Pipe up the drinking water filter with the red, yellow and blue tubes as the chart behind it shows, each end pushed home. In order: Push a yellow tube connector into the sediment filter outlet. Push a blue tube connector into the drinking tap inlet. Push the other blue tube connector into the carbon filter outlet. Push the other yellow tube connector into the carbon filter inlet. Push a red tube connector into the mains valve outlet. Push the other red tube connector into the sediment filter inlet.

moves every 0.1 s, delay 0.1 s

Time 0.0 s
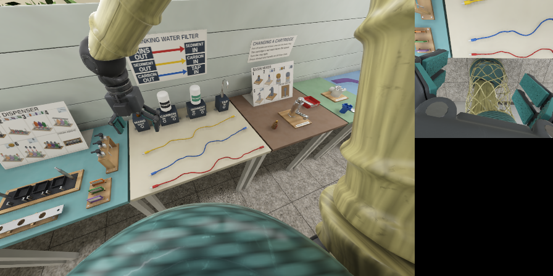C549 R439586337500600500600500508112e535463304

hold
B500500506
B500500520
R499500500 B500500537
B500500551
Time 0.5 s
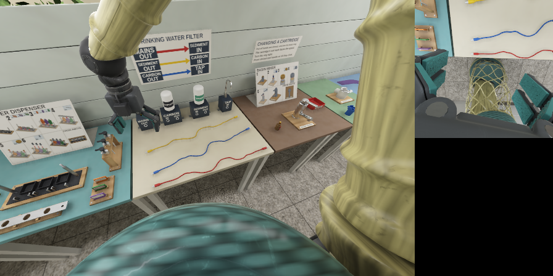C549 R439586337500600500600500508112e535463304

R497500499 B500500560
B500500561
B500500555
B500500542
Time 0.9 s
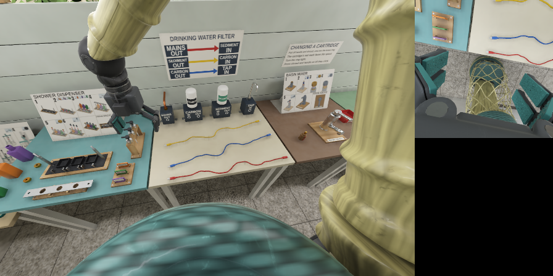C549 R439586337500600500600500508112e536463304

R501500500 B500500524
R502500500
hold
hold
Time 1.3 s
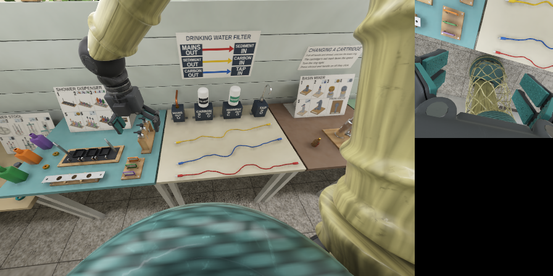C549 R439586337500600500600500508112e534463304

R500500501
hold
hold
hold
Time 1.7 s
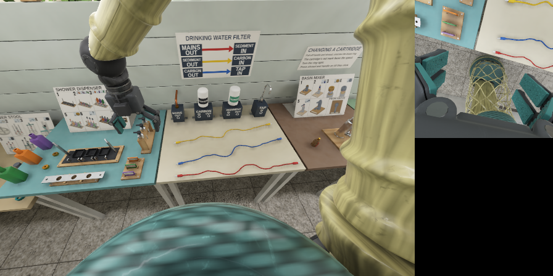C549 R439586337500600500600500508112e535463304

R510504505500502500500
R520508512500505500495
R531512518500507500500
R538516522500509500491e520501506
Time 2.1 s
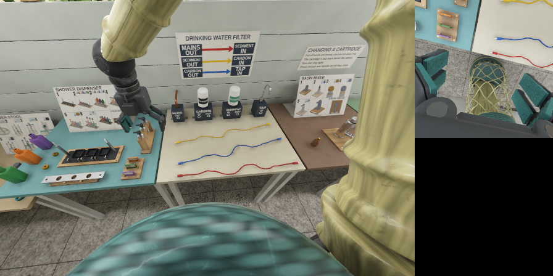C549 R445588341500600500600500504108e537463305

R545519527500511500500e523502508
R550521530500512500495e524503508
R552521531500512500500e524503508
R553521530500512499496e523504508
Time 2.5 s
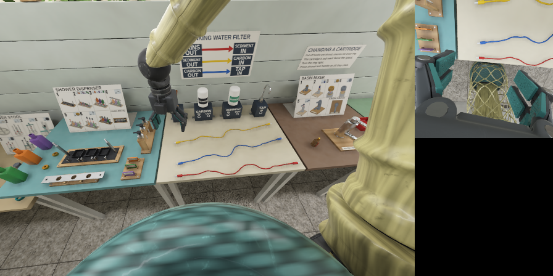C549 R465597353499600500599501487097e546464308

R553521531501512499500e521505508
R553522531501513499496e520506509
R553522531501513499500e520507510
R552521532501512499495
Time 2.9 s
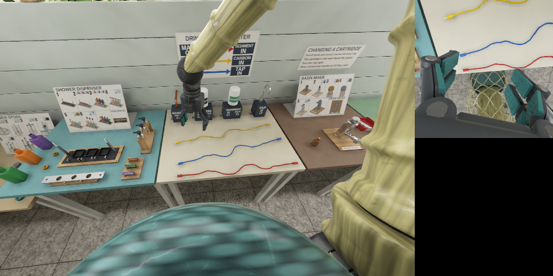C549 R488607366499600500595500469089e557466313

R553521532500512499500
R553521532500513500496
R552522531501513499500e520513513
R552521531501512499496
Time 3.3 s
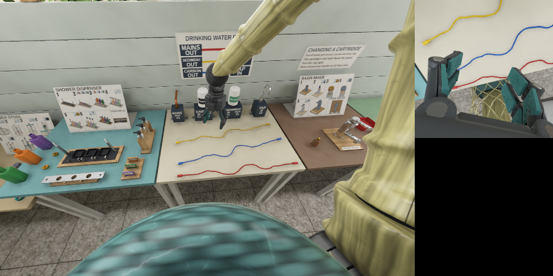C549 R513617381499600500586500450079e569473320

R552521532501512499500
R553521532501513499495
R552522532501513499500e521518515
R552522532501512500496
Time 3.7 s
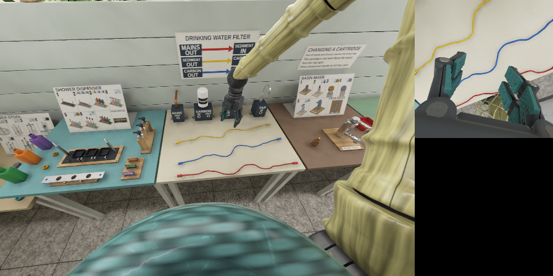C549 R533625393500600500577500436069e576478324

R553522532500512500500
R553521532500512499496
R552521532501513499500e520523515
R551521532501513499495e522525514
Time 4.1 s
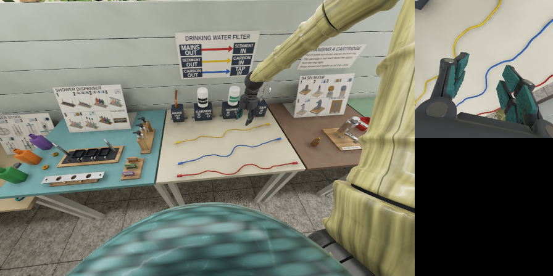C549 R559636408499600499562500422061e589490332

R553521532501512499500e521527514
R553522532501512499496e520528514
R552522532501513500500
R551521532501513500496
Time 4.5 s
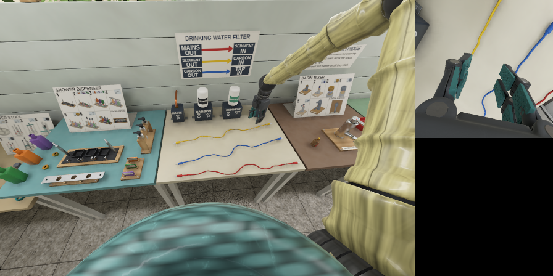C549 R582646422499600500547500412051e599503339

R551521531501512499500
R549523530501511499500e515536514
R539529524501509499497e514537514
R528533518501507500500
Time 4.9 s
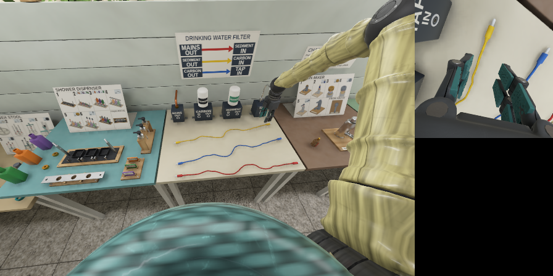C549 R602656434500600499532500405044e606518345

R514529510
R503522503
R497510500501500499500
R497502500
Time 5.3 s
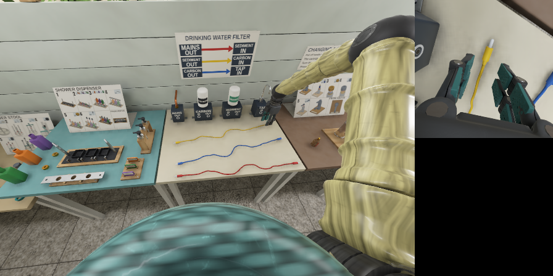C549 R606667436499600500529500404044e607526348

hold
hold
hold
hold
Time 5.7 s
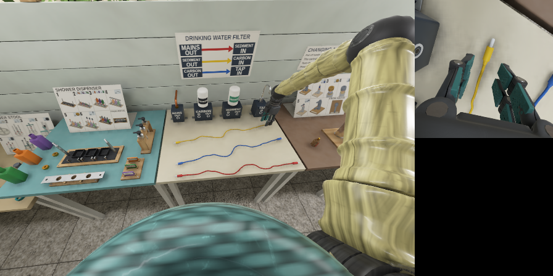C549 R606667436500600500528500404044e606526348

R498498500
hold
hold
R499500499
hold
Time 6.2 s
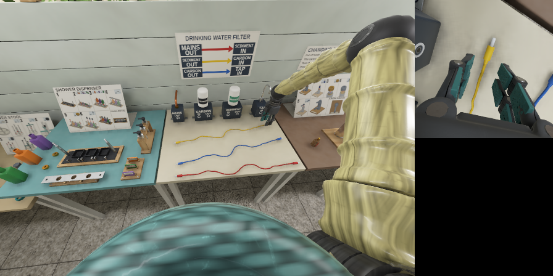C549 R606666436500600500529500404044e606526348

hold
R500500500500500500495
R501502500500501500500
R501504500500501500489
R502504500500501500500
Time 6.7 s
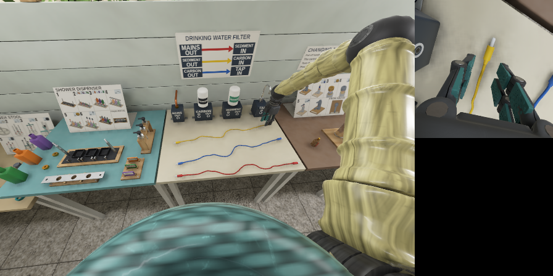C549 R606667436500600500528500404035e606527349

R502504500500501500496
R501504500500501500500
R500504500500501500500
R500504500
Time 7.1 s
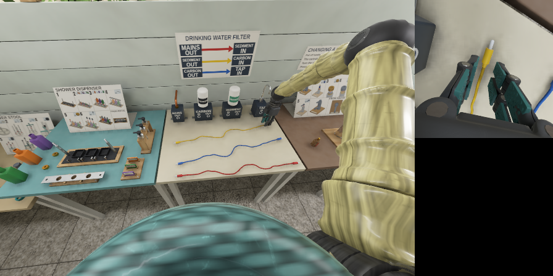C549 R607669436500600500527500404029e606529349

R500504500
R500504500
R500505499
R499505499
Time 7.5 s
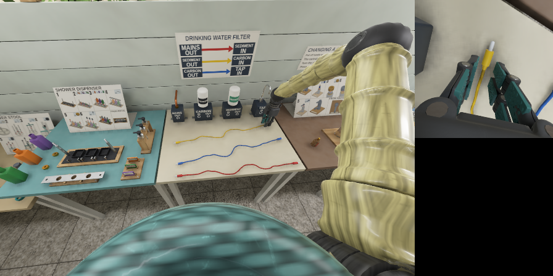C549 R607671436500600500526500403029e606530350

R499505500
R499504500
R499504500
R499504500
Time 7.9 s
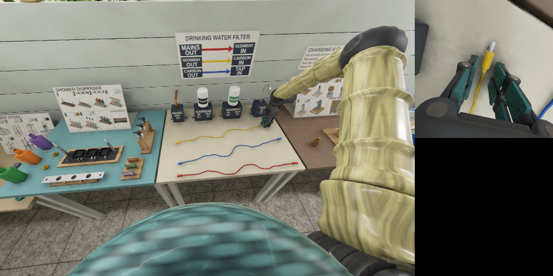C549 R607673436500600500526500403029e606531351

R499499499
hold
hold
hold
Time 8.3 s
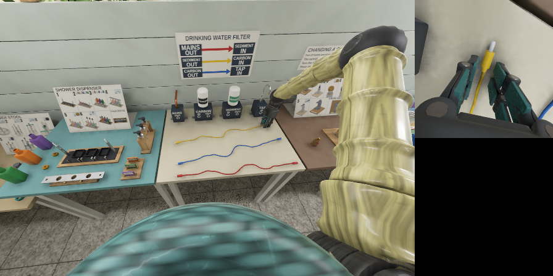C549 R607674436500600500526500403029e605531351

R500499500
hold
R500500500500500500472
hold
hold
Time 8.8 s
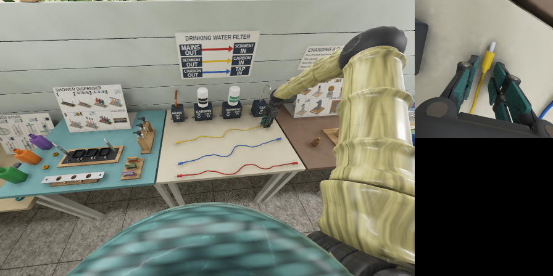C549 R607674436500600500526500403028e606532351

R499499500
hold
hold
R499491500500498500500
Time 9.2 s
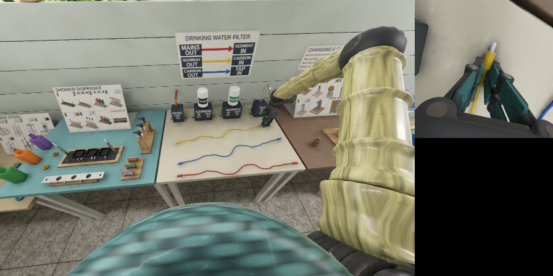C549 R607674436500600500526500403012e606532351

R499480499501495501500
R498466497501491502500
R496457492502487503500
R490458481502480504500e525469471
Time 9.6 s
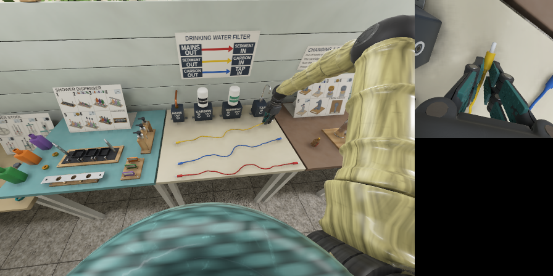C549 R606664436498600501535502407012e608526347

R485465470503475505500e532471466
R482472463503473505500e534476464
R481477461503472505500
R479482462503471506500
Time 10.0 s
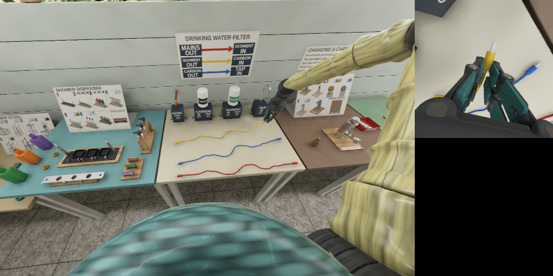C549 R600649423491599505566510426012e619513334

R476484465503471506500
R473488472502472506500
R468492481502472506500
R461502498503473505500e511521505
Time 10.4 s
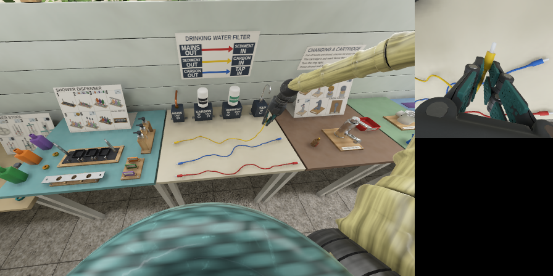C549 R590643410481598504590519460012e632510321

R456511514503475505500
R456519529502480504500
R458523537502485504500
R462525539502489503500
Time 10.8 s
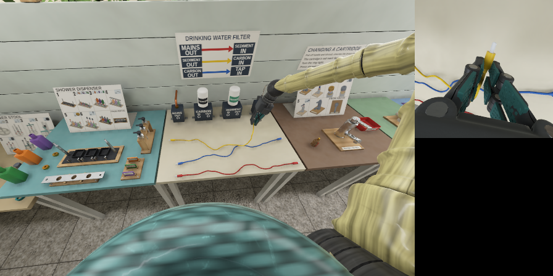C549 R572648417474597499596525493012e631520329

R468525536502491503500
R477525533502493502500e481534527
R487524529502495501500
R494521522502496501500
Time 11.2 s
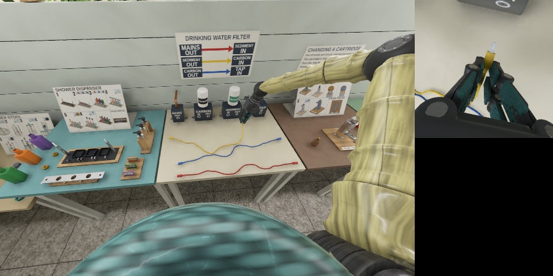C549 R560659432472596497596528506012e620534343

R497515515
R499508508
hold
hold
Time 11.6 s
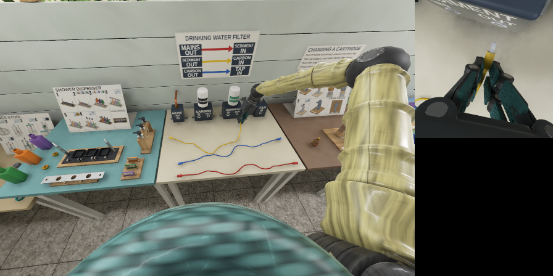C549 R559664438471596497595529509012e616542348

hold
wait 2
R500500499
hold
R500500500
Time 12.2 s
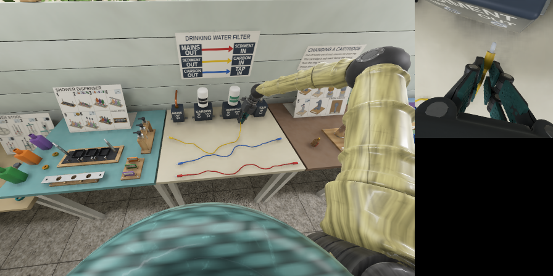C549 R559664437471596497595529508012e617541348

R500500500
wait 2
R499499501
R498498503
R498498504
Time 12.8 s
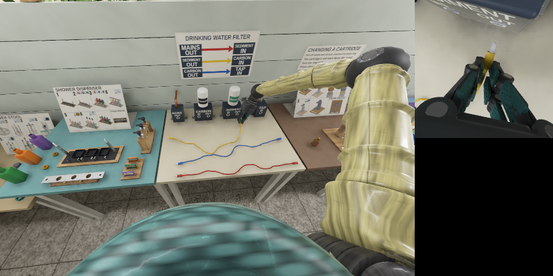C549 R559664438471596497595529508012e616542349

R498498505
R498499505
R498499505
R499500505
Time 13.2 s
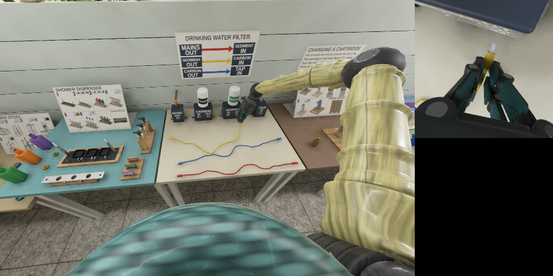C549 R558664440471596497595529508012e615543350

R499500506
R499500506
R499500505
R499500505
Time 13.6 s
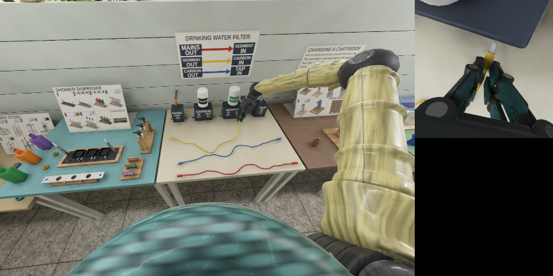C549 R558664442471596497595529508012e613544351

R499499505
R499499505
R499499506501500500500
R499499507
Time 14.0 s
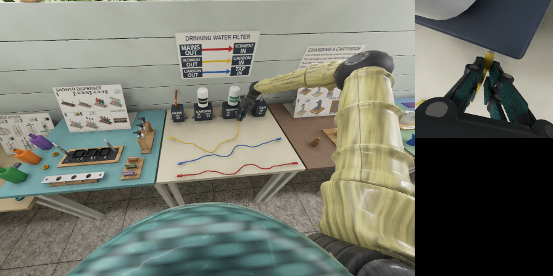C549 R558664444471596497595529509012e612545352

R499499508
R499499507
R499499508
R499499510
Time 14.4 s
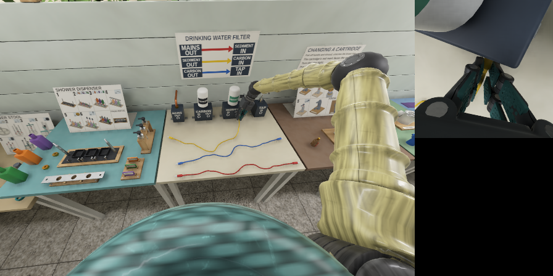C549 R558664446471596496595529509012e611546353

R499499511
R499499509
R500500500501500500500
hold
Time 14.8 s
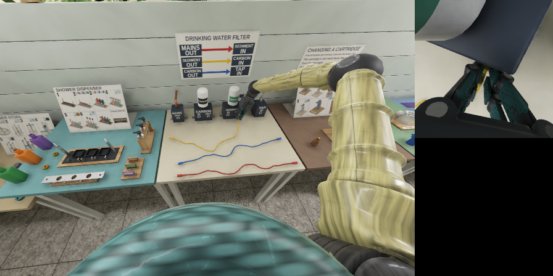C549 R558664448471596496595529509012e610547354

hold
R499499501
hold
hold
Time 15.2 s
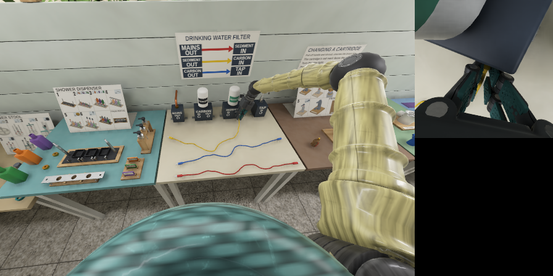C549 R558664447471596496595529509012e610546353

R499499500501501500500
R499499499
R500499498501500500500
hold
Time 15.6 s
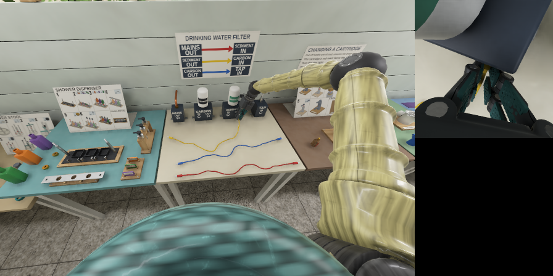C549 R558664447471596497595529509012e610546353

hold
R499499499
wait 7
R499499500500500500516
hold
hold
hold
hold
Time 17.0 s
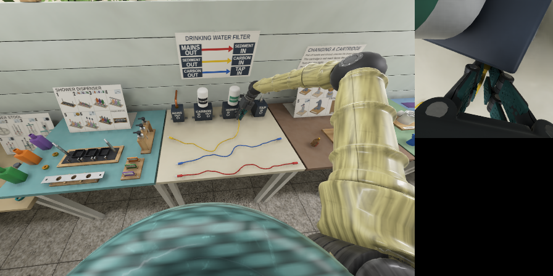C549 R558664447471596497595529509012e610546353

hold
R500500499
R500500499
R501498498
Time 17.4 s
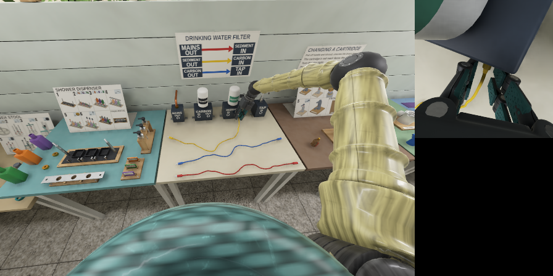C549 R558664447471596497595529509029e610546353

R503491494
R507483489
R513475481500503500500
R521473475499507499500
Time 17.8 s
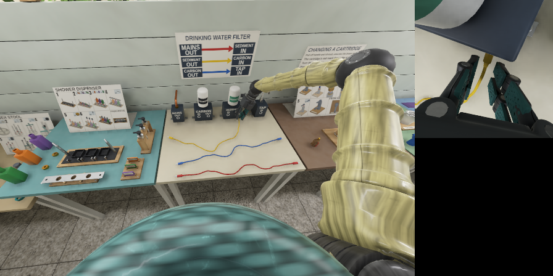C549 R559661444471596497595529509029e613542350

R531479470498514497500
R540489467496521495503e523468472
R541496467496526495500
R539500470496527495506
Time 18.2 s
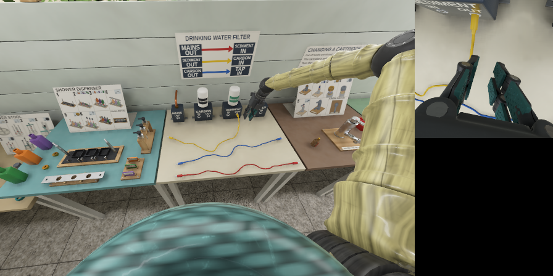C549 R572653433474597501596525489029e623529340

R536502472496528494500
R535503474495528494500
R534502474495528494500
R535502474496528494505e489475492
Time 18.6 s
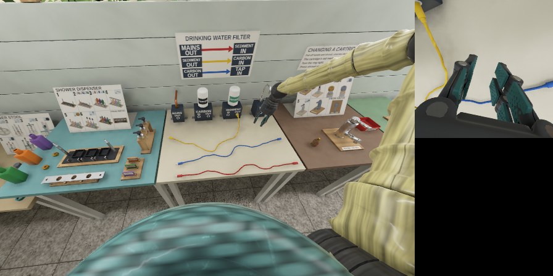C549 R588654420483598504585517450035e625517332

R535502474496528493500e487477493
R535503473496528494503e484479496
R534505474496528494500e481481500
R532509475496526494500e482488504
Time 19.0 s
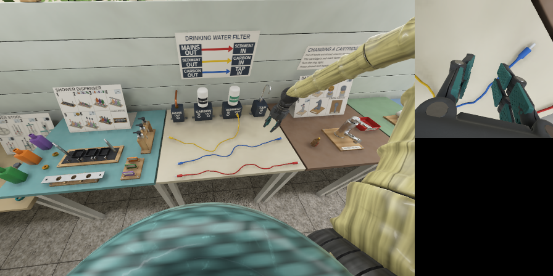C549 R603655409492600504558508419043e620507329

R525520480496520495500e485500510
R518528486497514496500e488510515
R509527494498508498500
R502520498
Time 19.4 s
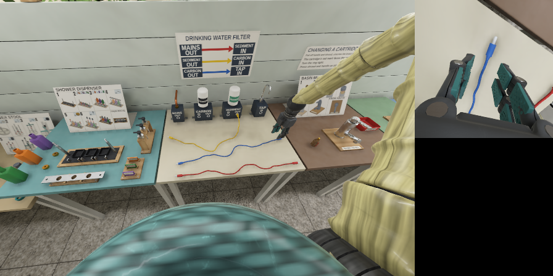C549 R614663400499600501531501405043e615506332

R499510499
R499502499
hold
hold
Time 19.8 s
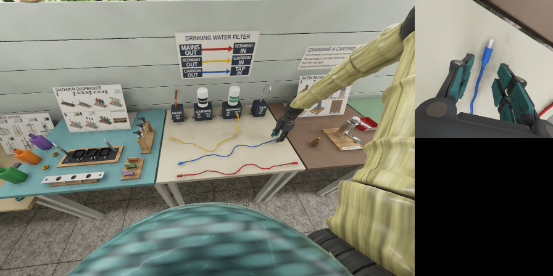C549 R615668400500600500528500404043e614509335

R500500500500500499495
R500501501
R500503501501499500488
R501504501
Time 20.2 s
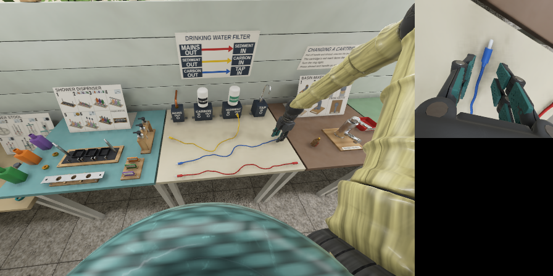C549 R615668400501600500529500404034e614510335

R502505500500500500497
R501505500
R500504500
R500503500
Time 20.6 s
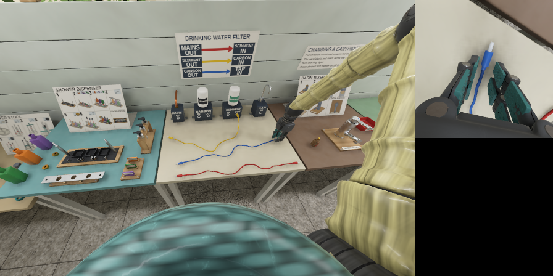C549 R616671400500600500529500404028e614511336

R500504500
R500505500
R499505500
R499504500
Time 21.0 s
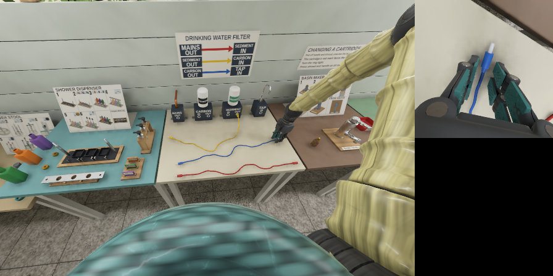C549 R616673400500600500529500404028e614513337

R499504500
R499499500
R500499500
hold
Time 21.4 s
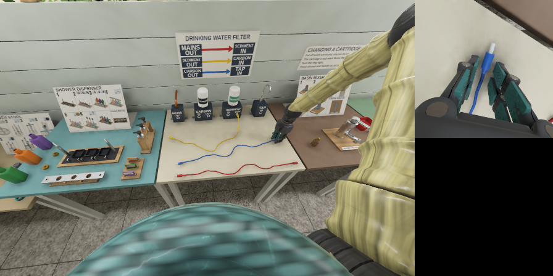C549 R616673400500600500529500404028e614513338

hold
hold
hold
R499500500500500500473
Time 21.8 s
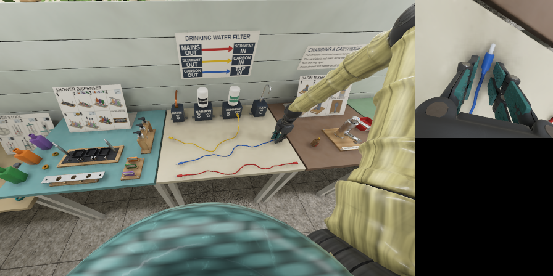C549 R616674400500600500529500404028e614513337

hold
hold
hold
hold
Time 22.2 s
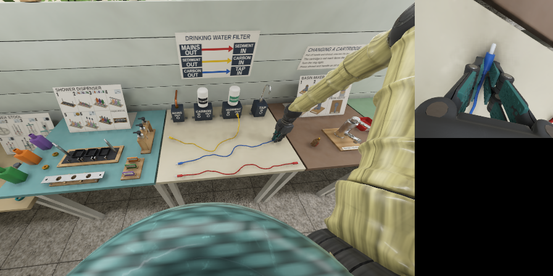C549 R616674400500600500529500404012e614513337

hold
R498491504500498499500
R496481509499495499500
R493470517498491498500
R491464523498486496500
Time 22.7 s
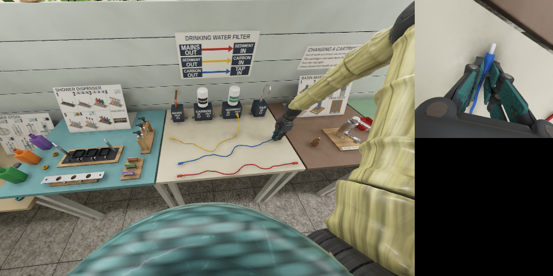C549 R615669403501600499534499406012e612510336

R490469526497479494500
R490479525495474493500e485500508
R491489524495472493500
R492494523495472493500
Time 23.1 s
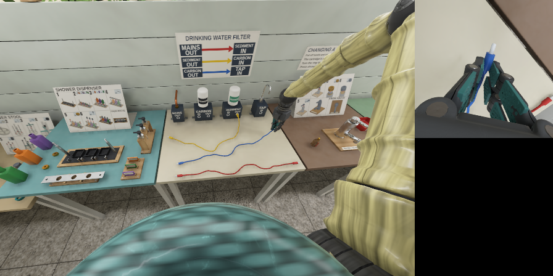C549 R612657413509600496558492419012e607508338

R492496521495472492500
R491497521496471492500
R492499520496471493500e485508512
R493499521495472493500e487509511
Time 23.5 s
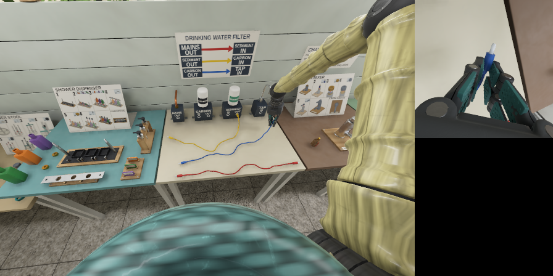C549 R608656422522598495584479451012e599511343

R494502522495472493500e486511512
R492505524496473493500e484512512
R492511526497477493500e485519515
R493515528498481495500e487523516
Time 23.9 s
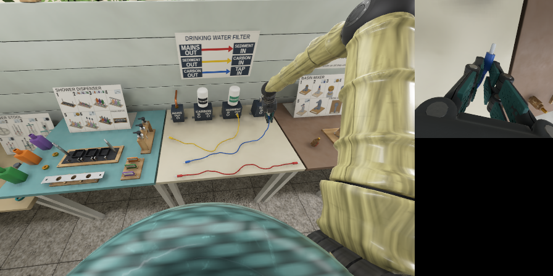C549 R605657433534594500594466495012e592518350

R496517523499489497500e491523514
R498515516500495499500e495519510
R499508508
hold
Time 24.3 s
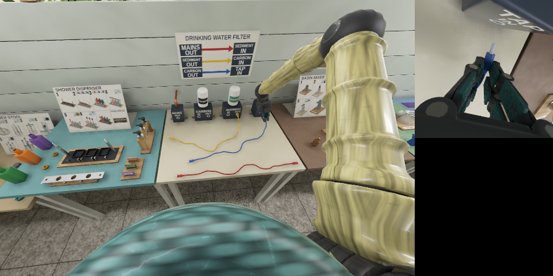C549 R603664441537593503592463509012e589525354

hold
hold
hold
hold
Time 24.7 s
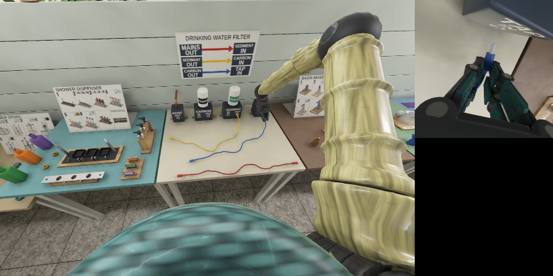C549 R603664443537593504592463509012e589526355

hold
hold
hold
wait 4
R499500501
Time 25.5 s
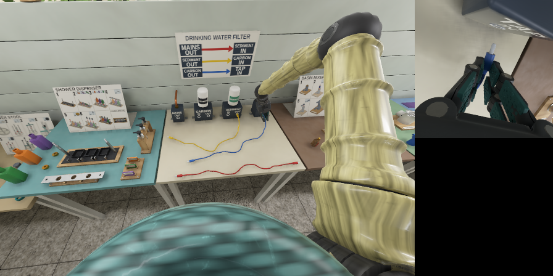C549 R603664442537593504592463509012e589526355

R498501504
R498501505
R498500505
R498499505
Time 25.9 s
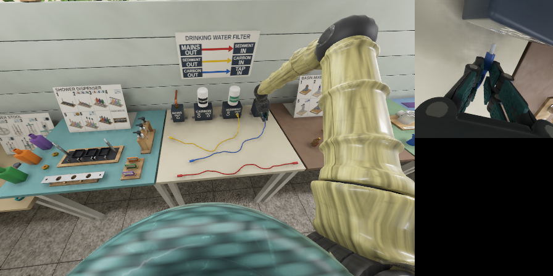C549 R603664444537593504592463509012e588527355

R499499505
R499500505
R499500506
R499499506
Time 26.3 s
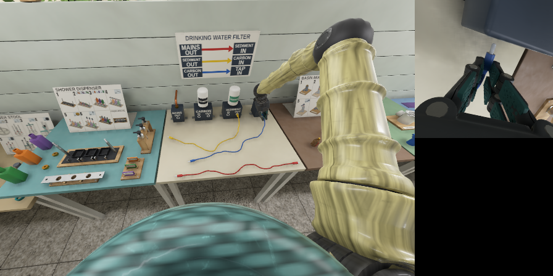C549 R602664447537593504592463509012e588529356

R499499505
R499500505
R499500505
R499499506
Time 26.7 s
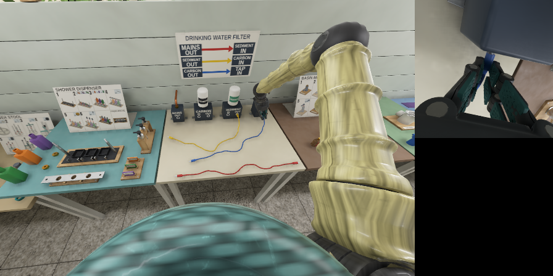C549 R602664449537593504592463509012e588530357

R499500507
R499500507
R499499507
R500500508
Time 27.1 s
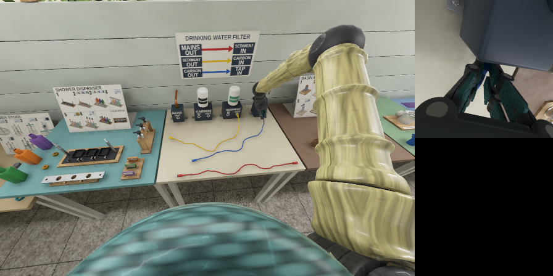C549 R602664451537593503592463509012e587533358

R500500509
R500500510
R499500509
R499500510
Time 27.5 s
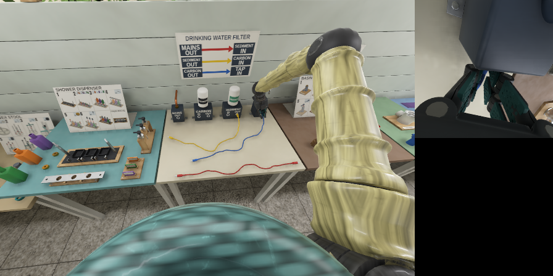C549 R602664452537593502592463509012e587534359

R500501501500500500500
R500501501501499500500
hold
hold
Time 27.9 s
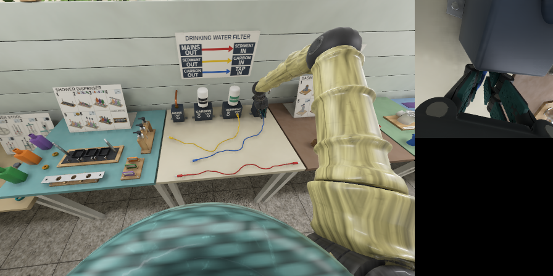C549 R602664452537593503592463509012e587534359

hold
hold
R500500500501499500500
hold
R500499499
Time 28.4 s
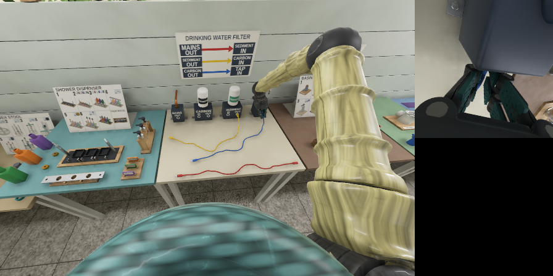C549 R602664452537593503592463509012e587533358

hold
hold
R499499499500500500516
hold
hold
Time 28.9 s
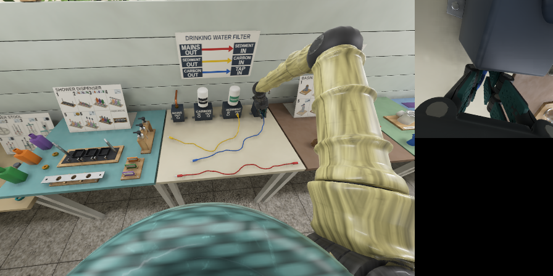C549 R602664451537593503592463509022e587533358

hold
R498496497
R496489493
R491481485
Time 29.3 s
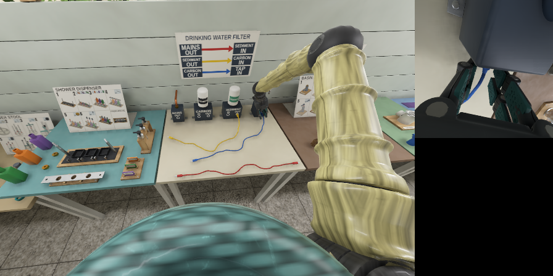C549 R601663450537593503592463510029e586530357

R485473477500498500500
R475475470499494501500
R464483464497489501500e494464484
R455493462496485502500e493470486
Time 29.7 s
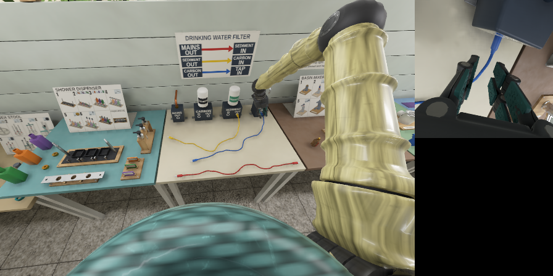C549 R595655442536593505592463513029e585518353

R451498462495481503500e492475488
R450500463495478503503e492479489
R449501463495477503500e493483491
R448501463494477504505
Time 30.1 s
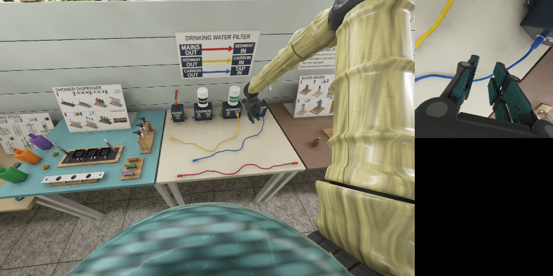C549 R576653426531594509586467540029e581506347

R448501464494477504500
R449502464494476504500e494490495
R449502464494476504500e495493496
R449502463495476504503e495495497
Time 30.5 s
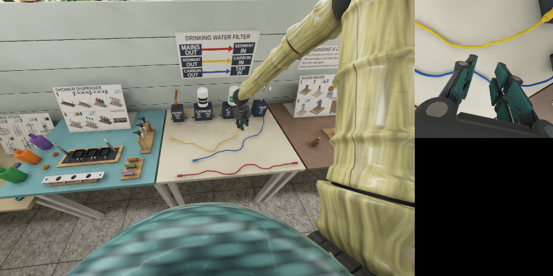C549 R554654411523597512568475569034e577500344

R449502463495477503500e494497499
R448501464494477503500
R448502464494476504500
R449502463494476504504e493502503
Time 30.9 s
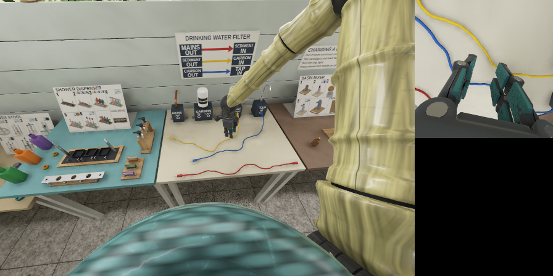C549 R532654395516598511541483590037e572498343

R449502463495477504500e493505504
R449502464495476504500
R449502463494476504500
R449502464494477504503e489511510
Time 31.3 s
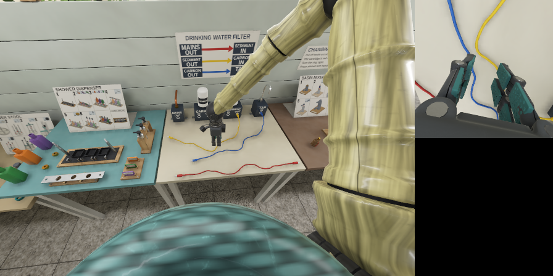C549 R510655380507599508507491599041e567499345

R450504465495477504500e487514511
R458512470495481503500e483518513
R470524478496486503500e480523515
R483529488498492502500e482523515
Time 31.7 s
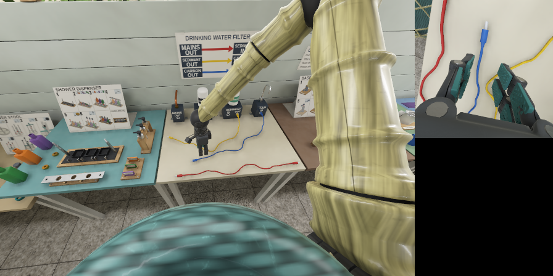C549 R489659364501600501473499596044e558506351

R493526495
R498516499
R500507500
R500501500
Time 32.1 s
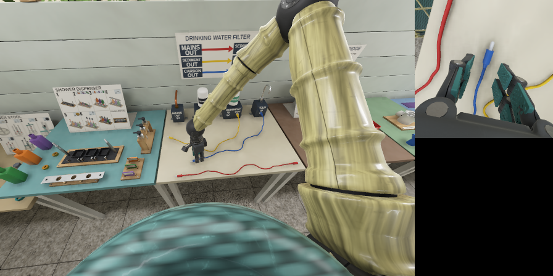C549 R486668362500600500469500595044e553511353

hold
hold
R500501500500499500492
R500503500
R499505500500500500486
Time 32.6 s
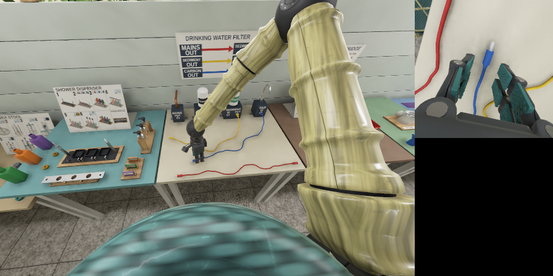C549 R486669362500600500468500595038e553512354

R499505500
R499505500499499500500
R500505500
R500506500
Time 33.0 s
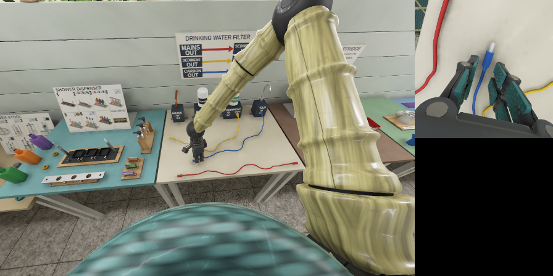C549 R486671362500600500467500595029e553514355

R500506499
R500505499501500500497
R500505500
R500505500500500500500
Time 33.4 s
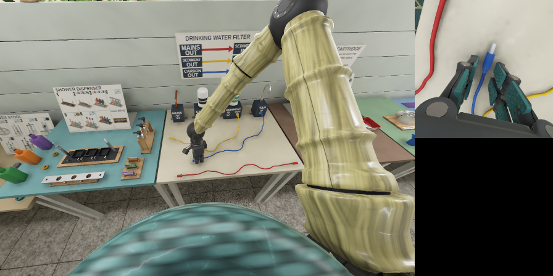C549 R486674362500600500467500594026e550515355

R500505500
R500500500
hold
hold
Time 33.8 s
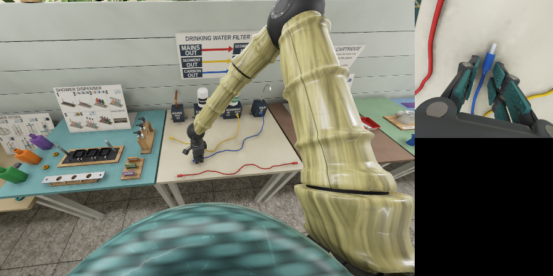C549 R486674362500600500467500594026e550515355

hold
hold
hold
R500500499500500500474
hold
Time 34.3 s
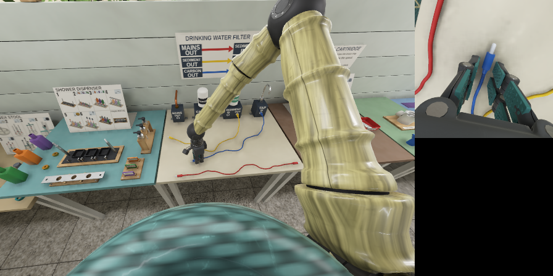C549 R486674362500600500467500594023e550515355

hold
hold
hold
hold
R501492504499503501500
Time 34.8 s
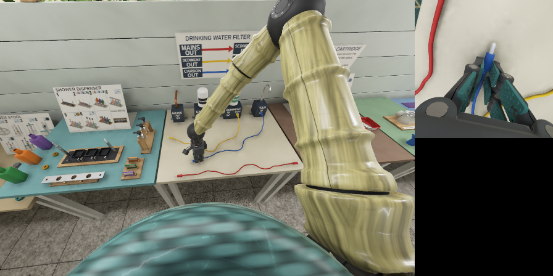C549 R486674362500600500467500595012e550515355

R503482510499506501500
R506471518499510501500
R508465524498514501500e538490493
R510468531496521502500
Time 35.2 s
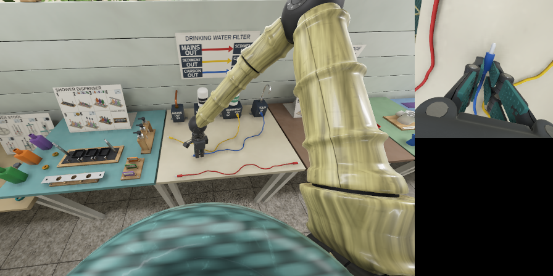C549 R487665367498600499478501598012e557512354

R512478535495526503500
R512489537495528503500
R511496536495529502500
R510499534496529502500e517511503
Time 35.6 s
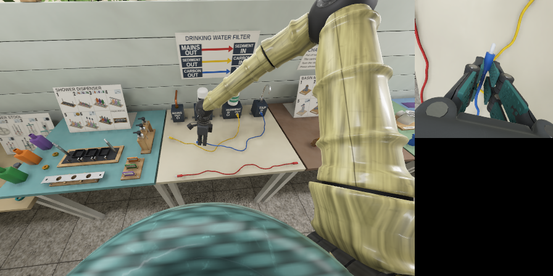C549 R493656384492599492521509597012e574513353

R511499534496529503500
R512499534496529503500
R512500535496529503500
R510500535496529503500
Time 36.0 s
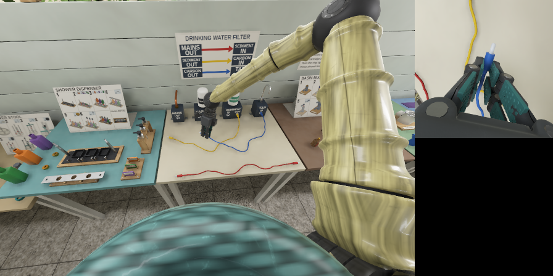C549 R498656399484598491560517578012e580518354

R510500534496529503500
R511499534496529503500e507509503
R511500535496529503500e506510503
R511502536496528503500e503511504
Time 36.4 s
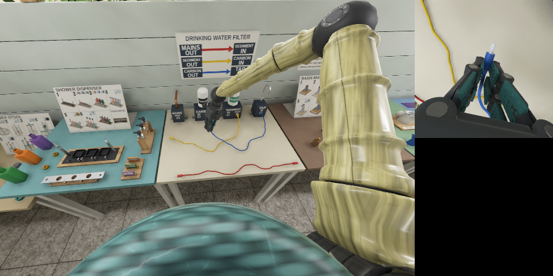C549 R503656414476597493586525544012e583522355

R509505537496527502500e500513505
R506511536497522502500
R503518532498516501500
R500518525500510501500
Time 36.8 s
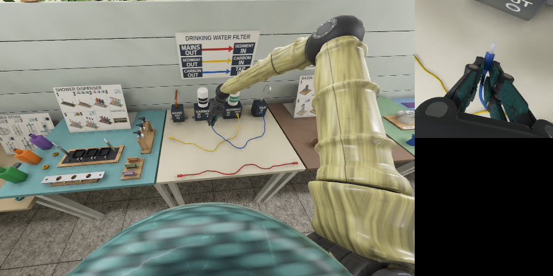C549 R506659427471596496595529515012e583527357

R499515516
R499508507501501500500
R499502502500501500500
hold
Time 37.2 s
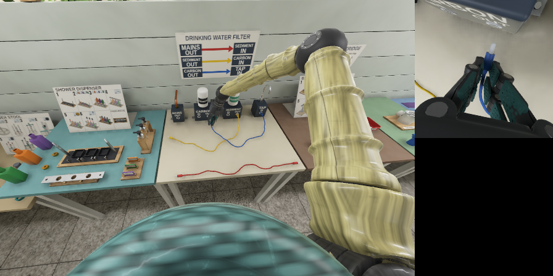C549 R506665433471596498595529509012e580534360

hold
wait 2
R498499501
R496499503
R496499504
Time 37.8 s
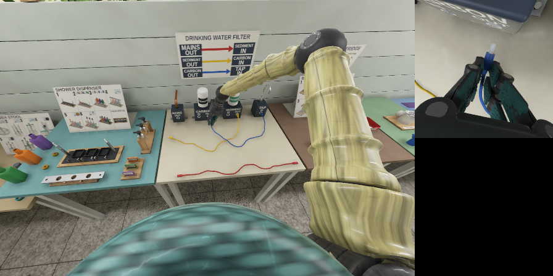C549 R505664434471596497595530509012e579535361

R496499504
R496498504
R497499504
R499499505
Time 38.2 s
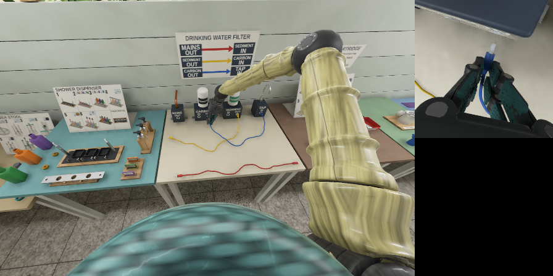C549 R503664436471596497595530509012e577536361

R500500505
R499499506
R499499506
R499499505
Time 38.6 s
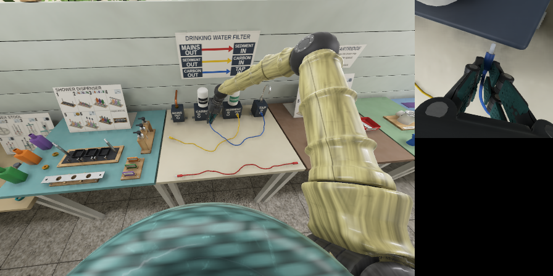C549 R503664437471596497595530508012e577537362

R499500505
R499500505
R499500506
R499500506
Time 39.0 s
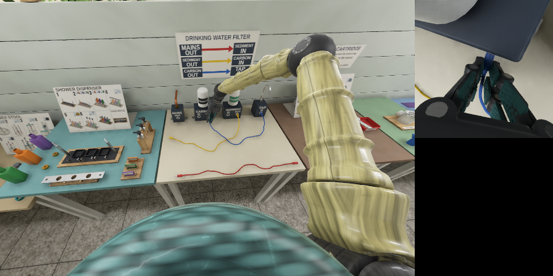C549 R503664440471596497595529508012e576538363

R499500507
R499500507
R499500509501500500500
R499500510
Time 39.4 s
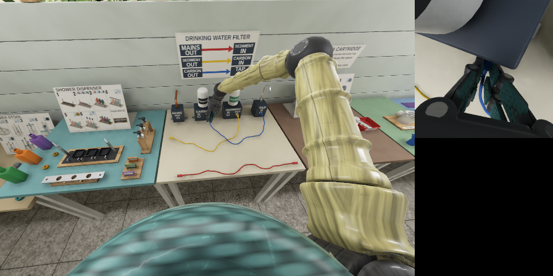C549 R503664442471596497595529509012e575539363

R499500510
R499500510
hold
R500501501501500500500
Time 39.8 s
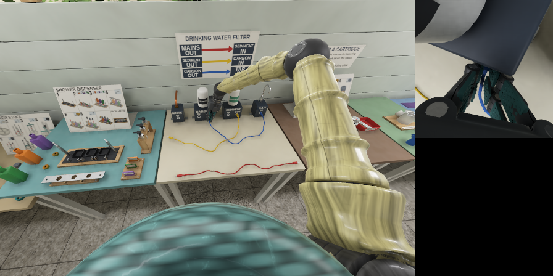C549 R503664443471596496595529509012e574541364

hold
hold
R499500501
hold
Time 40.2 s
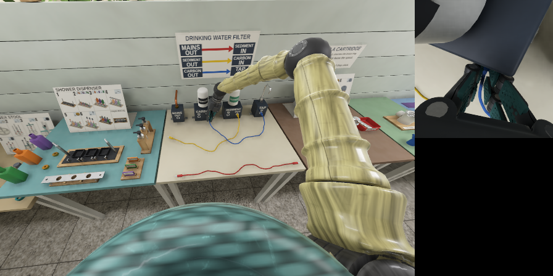C549 R503664443471596496595529509012e575540363

hold
R499499499501501500500
R500499498
R500499498
hold
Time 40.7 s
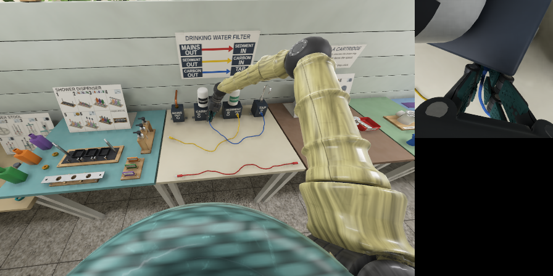C549 R503664442471596497595529509012e575539363

hold
R500499499
hold
hold
hold
R500499500
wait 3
R500500500500500500516
hold
hold
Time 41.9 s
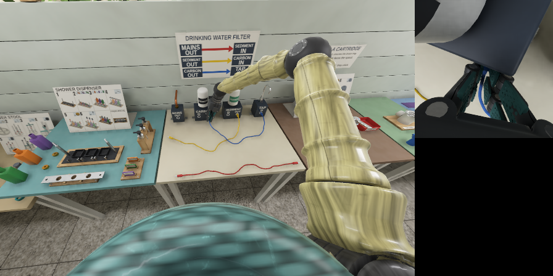C549 R503664443471596497595529509024e575540363

hold
R500498498
R503491493
R505483487
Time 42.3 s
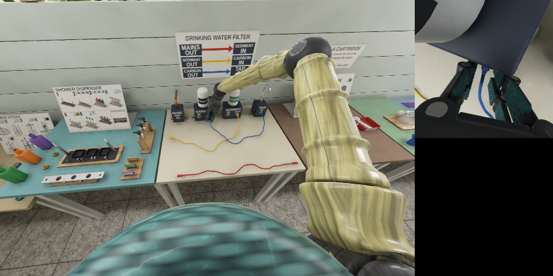C549 R503664442471596497595529509029e575539363

R502474479501498500500
R494472472501495499500
R476480467502489497500
R459491465502483495504e473481497
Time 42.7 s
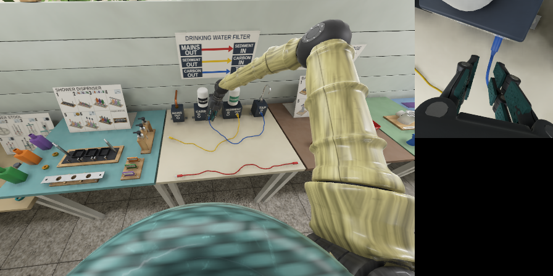C549 R502654432472596497595528514029e576525358

R448499467503477494500e462490501
R446502471504474494504e456495503
R446504473504473494500e453499503
R446504475504473493504e451500501
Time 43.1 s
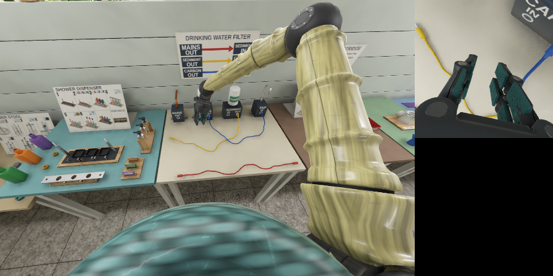C549 R483653420480598495588520543036e563522358

R445504476505472493500
R446504476505472494503
R447506476505473494500
R451510478504475494500
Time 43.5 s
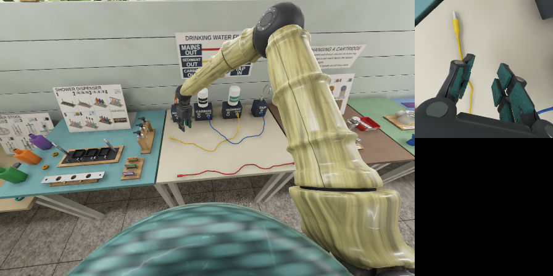C549 R460655410492600496565508576043e542522358

R462520483503481496500e462516499
R476528489502488498500e474521503
R490528495501494499500e485519504
R498520499
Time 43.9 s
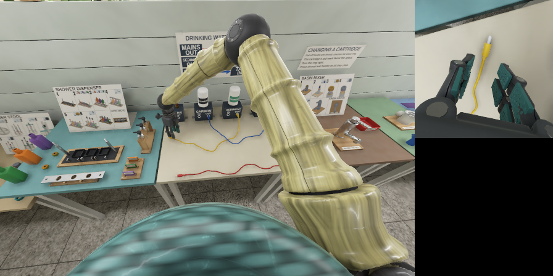C549 R444663402500600499541501591043e525528357

R500510500
hold
hold
R500500500500500500494
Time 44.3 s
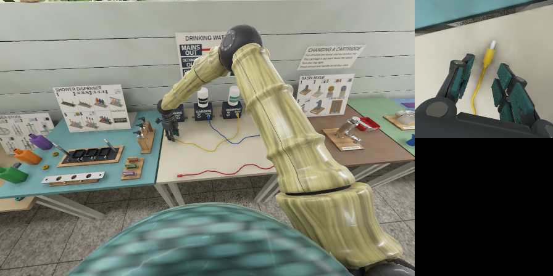C549 R443668402500600500539500592043e522532358

R500501500
R499503500501501500488
R498504500
R498504500
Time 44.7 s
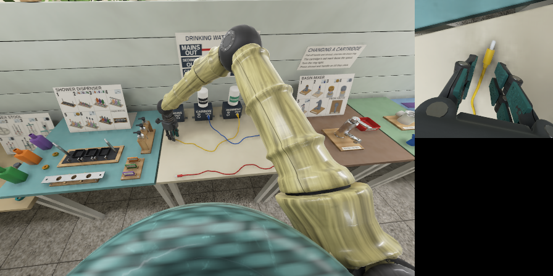C549 R443669402500600500540500592030e521532358

R499505501500501500497
R500505501
R500505500
R500505500
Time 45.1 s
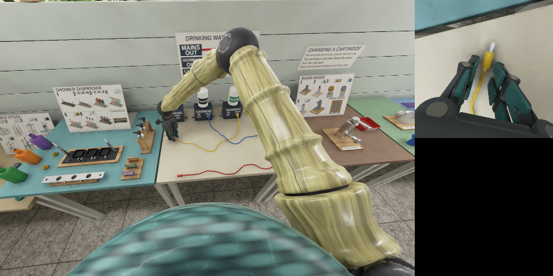C549 R442671403500600500541500591027e520534358

R500505500
R500504500
R500504500
R500504499
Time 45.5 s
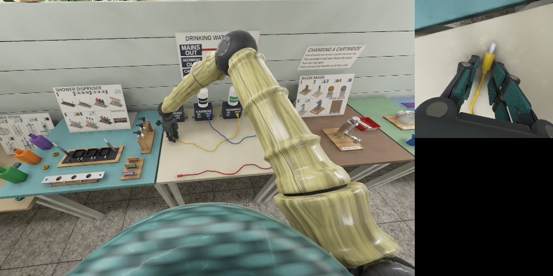C549 R442674403500600500541500591027e520535359

R500500500
hold
R500500500
hold
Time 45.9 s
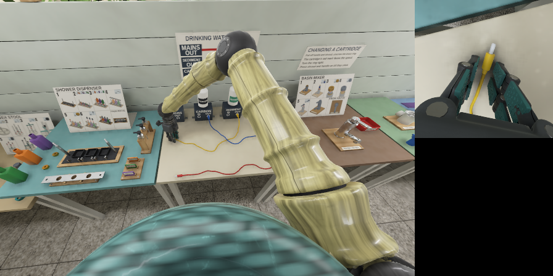C549 R442674403500600500541500591027e520535359

hold
hold
R500500499500500500473
hold
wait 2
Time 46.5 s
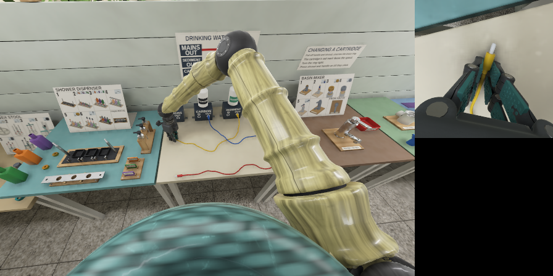C549 R442674402500600500541500591013e520535359

hold
hold
R504491502500501500500
R509482504501503500500
R517470508501506499500
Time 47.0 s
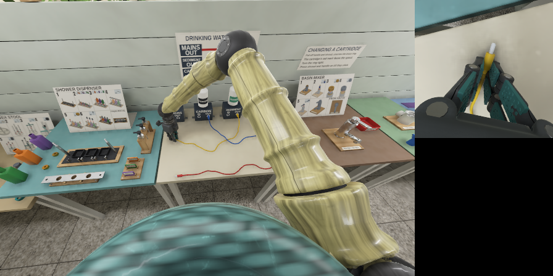C549 R443673403500600500541500591012e520534358

R524464511501510497500
R532467515502518495500
R539477518504524494500e504473489
R541487519505527493500e499480490
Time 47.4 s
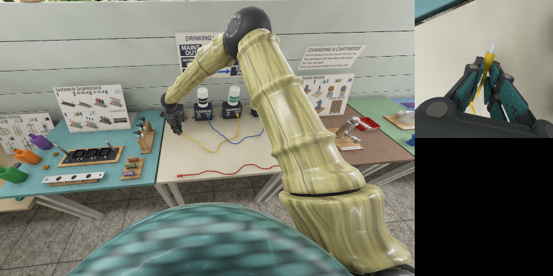C549 R455658408505600503559494580012e525519354

R540494519505528492500e492488492
R538498517505529492500
R537499518505529493500
R537501518505528493500
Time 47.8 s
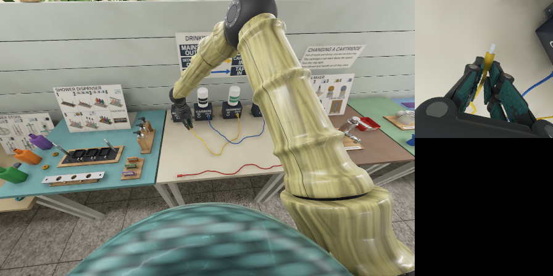C549 R470656415516599506583484553012e523515351

R536503521504527493500
R527511524504522494500
R516518526503515495500
R506519522502508497500
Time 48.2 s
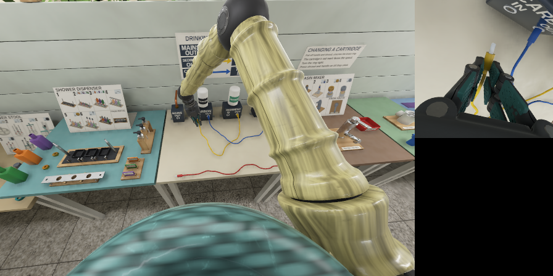C549 R485659426527596503595473514012e517522353

R500515516501503499500
R499508508
hold
hold
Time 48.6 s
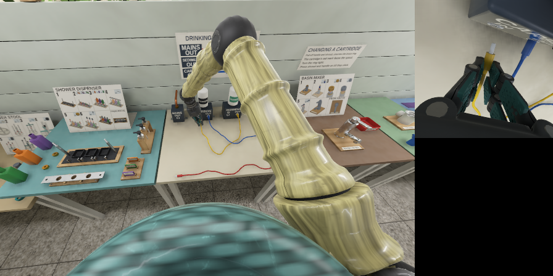C549 R486664432529596503595471509012e516527355

hold
hold
R498500502
R497500504e502505503
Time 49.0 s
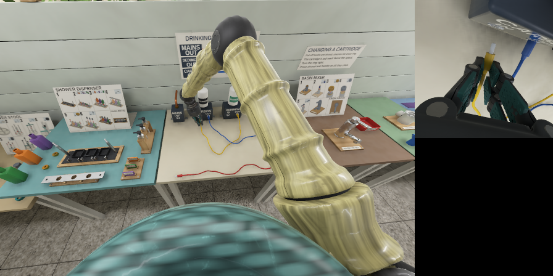C549 R486664431529596503595471509012e516527355

R496501504
R497501504
R498500505
R499499505
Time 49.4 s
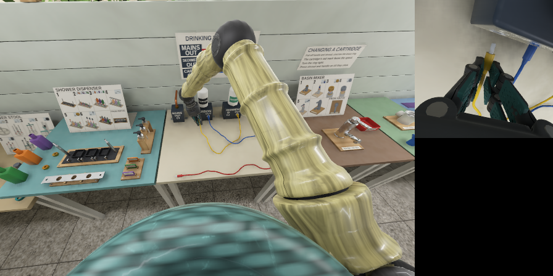C549 R484664433529596503595471509012e516530356

R499499505
R500500505
R500500505
R499500505
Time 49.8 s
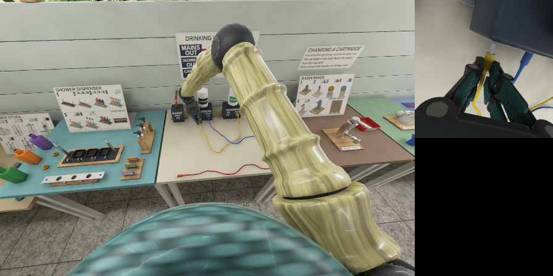C549 R484664436529596503595471509012e516532356

R499500505
R499500505
R499499506
R499499506
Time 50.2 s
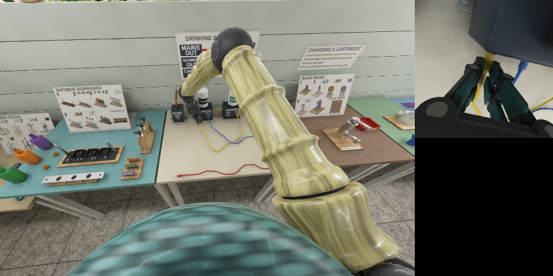C549 R484664438529596503595471509012e516533357

R499499507
R499499507
R499499507
R499499509
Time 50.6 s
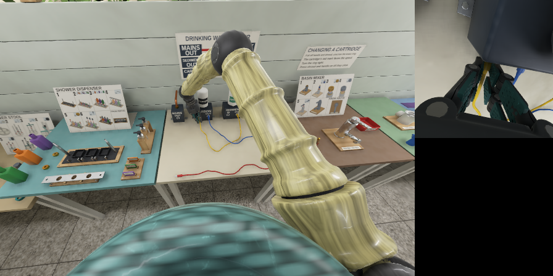C549 R484664439529596502595471509012e516535358

R499500510
R499500510
R499499509
R500501501500500500500
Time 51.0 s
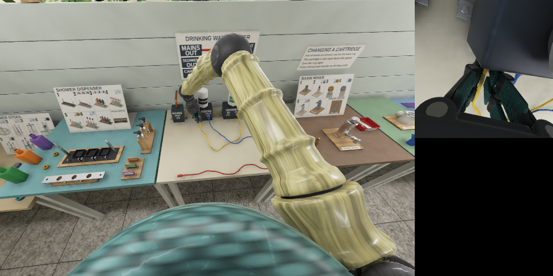C549 R484664441529596501595471509012e516537359

R500500501501500500500
hold
hold
hold
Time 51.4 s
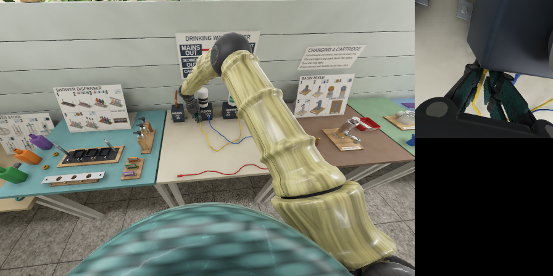C549 R484664441529596501595471509012e516536358

hold
R500499500502499501500
R500499499
R500499499501500500500
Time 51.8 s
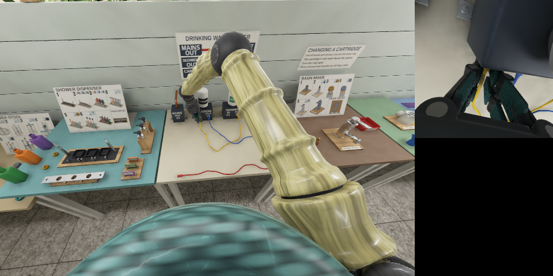C549 R484665440529596503595471510012e516535358

hold
hold
R500499499500500500516
hold
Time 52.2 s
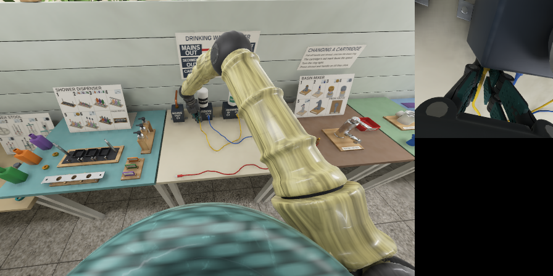C549 R484665440529596503595471509013e516535357

hold
hold
R498496497
R497488492
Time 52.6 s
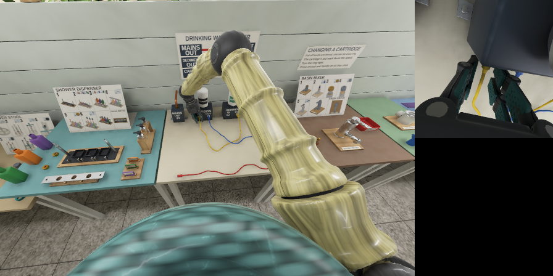C549 R484664440529596503595471509029e516535357

R495479483500499500500
R493472473500497500500
R491475461499492501500
R491484448497485502500e506458482
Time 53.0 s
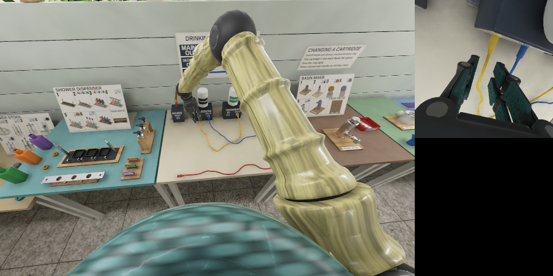C549 R481654429528596505595472515029e515520351

R491494440495478503503e510462483
R492499439495474503500e512467485
R492501440495472503500e512473487
R491502441494471504500e512477489
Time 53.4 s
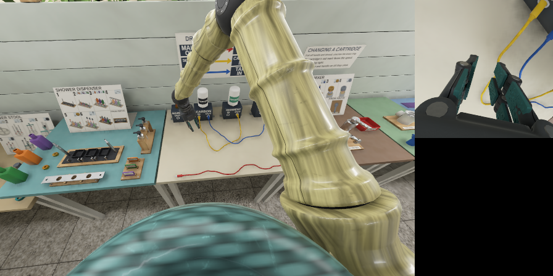C549 R477653403522597508584477549032e519505344

R491503441494471504504e513481491
R492503442494471504500
R492503442494471504503
R491502442494471504500
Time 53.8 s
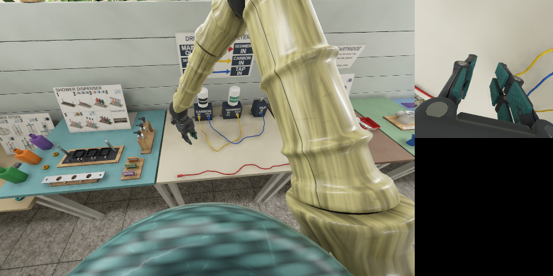C549 R473654378513599508556486582039e522497339

R491502441494471504500e509491496
R492503441495471504500e508494497
R492504442495471504505
R492505442494471503500
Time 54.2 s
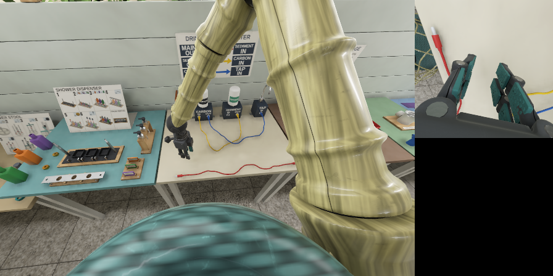C549 R470655356505600506522493597042e524493337

R492512450495475503500
R494524463496481503500
R496529478497489502500e478518507
R498526491e481517507
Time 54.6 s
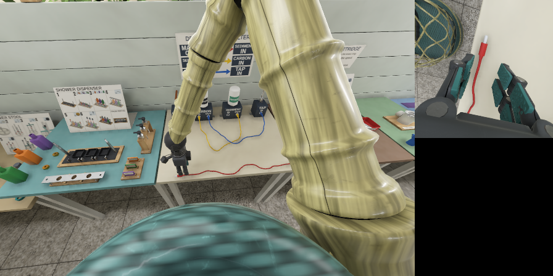C549 R467664337500600501488499599044e516497337

R500517498499499500500
hold
R500501500
hold
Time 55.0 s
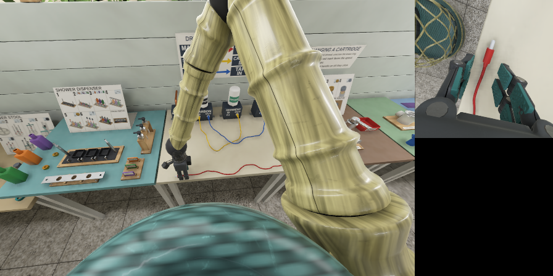C549 R467669336500600500487500599044e513500339

R500500500
R500501500501500500493
R499503500
R498504500500500500487
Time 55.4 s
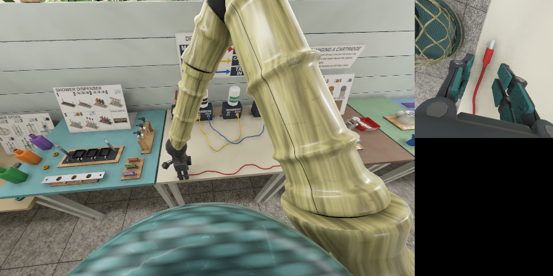C549 R467669336500600501487499599036e511500338

R498505500
R499505500500500500497
R500504499
R499504499
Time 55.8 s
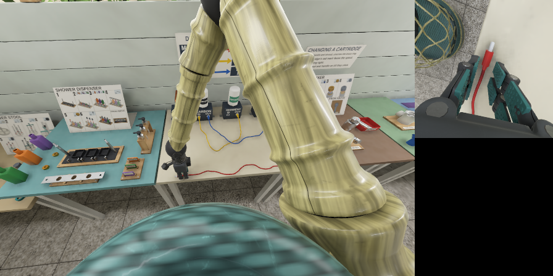C549 R466671336500600500487500599027e510501338

R500505500e501506504
R500505500e506508508
R500505500e506507508
R500505500e505507507
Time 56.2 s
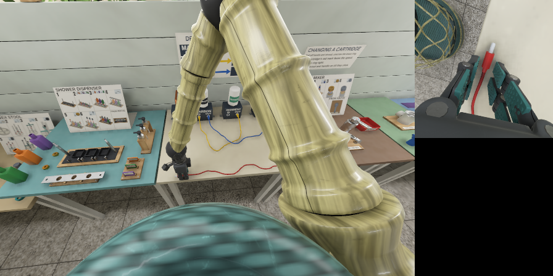C549 R466673336500600500487500599027e510503339

R500505500e505507507
R500504500e506507507
R500500500e497499498
hold
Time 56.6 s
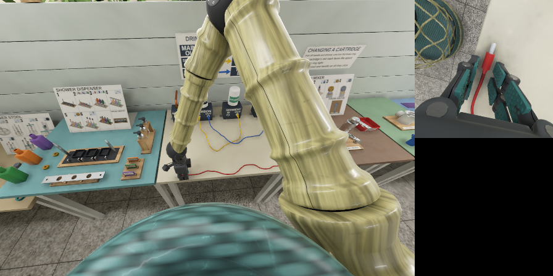C549 R466674336500600500487500599027e512505342

hold
hold
hold
hold
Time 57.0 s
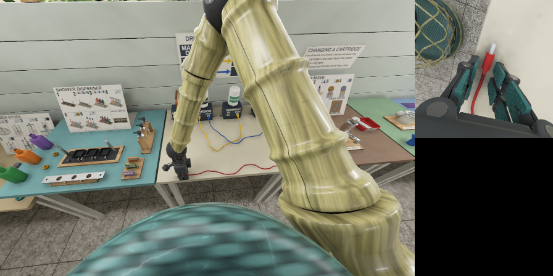C549 R467674336500600500487500599027e511505341

R500500500500500500473
hold
hold
hold
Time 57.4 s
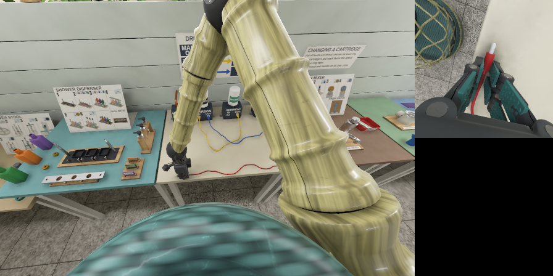C549 R467674336500600500487500599013e512505341

hold
hold
R499492503500502500500
R498484509499504500500
R497473516499507501500
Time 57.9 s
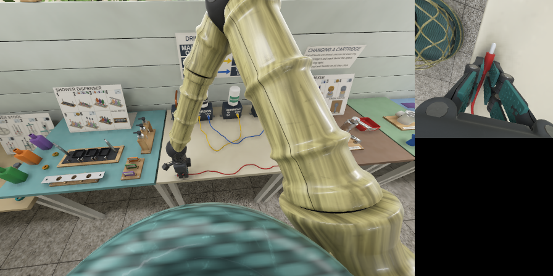C549 R466672337500600500489500599012e513504341

R495467523498511502500
R493468534497517502500e549498511
R490475542496523502500e544507514
R489486549496526503500e532514515
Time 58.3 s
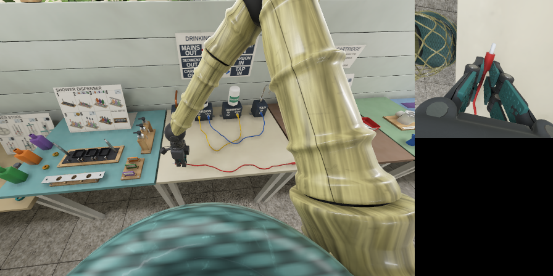C549 R464659349497600497509503600012e530501345

R489495551497527503500e521517515
R489499550497527503500
R489500550497527503500
R489500550497528504500
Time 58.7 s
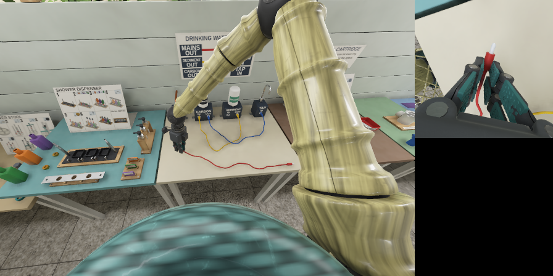C549 R459656373490599493552511585012e542511353

R489500550497528504500
R489500551497528503500e502520510
R489500550497528503500
R489500550497527503500
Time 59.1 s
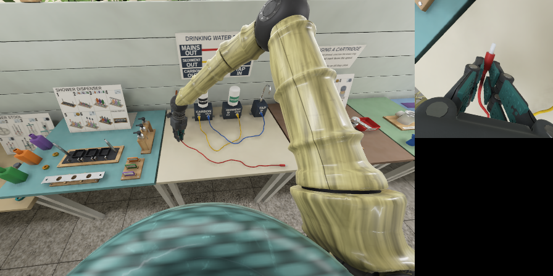C549 R455656392484598493578517560012e543517356

R489499550497527504500
R489502549497526503500
R490506547498524503500
R492513540498517502500e492528509
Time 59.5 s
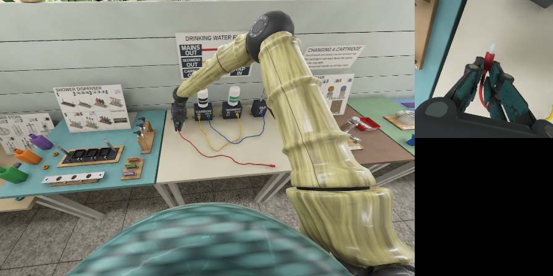C549 R450657414477597495594524525012e540526359

R495518532499511502500
R498518522500506501500
R498514515501503500500
R498507506
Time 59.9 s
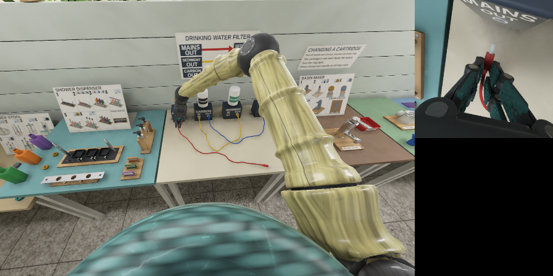C549 R449664427474597497596526509012e536539363

R499502501
hold
hold
hold
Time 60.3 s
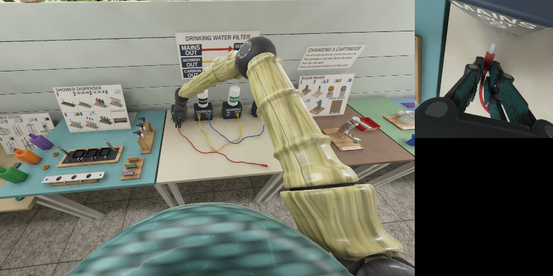C549 R448665427475597497596526510012e536539363

hold
hold
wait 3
R499499501
R498499503
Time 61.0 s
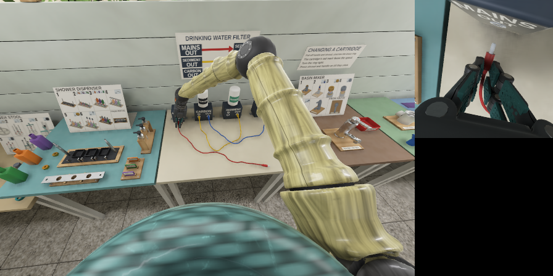C549 R449665427475597497596525510012e536539363

R497499505
R497499505
R498499505
R499499505
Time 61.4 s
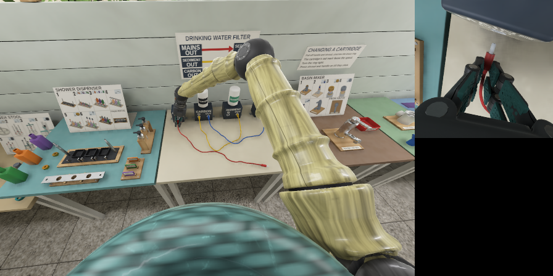C549 R447664430475597497596525510012e535541364

R500499505
R499500505
R499500505
R499500505
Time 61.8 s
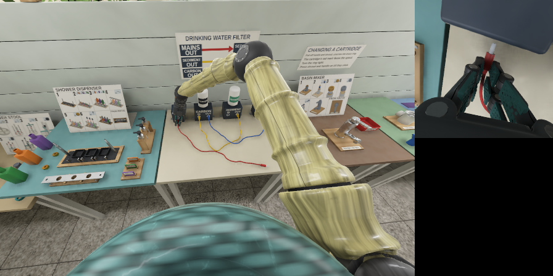C549 R447664432475597497596526510012e534542364

R500499506
R500500505
R499500505
R499500506
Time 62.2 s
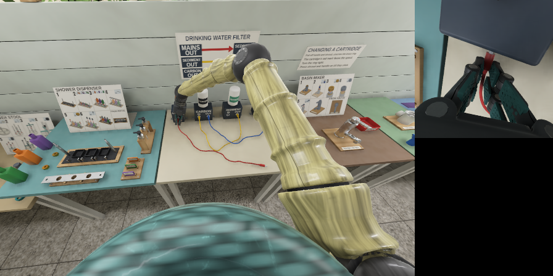C549 R447664434475597497596525510012e534544364

R499500507
R499500507
R499500506
R499500508
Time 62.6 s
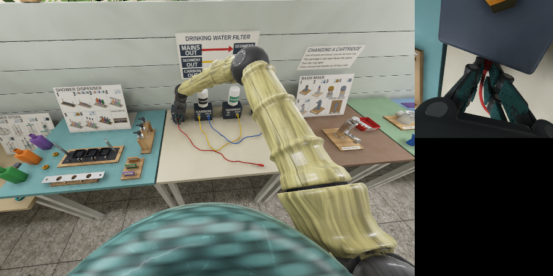C549 R447664436475597497596525509012e533545365

R499500510
R498500511
R498500510
R498500512
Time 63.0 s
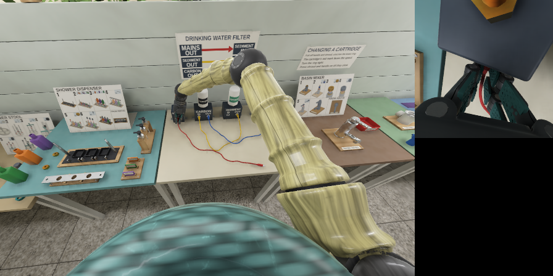C549 R447664438475597496596525509012e532548365

R500501501501500500500
R500500499502501501500
R500500499
R500499500500500500500
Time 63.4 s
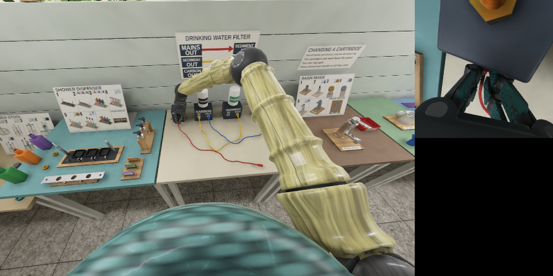C549 R447664437475597497596526509012e532546364

hold
hold
R500499498501500501500
R500499496
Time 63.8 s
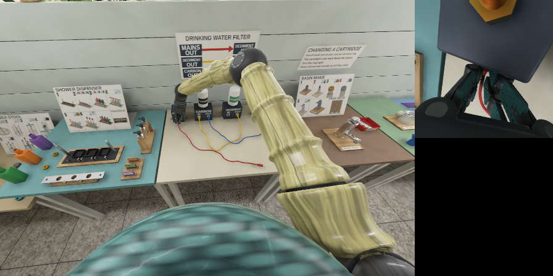C549 R447664437474597497596526509012e533546365

hold
hold
hold
R500498498
R500498499
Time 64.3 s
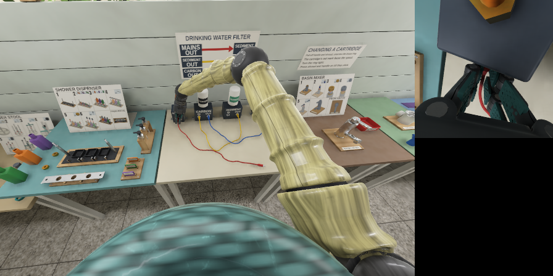C549 R447665437474597498596526509012e533546364

R500499501
R500499502
R500499503
R499499505
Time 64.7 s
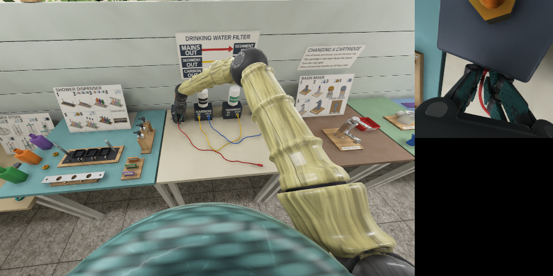C549 R447665437474597497596526509012e533547365

R499499506
R499499507
hold
hold
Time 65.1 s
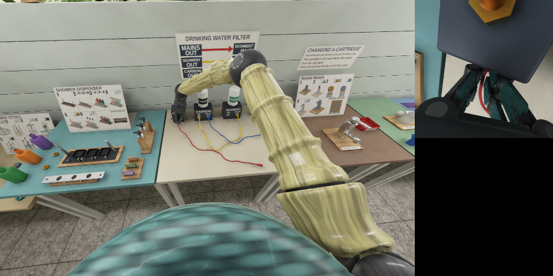C549 R447664438475597496596526509012e532548365

hold
R500501501500500500500
hold
hold
hold
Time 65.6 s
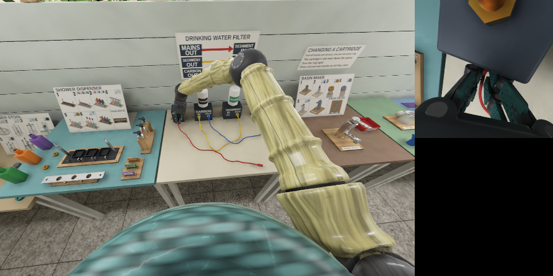C549 R447664437475597496596526509012e532547365

R500500500
hold
hold
hold
R500500500500500500516
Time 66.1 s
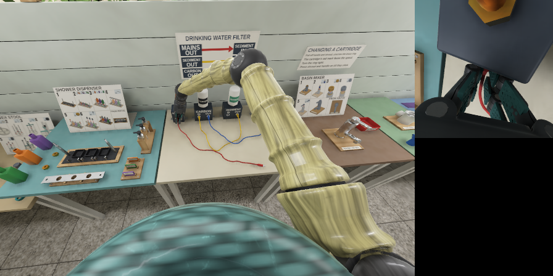C549 R447664437475597496596526509012e532547365

hold
hold
hold
R500498499
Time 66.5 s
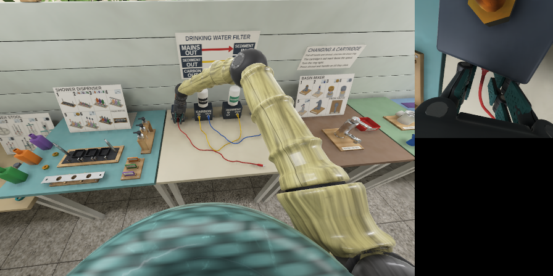C549 R447664437474597496596526509029e532547365

R502491498502500500500
R506483496502501500500
R513474487501502500500
R522473476499504500500
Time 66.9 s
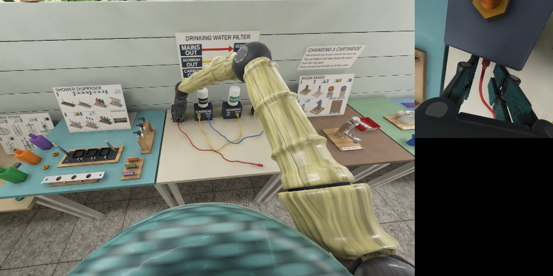C549 R449660436474597498596526509029e534543364

R535479470499510499500
R546489466498516498500
R552496465497520497500e524456483
R553500465496523497503
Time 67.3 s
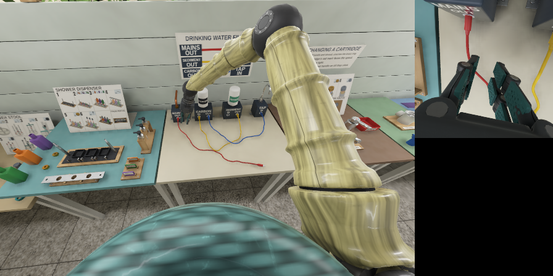C549 R464652423476597501597524491029e544523358

R553502466496524497500
R553502466496525497500
R553501465496525496500
R553501465496525496504
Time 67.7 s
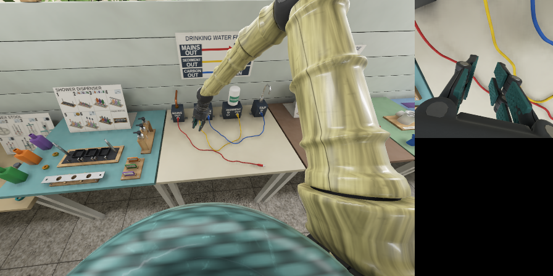C549 R490653406481598505586519452032e550502348

R553502466496525496500
R553503466497525496500
R553502466497525497500
R553502465496525497503e505482485
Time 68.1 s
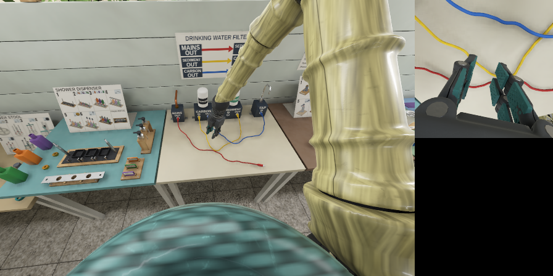C549 R510654394486599506567514427036e550494341

R553502466496525496500e504484487
R553502466496525496500
R552502466497525496500
R552502465497525496503
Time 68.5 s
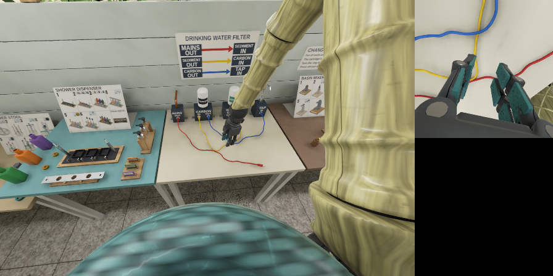C549 R535655377493600506531507405039e554485334

R553502465496525496500
R553502466496525497500
R552504467497524497500
R548508469497522496503
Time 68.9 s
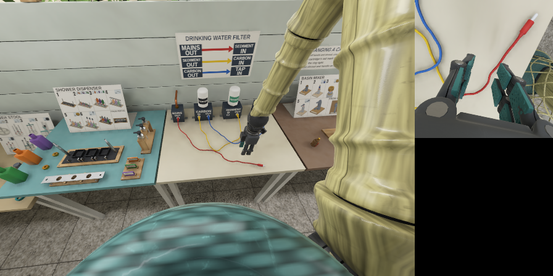C549 R558656362498600503495502400042e560482331

R536519476497517497500
R522528485498511498500
R511528494499506498500
R503521499
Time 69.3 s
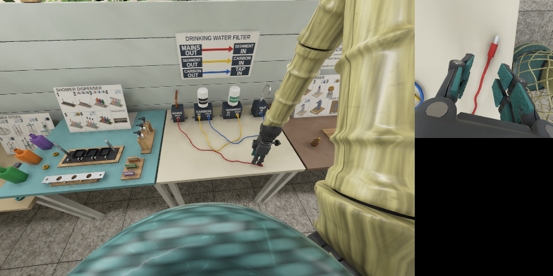C549 R569666355501600500477500403045e564489337

R499510499
hold
hold
hold
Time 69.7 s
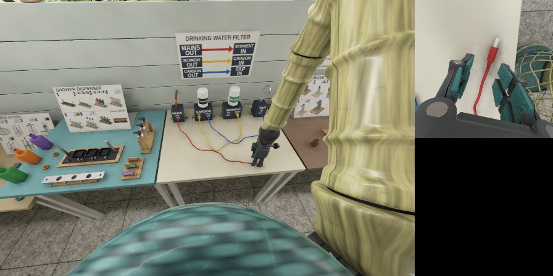C549 R569669355502600500477500403045e564492340

R500500500500500500495
R501501498
R502502497500499501491
R502503496
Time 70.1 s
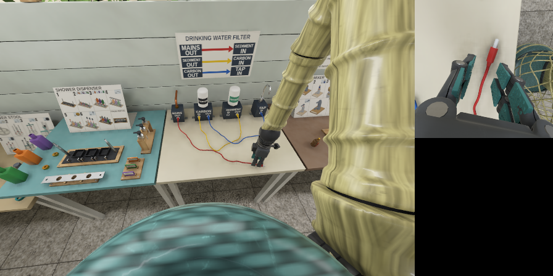C549 R569669355501600500477500403035e565492340

R502504496500500501495
R501503497
R501503497
R501503497500499500500
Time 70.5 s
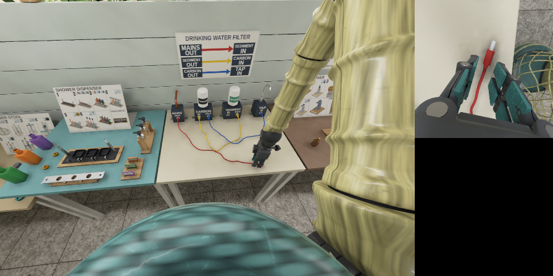C549 R570670353500600500477500403030e567493340

R501504498
R501505499
R500505500500500500497
R500504500
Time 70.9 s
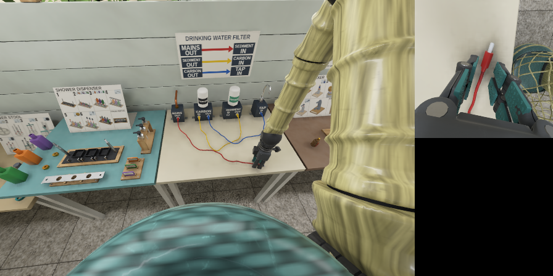C549 R570673353500600500478500402029e568495342

R500504500
R500505499
R499505500
R500500500
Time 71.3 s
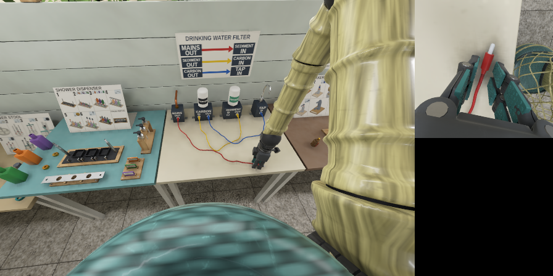C549 R571674353500600500478500402027e568497343

hold
hold
R499500500
hold
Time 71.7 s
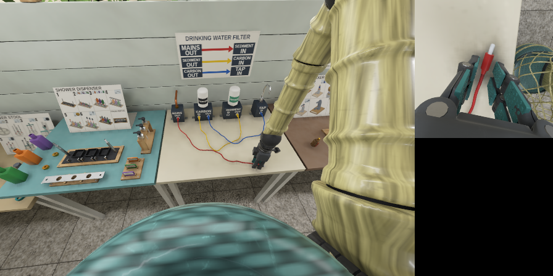C549 R571674353500600500478500402027e569497343

hold
R500500500500500500473
hold
hold
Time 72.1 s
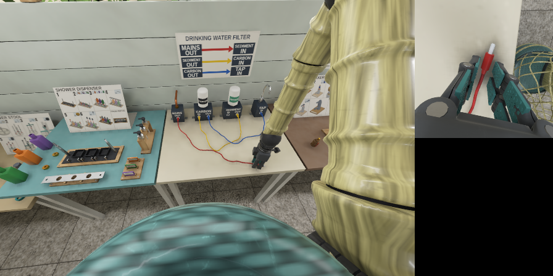C549 R571674353500600500478500402017e569497343

R499500500
hold
hold
R500499500
R498492503500498500500
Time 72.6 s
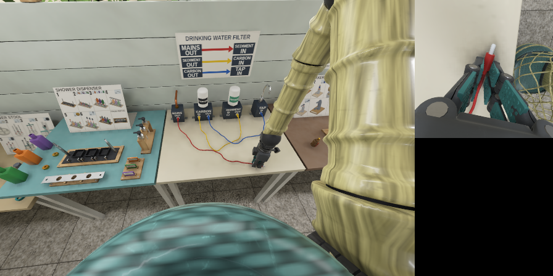C549 R570674353500600500478500402012e568497343

R496484508499495500500
R493473515498491499500
R491466522498487498500
R487468530497481498500
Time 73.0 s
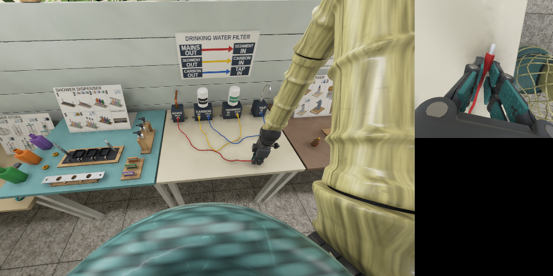C549 R569668356501600499485499401012e565491339

R485476536497476497500
R485486540496474497500
R484494540496473497500
R484498539496472497500e487511509
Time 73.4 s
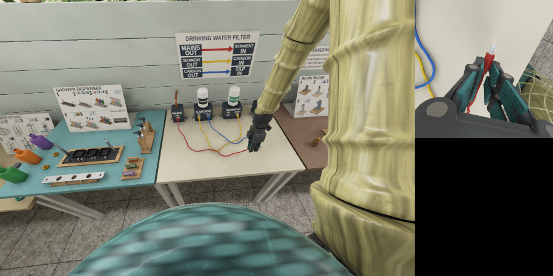C549 R563657373507600494523493403012e553487336

R484499539497472497500e489512510
R484499539497473497500e491513511
R484499539497473497500e491514512
R484500539497472497500e493515512
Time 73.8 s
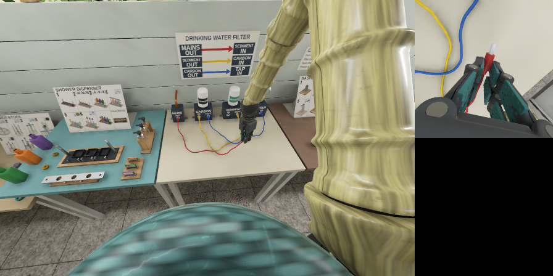C549 R556656390514599493560486421012e549492341

R484500538497472497500e494516512
R485499538497473496500e495517512
R484499539497473497500e496517512
R484500539497473497500e497518512
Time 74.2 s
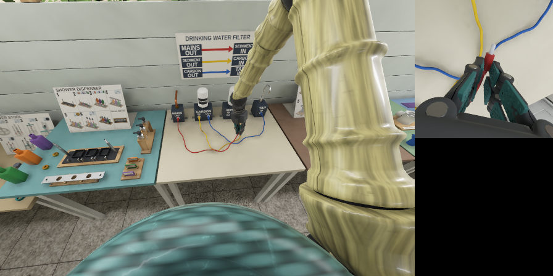C549 R549656407522597495585478452012e547500346

R484500539497473497500
R485502540497473497500
R486506540497474497500
R489513536498480498500
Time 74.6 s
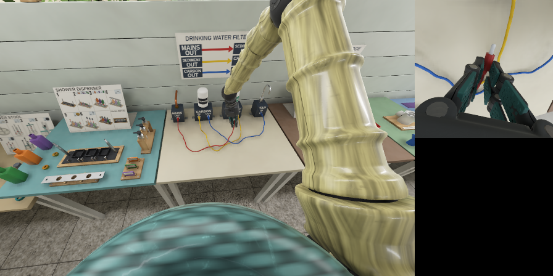C549 R543656424527596499596473491012e546509352

R492518531499487499500
R496517523500493499500
R498514514501497499500
R499507506501499500500
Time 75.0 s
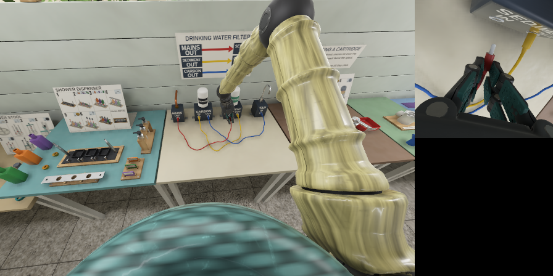C549 R540662435529596501595471508012e546518356

R499502501
hold
hold
R500500500
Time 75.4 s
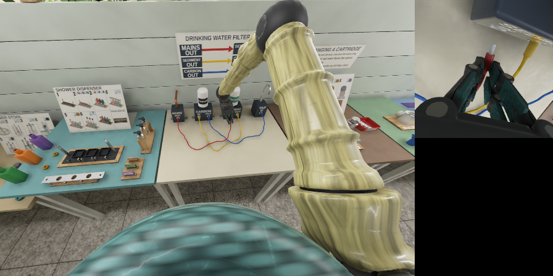C549 R540664437529596502595471509012e545521358

R499500502
R499500504
R498500505e504504502
R498500505
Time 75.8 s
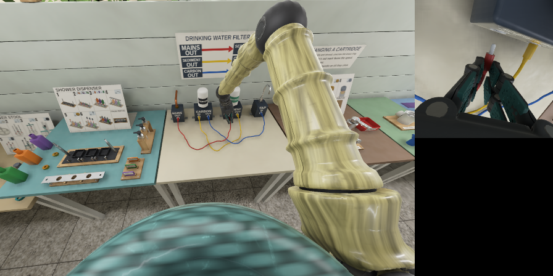C549 R539664438529596502595471509012e545521358

R499500505
R499500505
R499499505
R500499505
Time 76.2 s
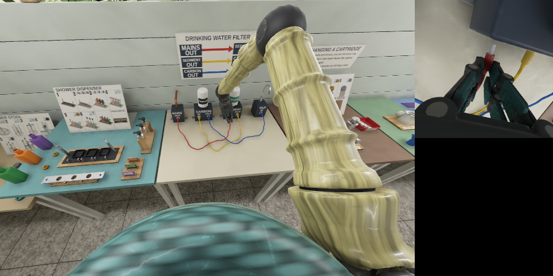C549 R539665440529596502595471508012e546523359

R500500505
R499500506
R499499506
R499499506
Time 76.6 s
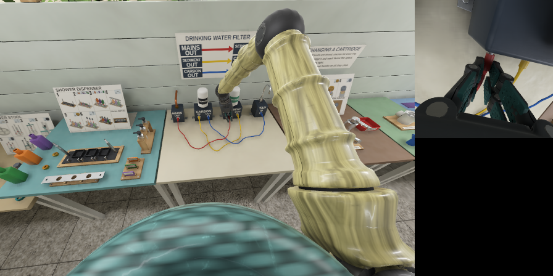C549 R539665443529596502595471508012e546525360

R500500506
R500500507
R500500507
R499500507
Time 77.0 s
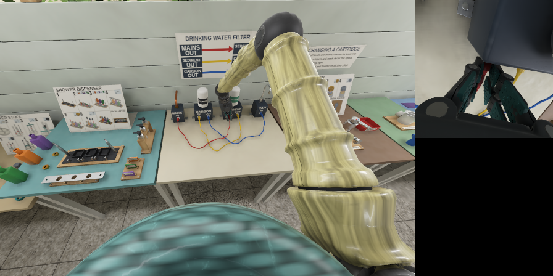C549 R539664445529596502595471509012e546527361

R499500509
R499500510
R500500510
R500500510
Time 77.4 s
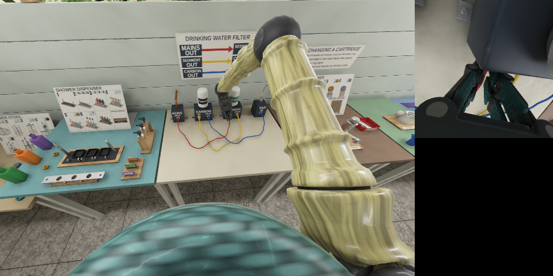C549 R538664446529596501595471509012e546528361

R500501501500500500500
R500501501501499500500
hold
R499500501501500500500
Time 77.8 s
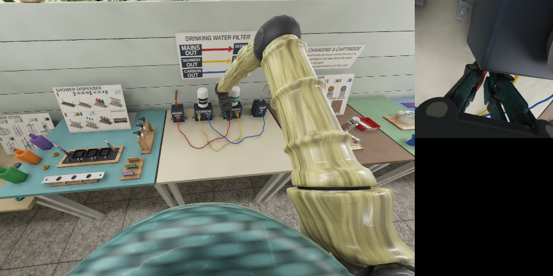C549 R539664446530596501595470509012e546528361

hold
hold
R500499500
R500499499
hold
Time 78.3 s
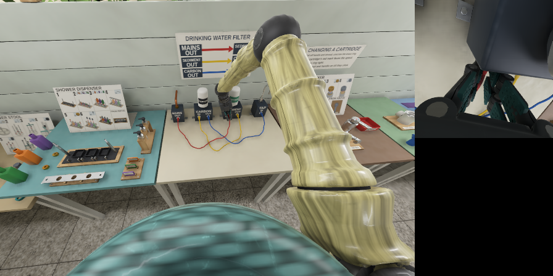C549 R539664446529596502595471509012e546528360

hold
R500499499501500500516
hold
hold
hold
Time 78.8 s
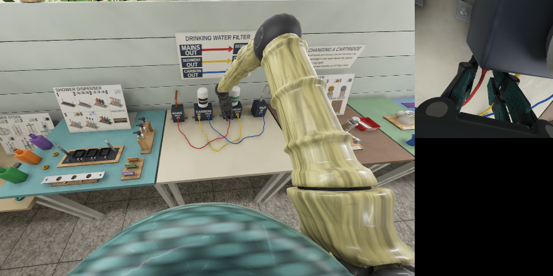C549 R539664446529596502595471509029e546527360

R499497497
R497491493
R496481487500500501504
R495472480
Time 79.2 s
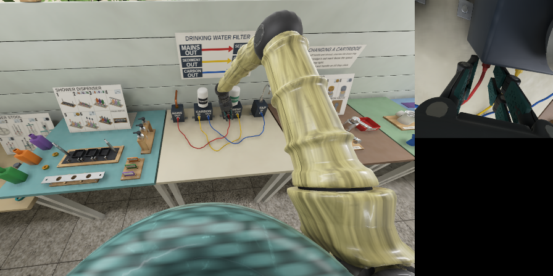C549 R538663444529596502595471509029e545525359

R498468473499500504523
R502468468499500507500
R507469465499500510532e542460477
R510469463499500512500
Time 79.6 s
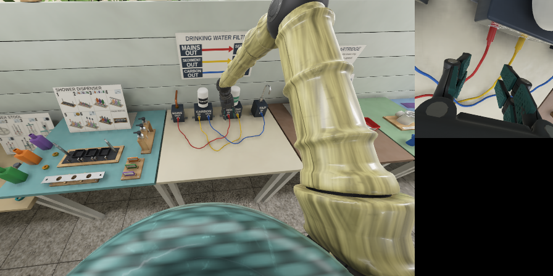C549 R538650434524597502597476509055e550509352

R509469464498500513513
R505469467498500512500
R503474473499500510500
R501481481499500507500
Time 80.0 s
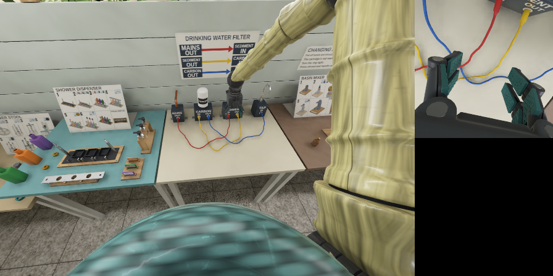C549 R540637419507600502599493509079e570494341

R501490489499499504500
R500496496
R500499500499500501500
hold
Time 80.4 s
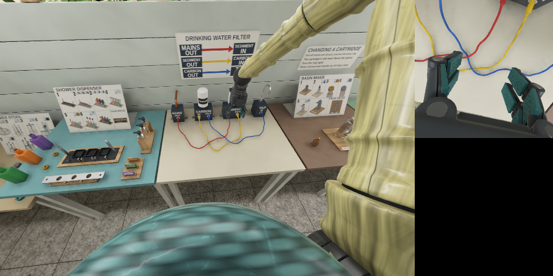C549 R541632413500600502599500510079e578490335

R500500500
hold
hold
hold
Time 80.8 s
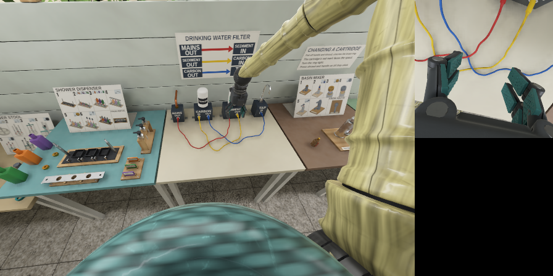C549 R541632413499600501600500510079e579490336

hold
hold
hold
hold
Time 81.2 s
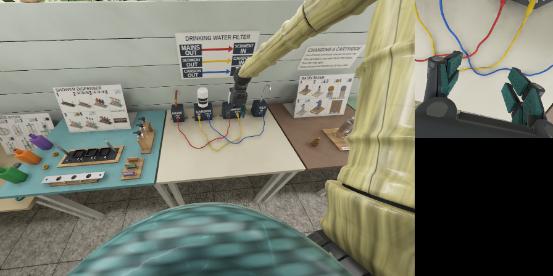C549 R541632413499600501600500510079e579490336

hold
hold
hold
hold
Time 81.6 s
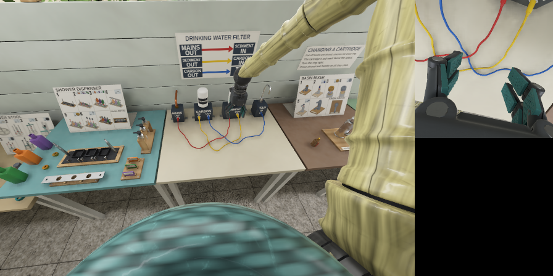C549 R541632413499600501600500510079e579490336

done
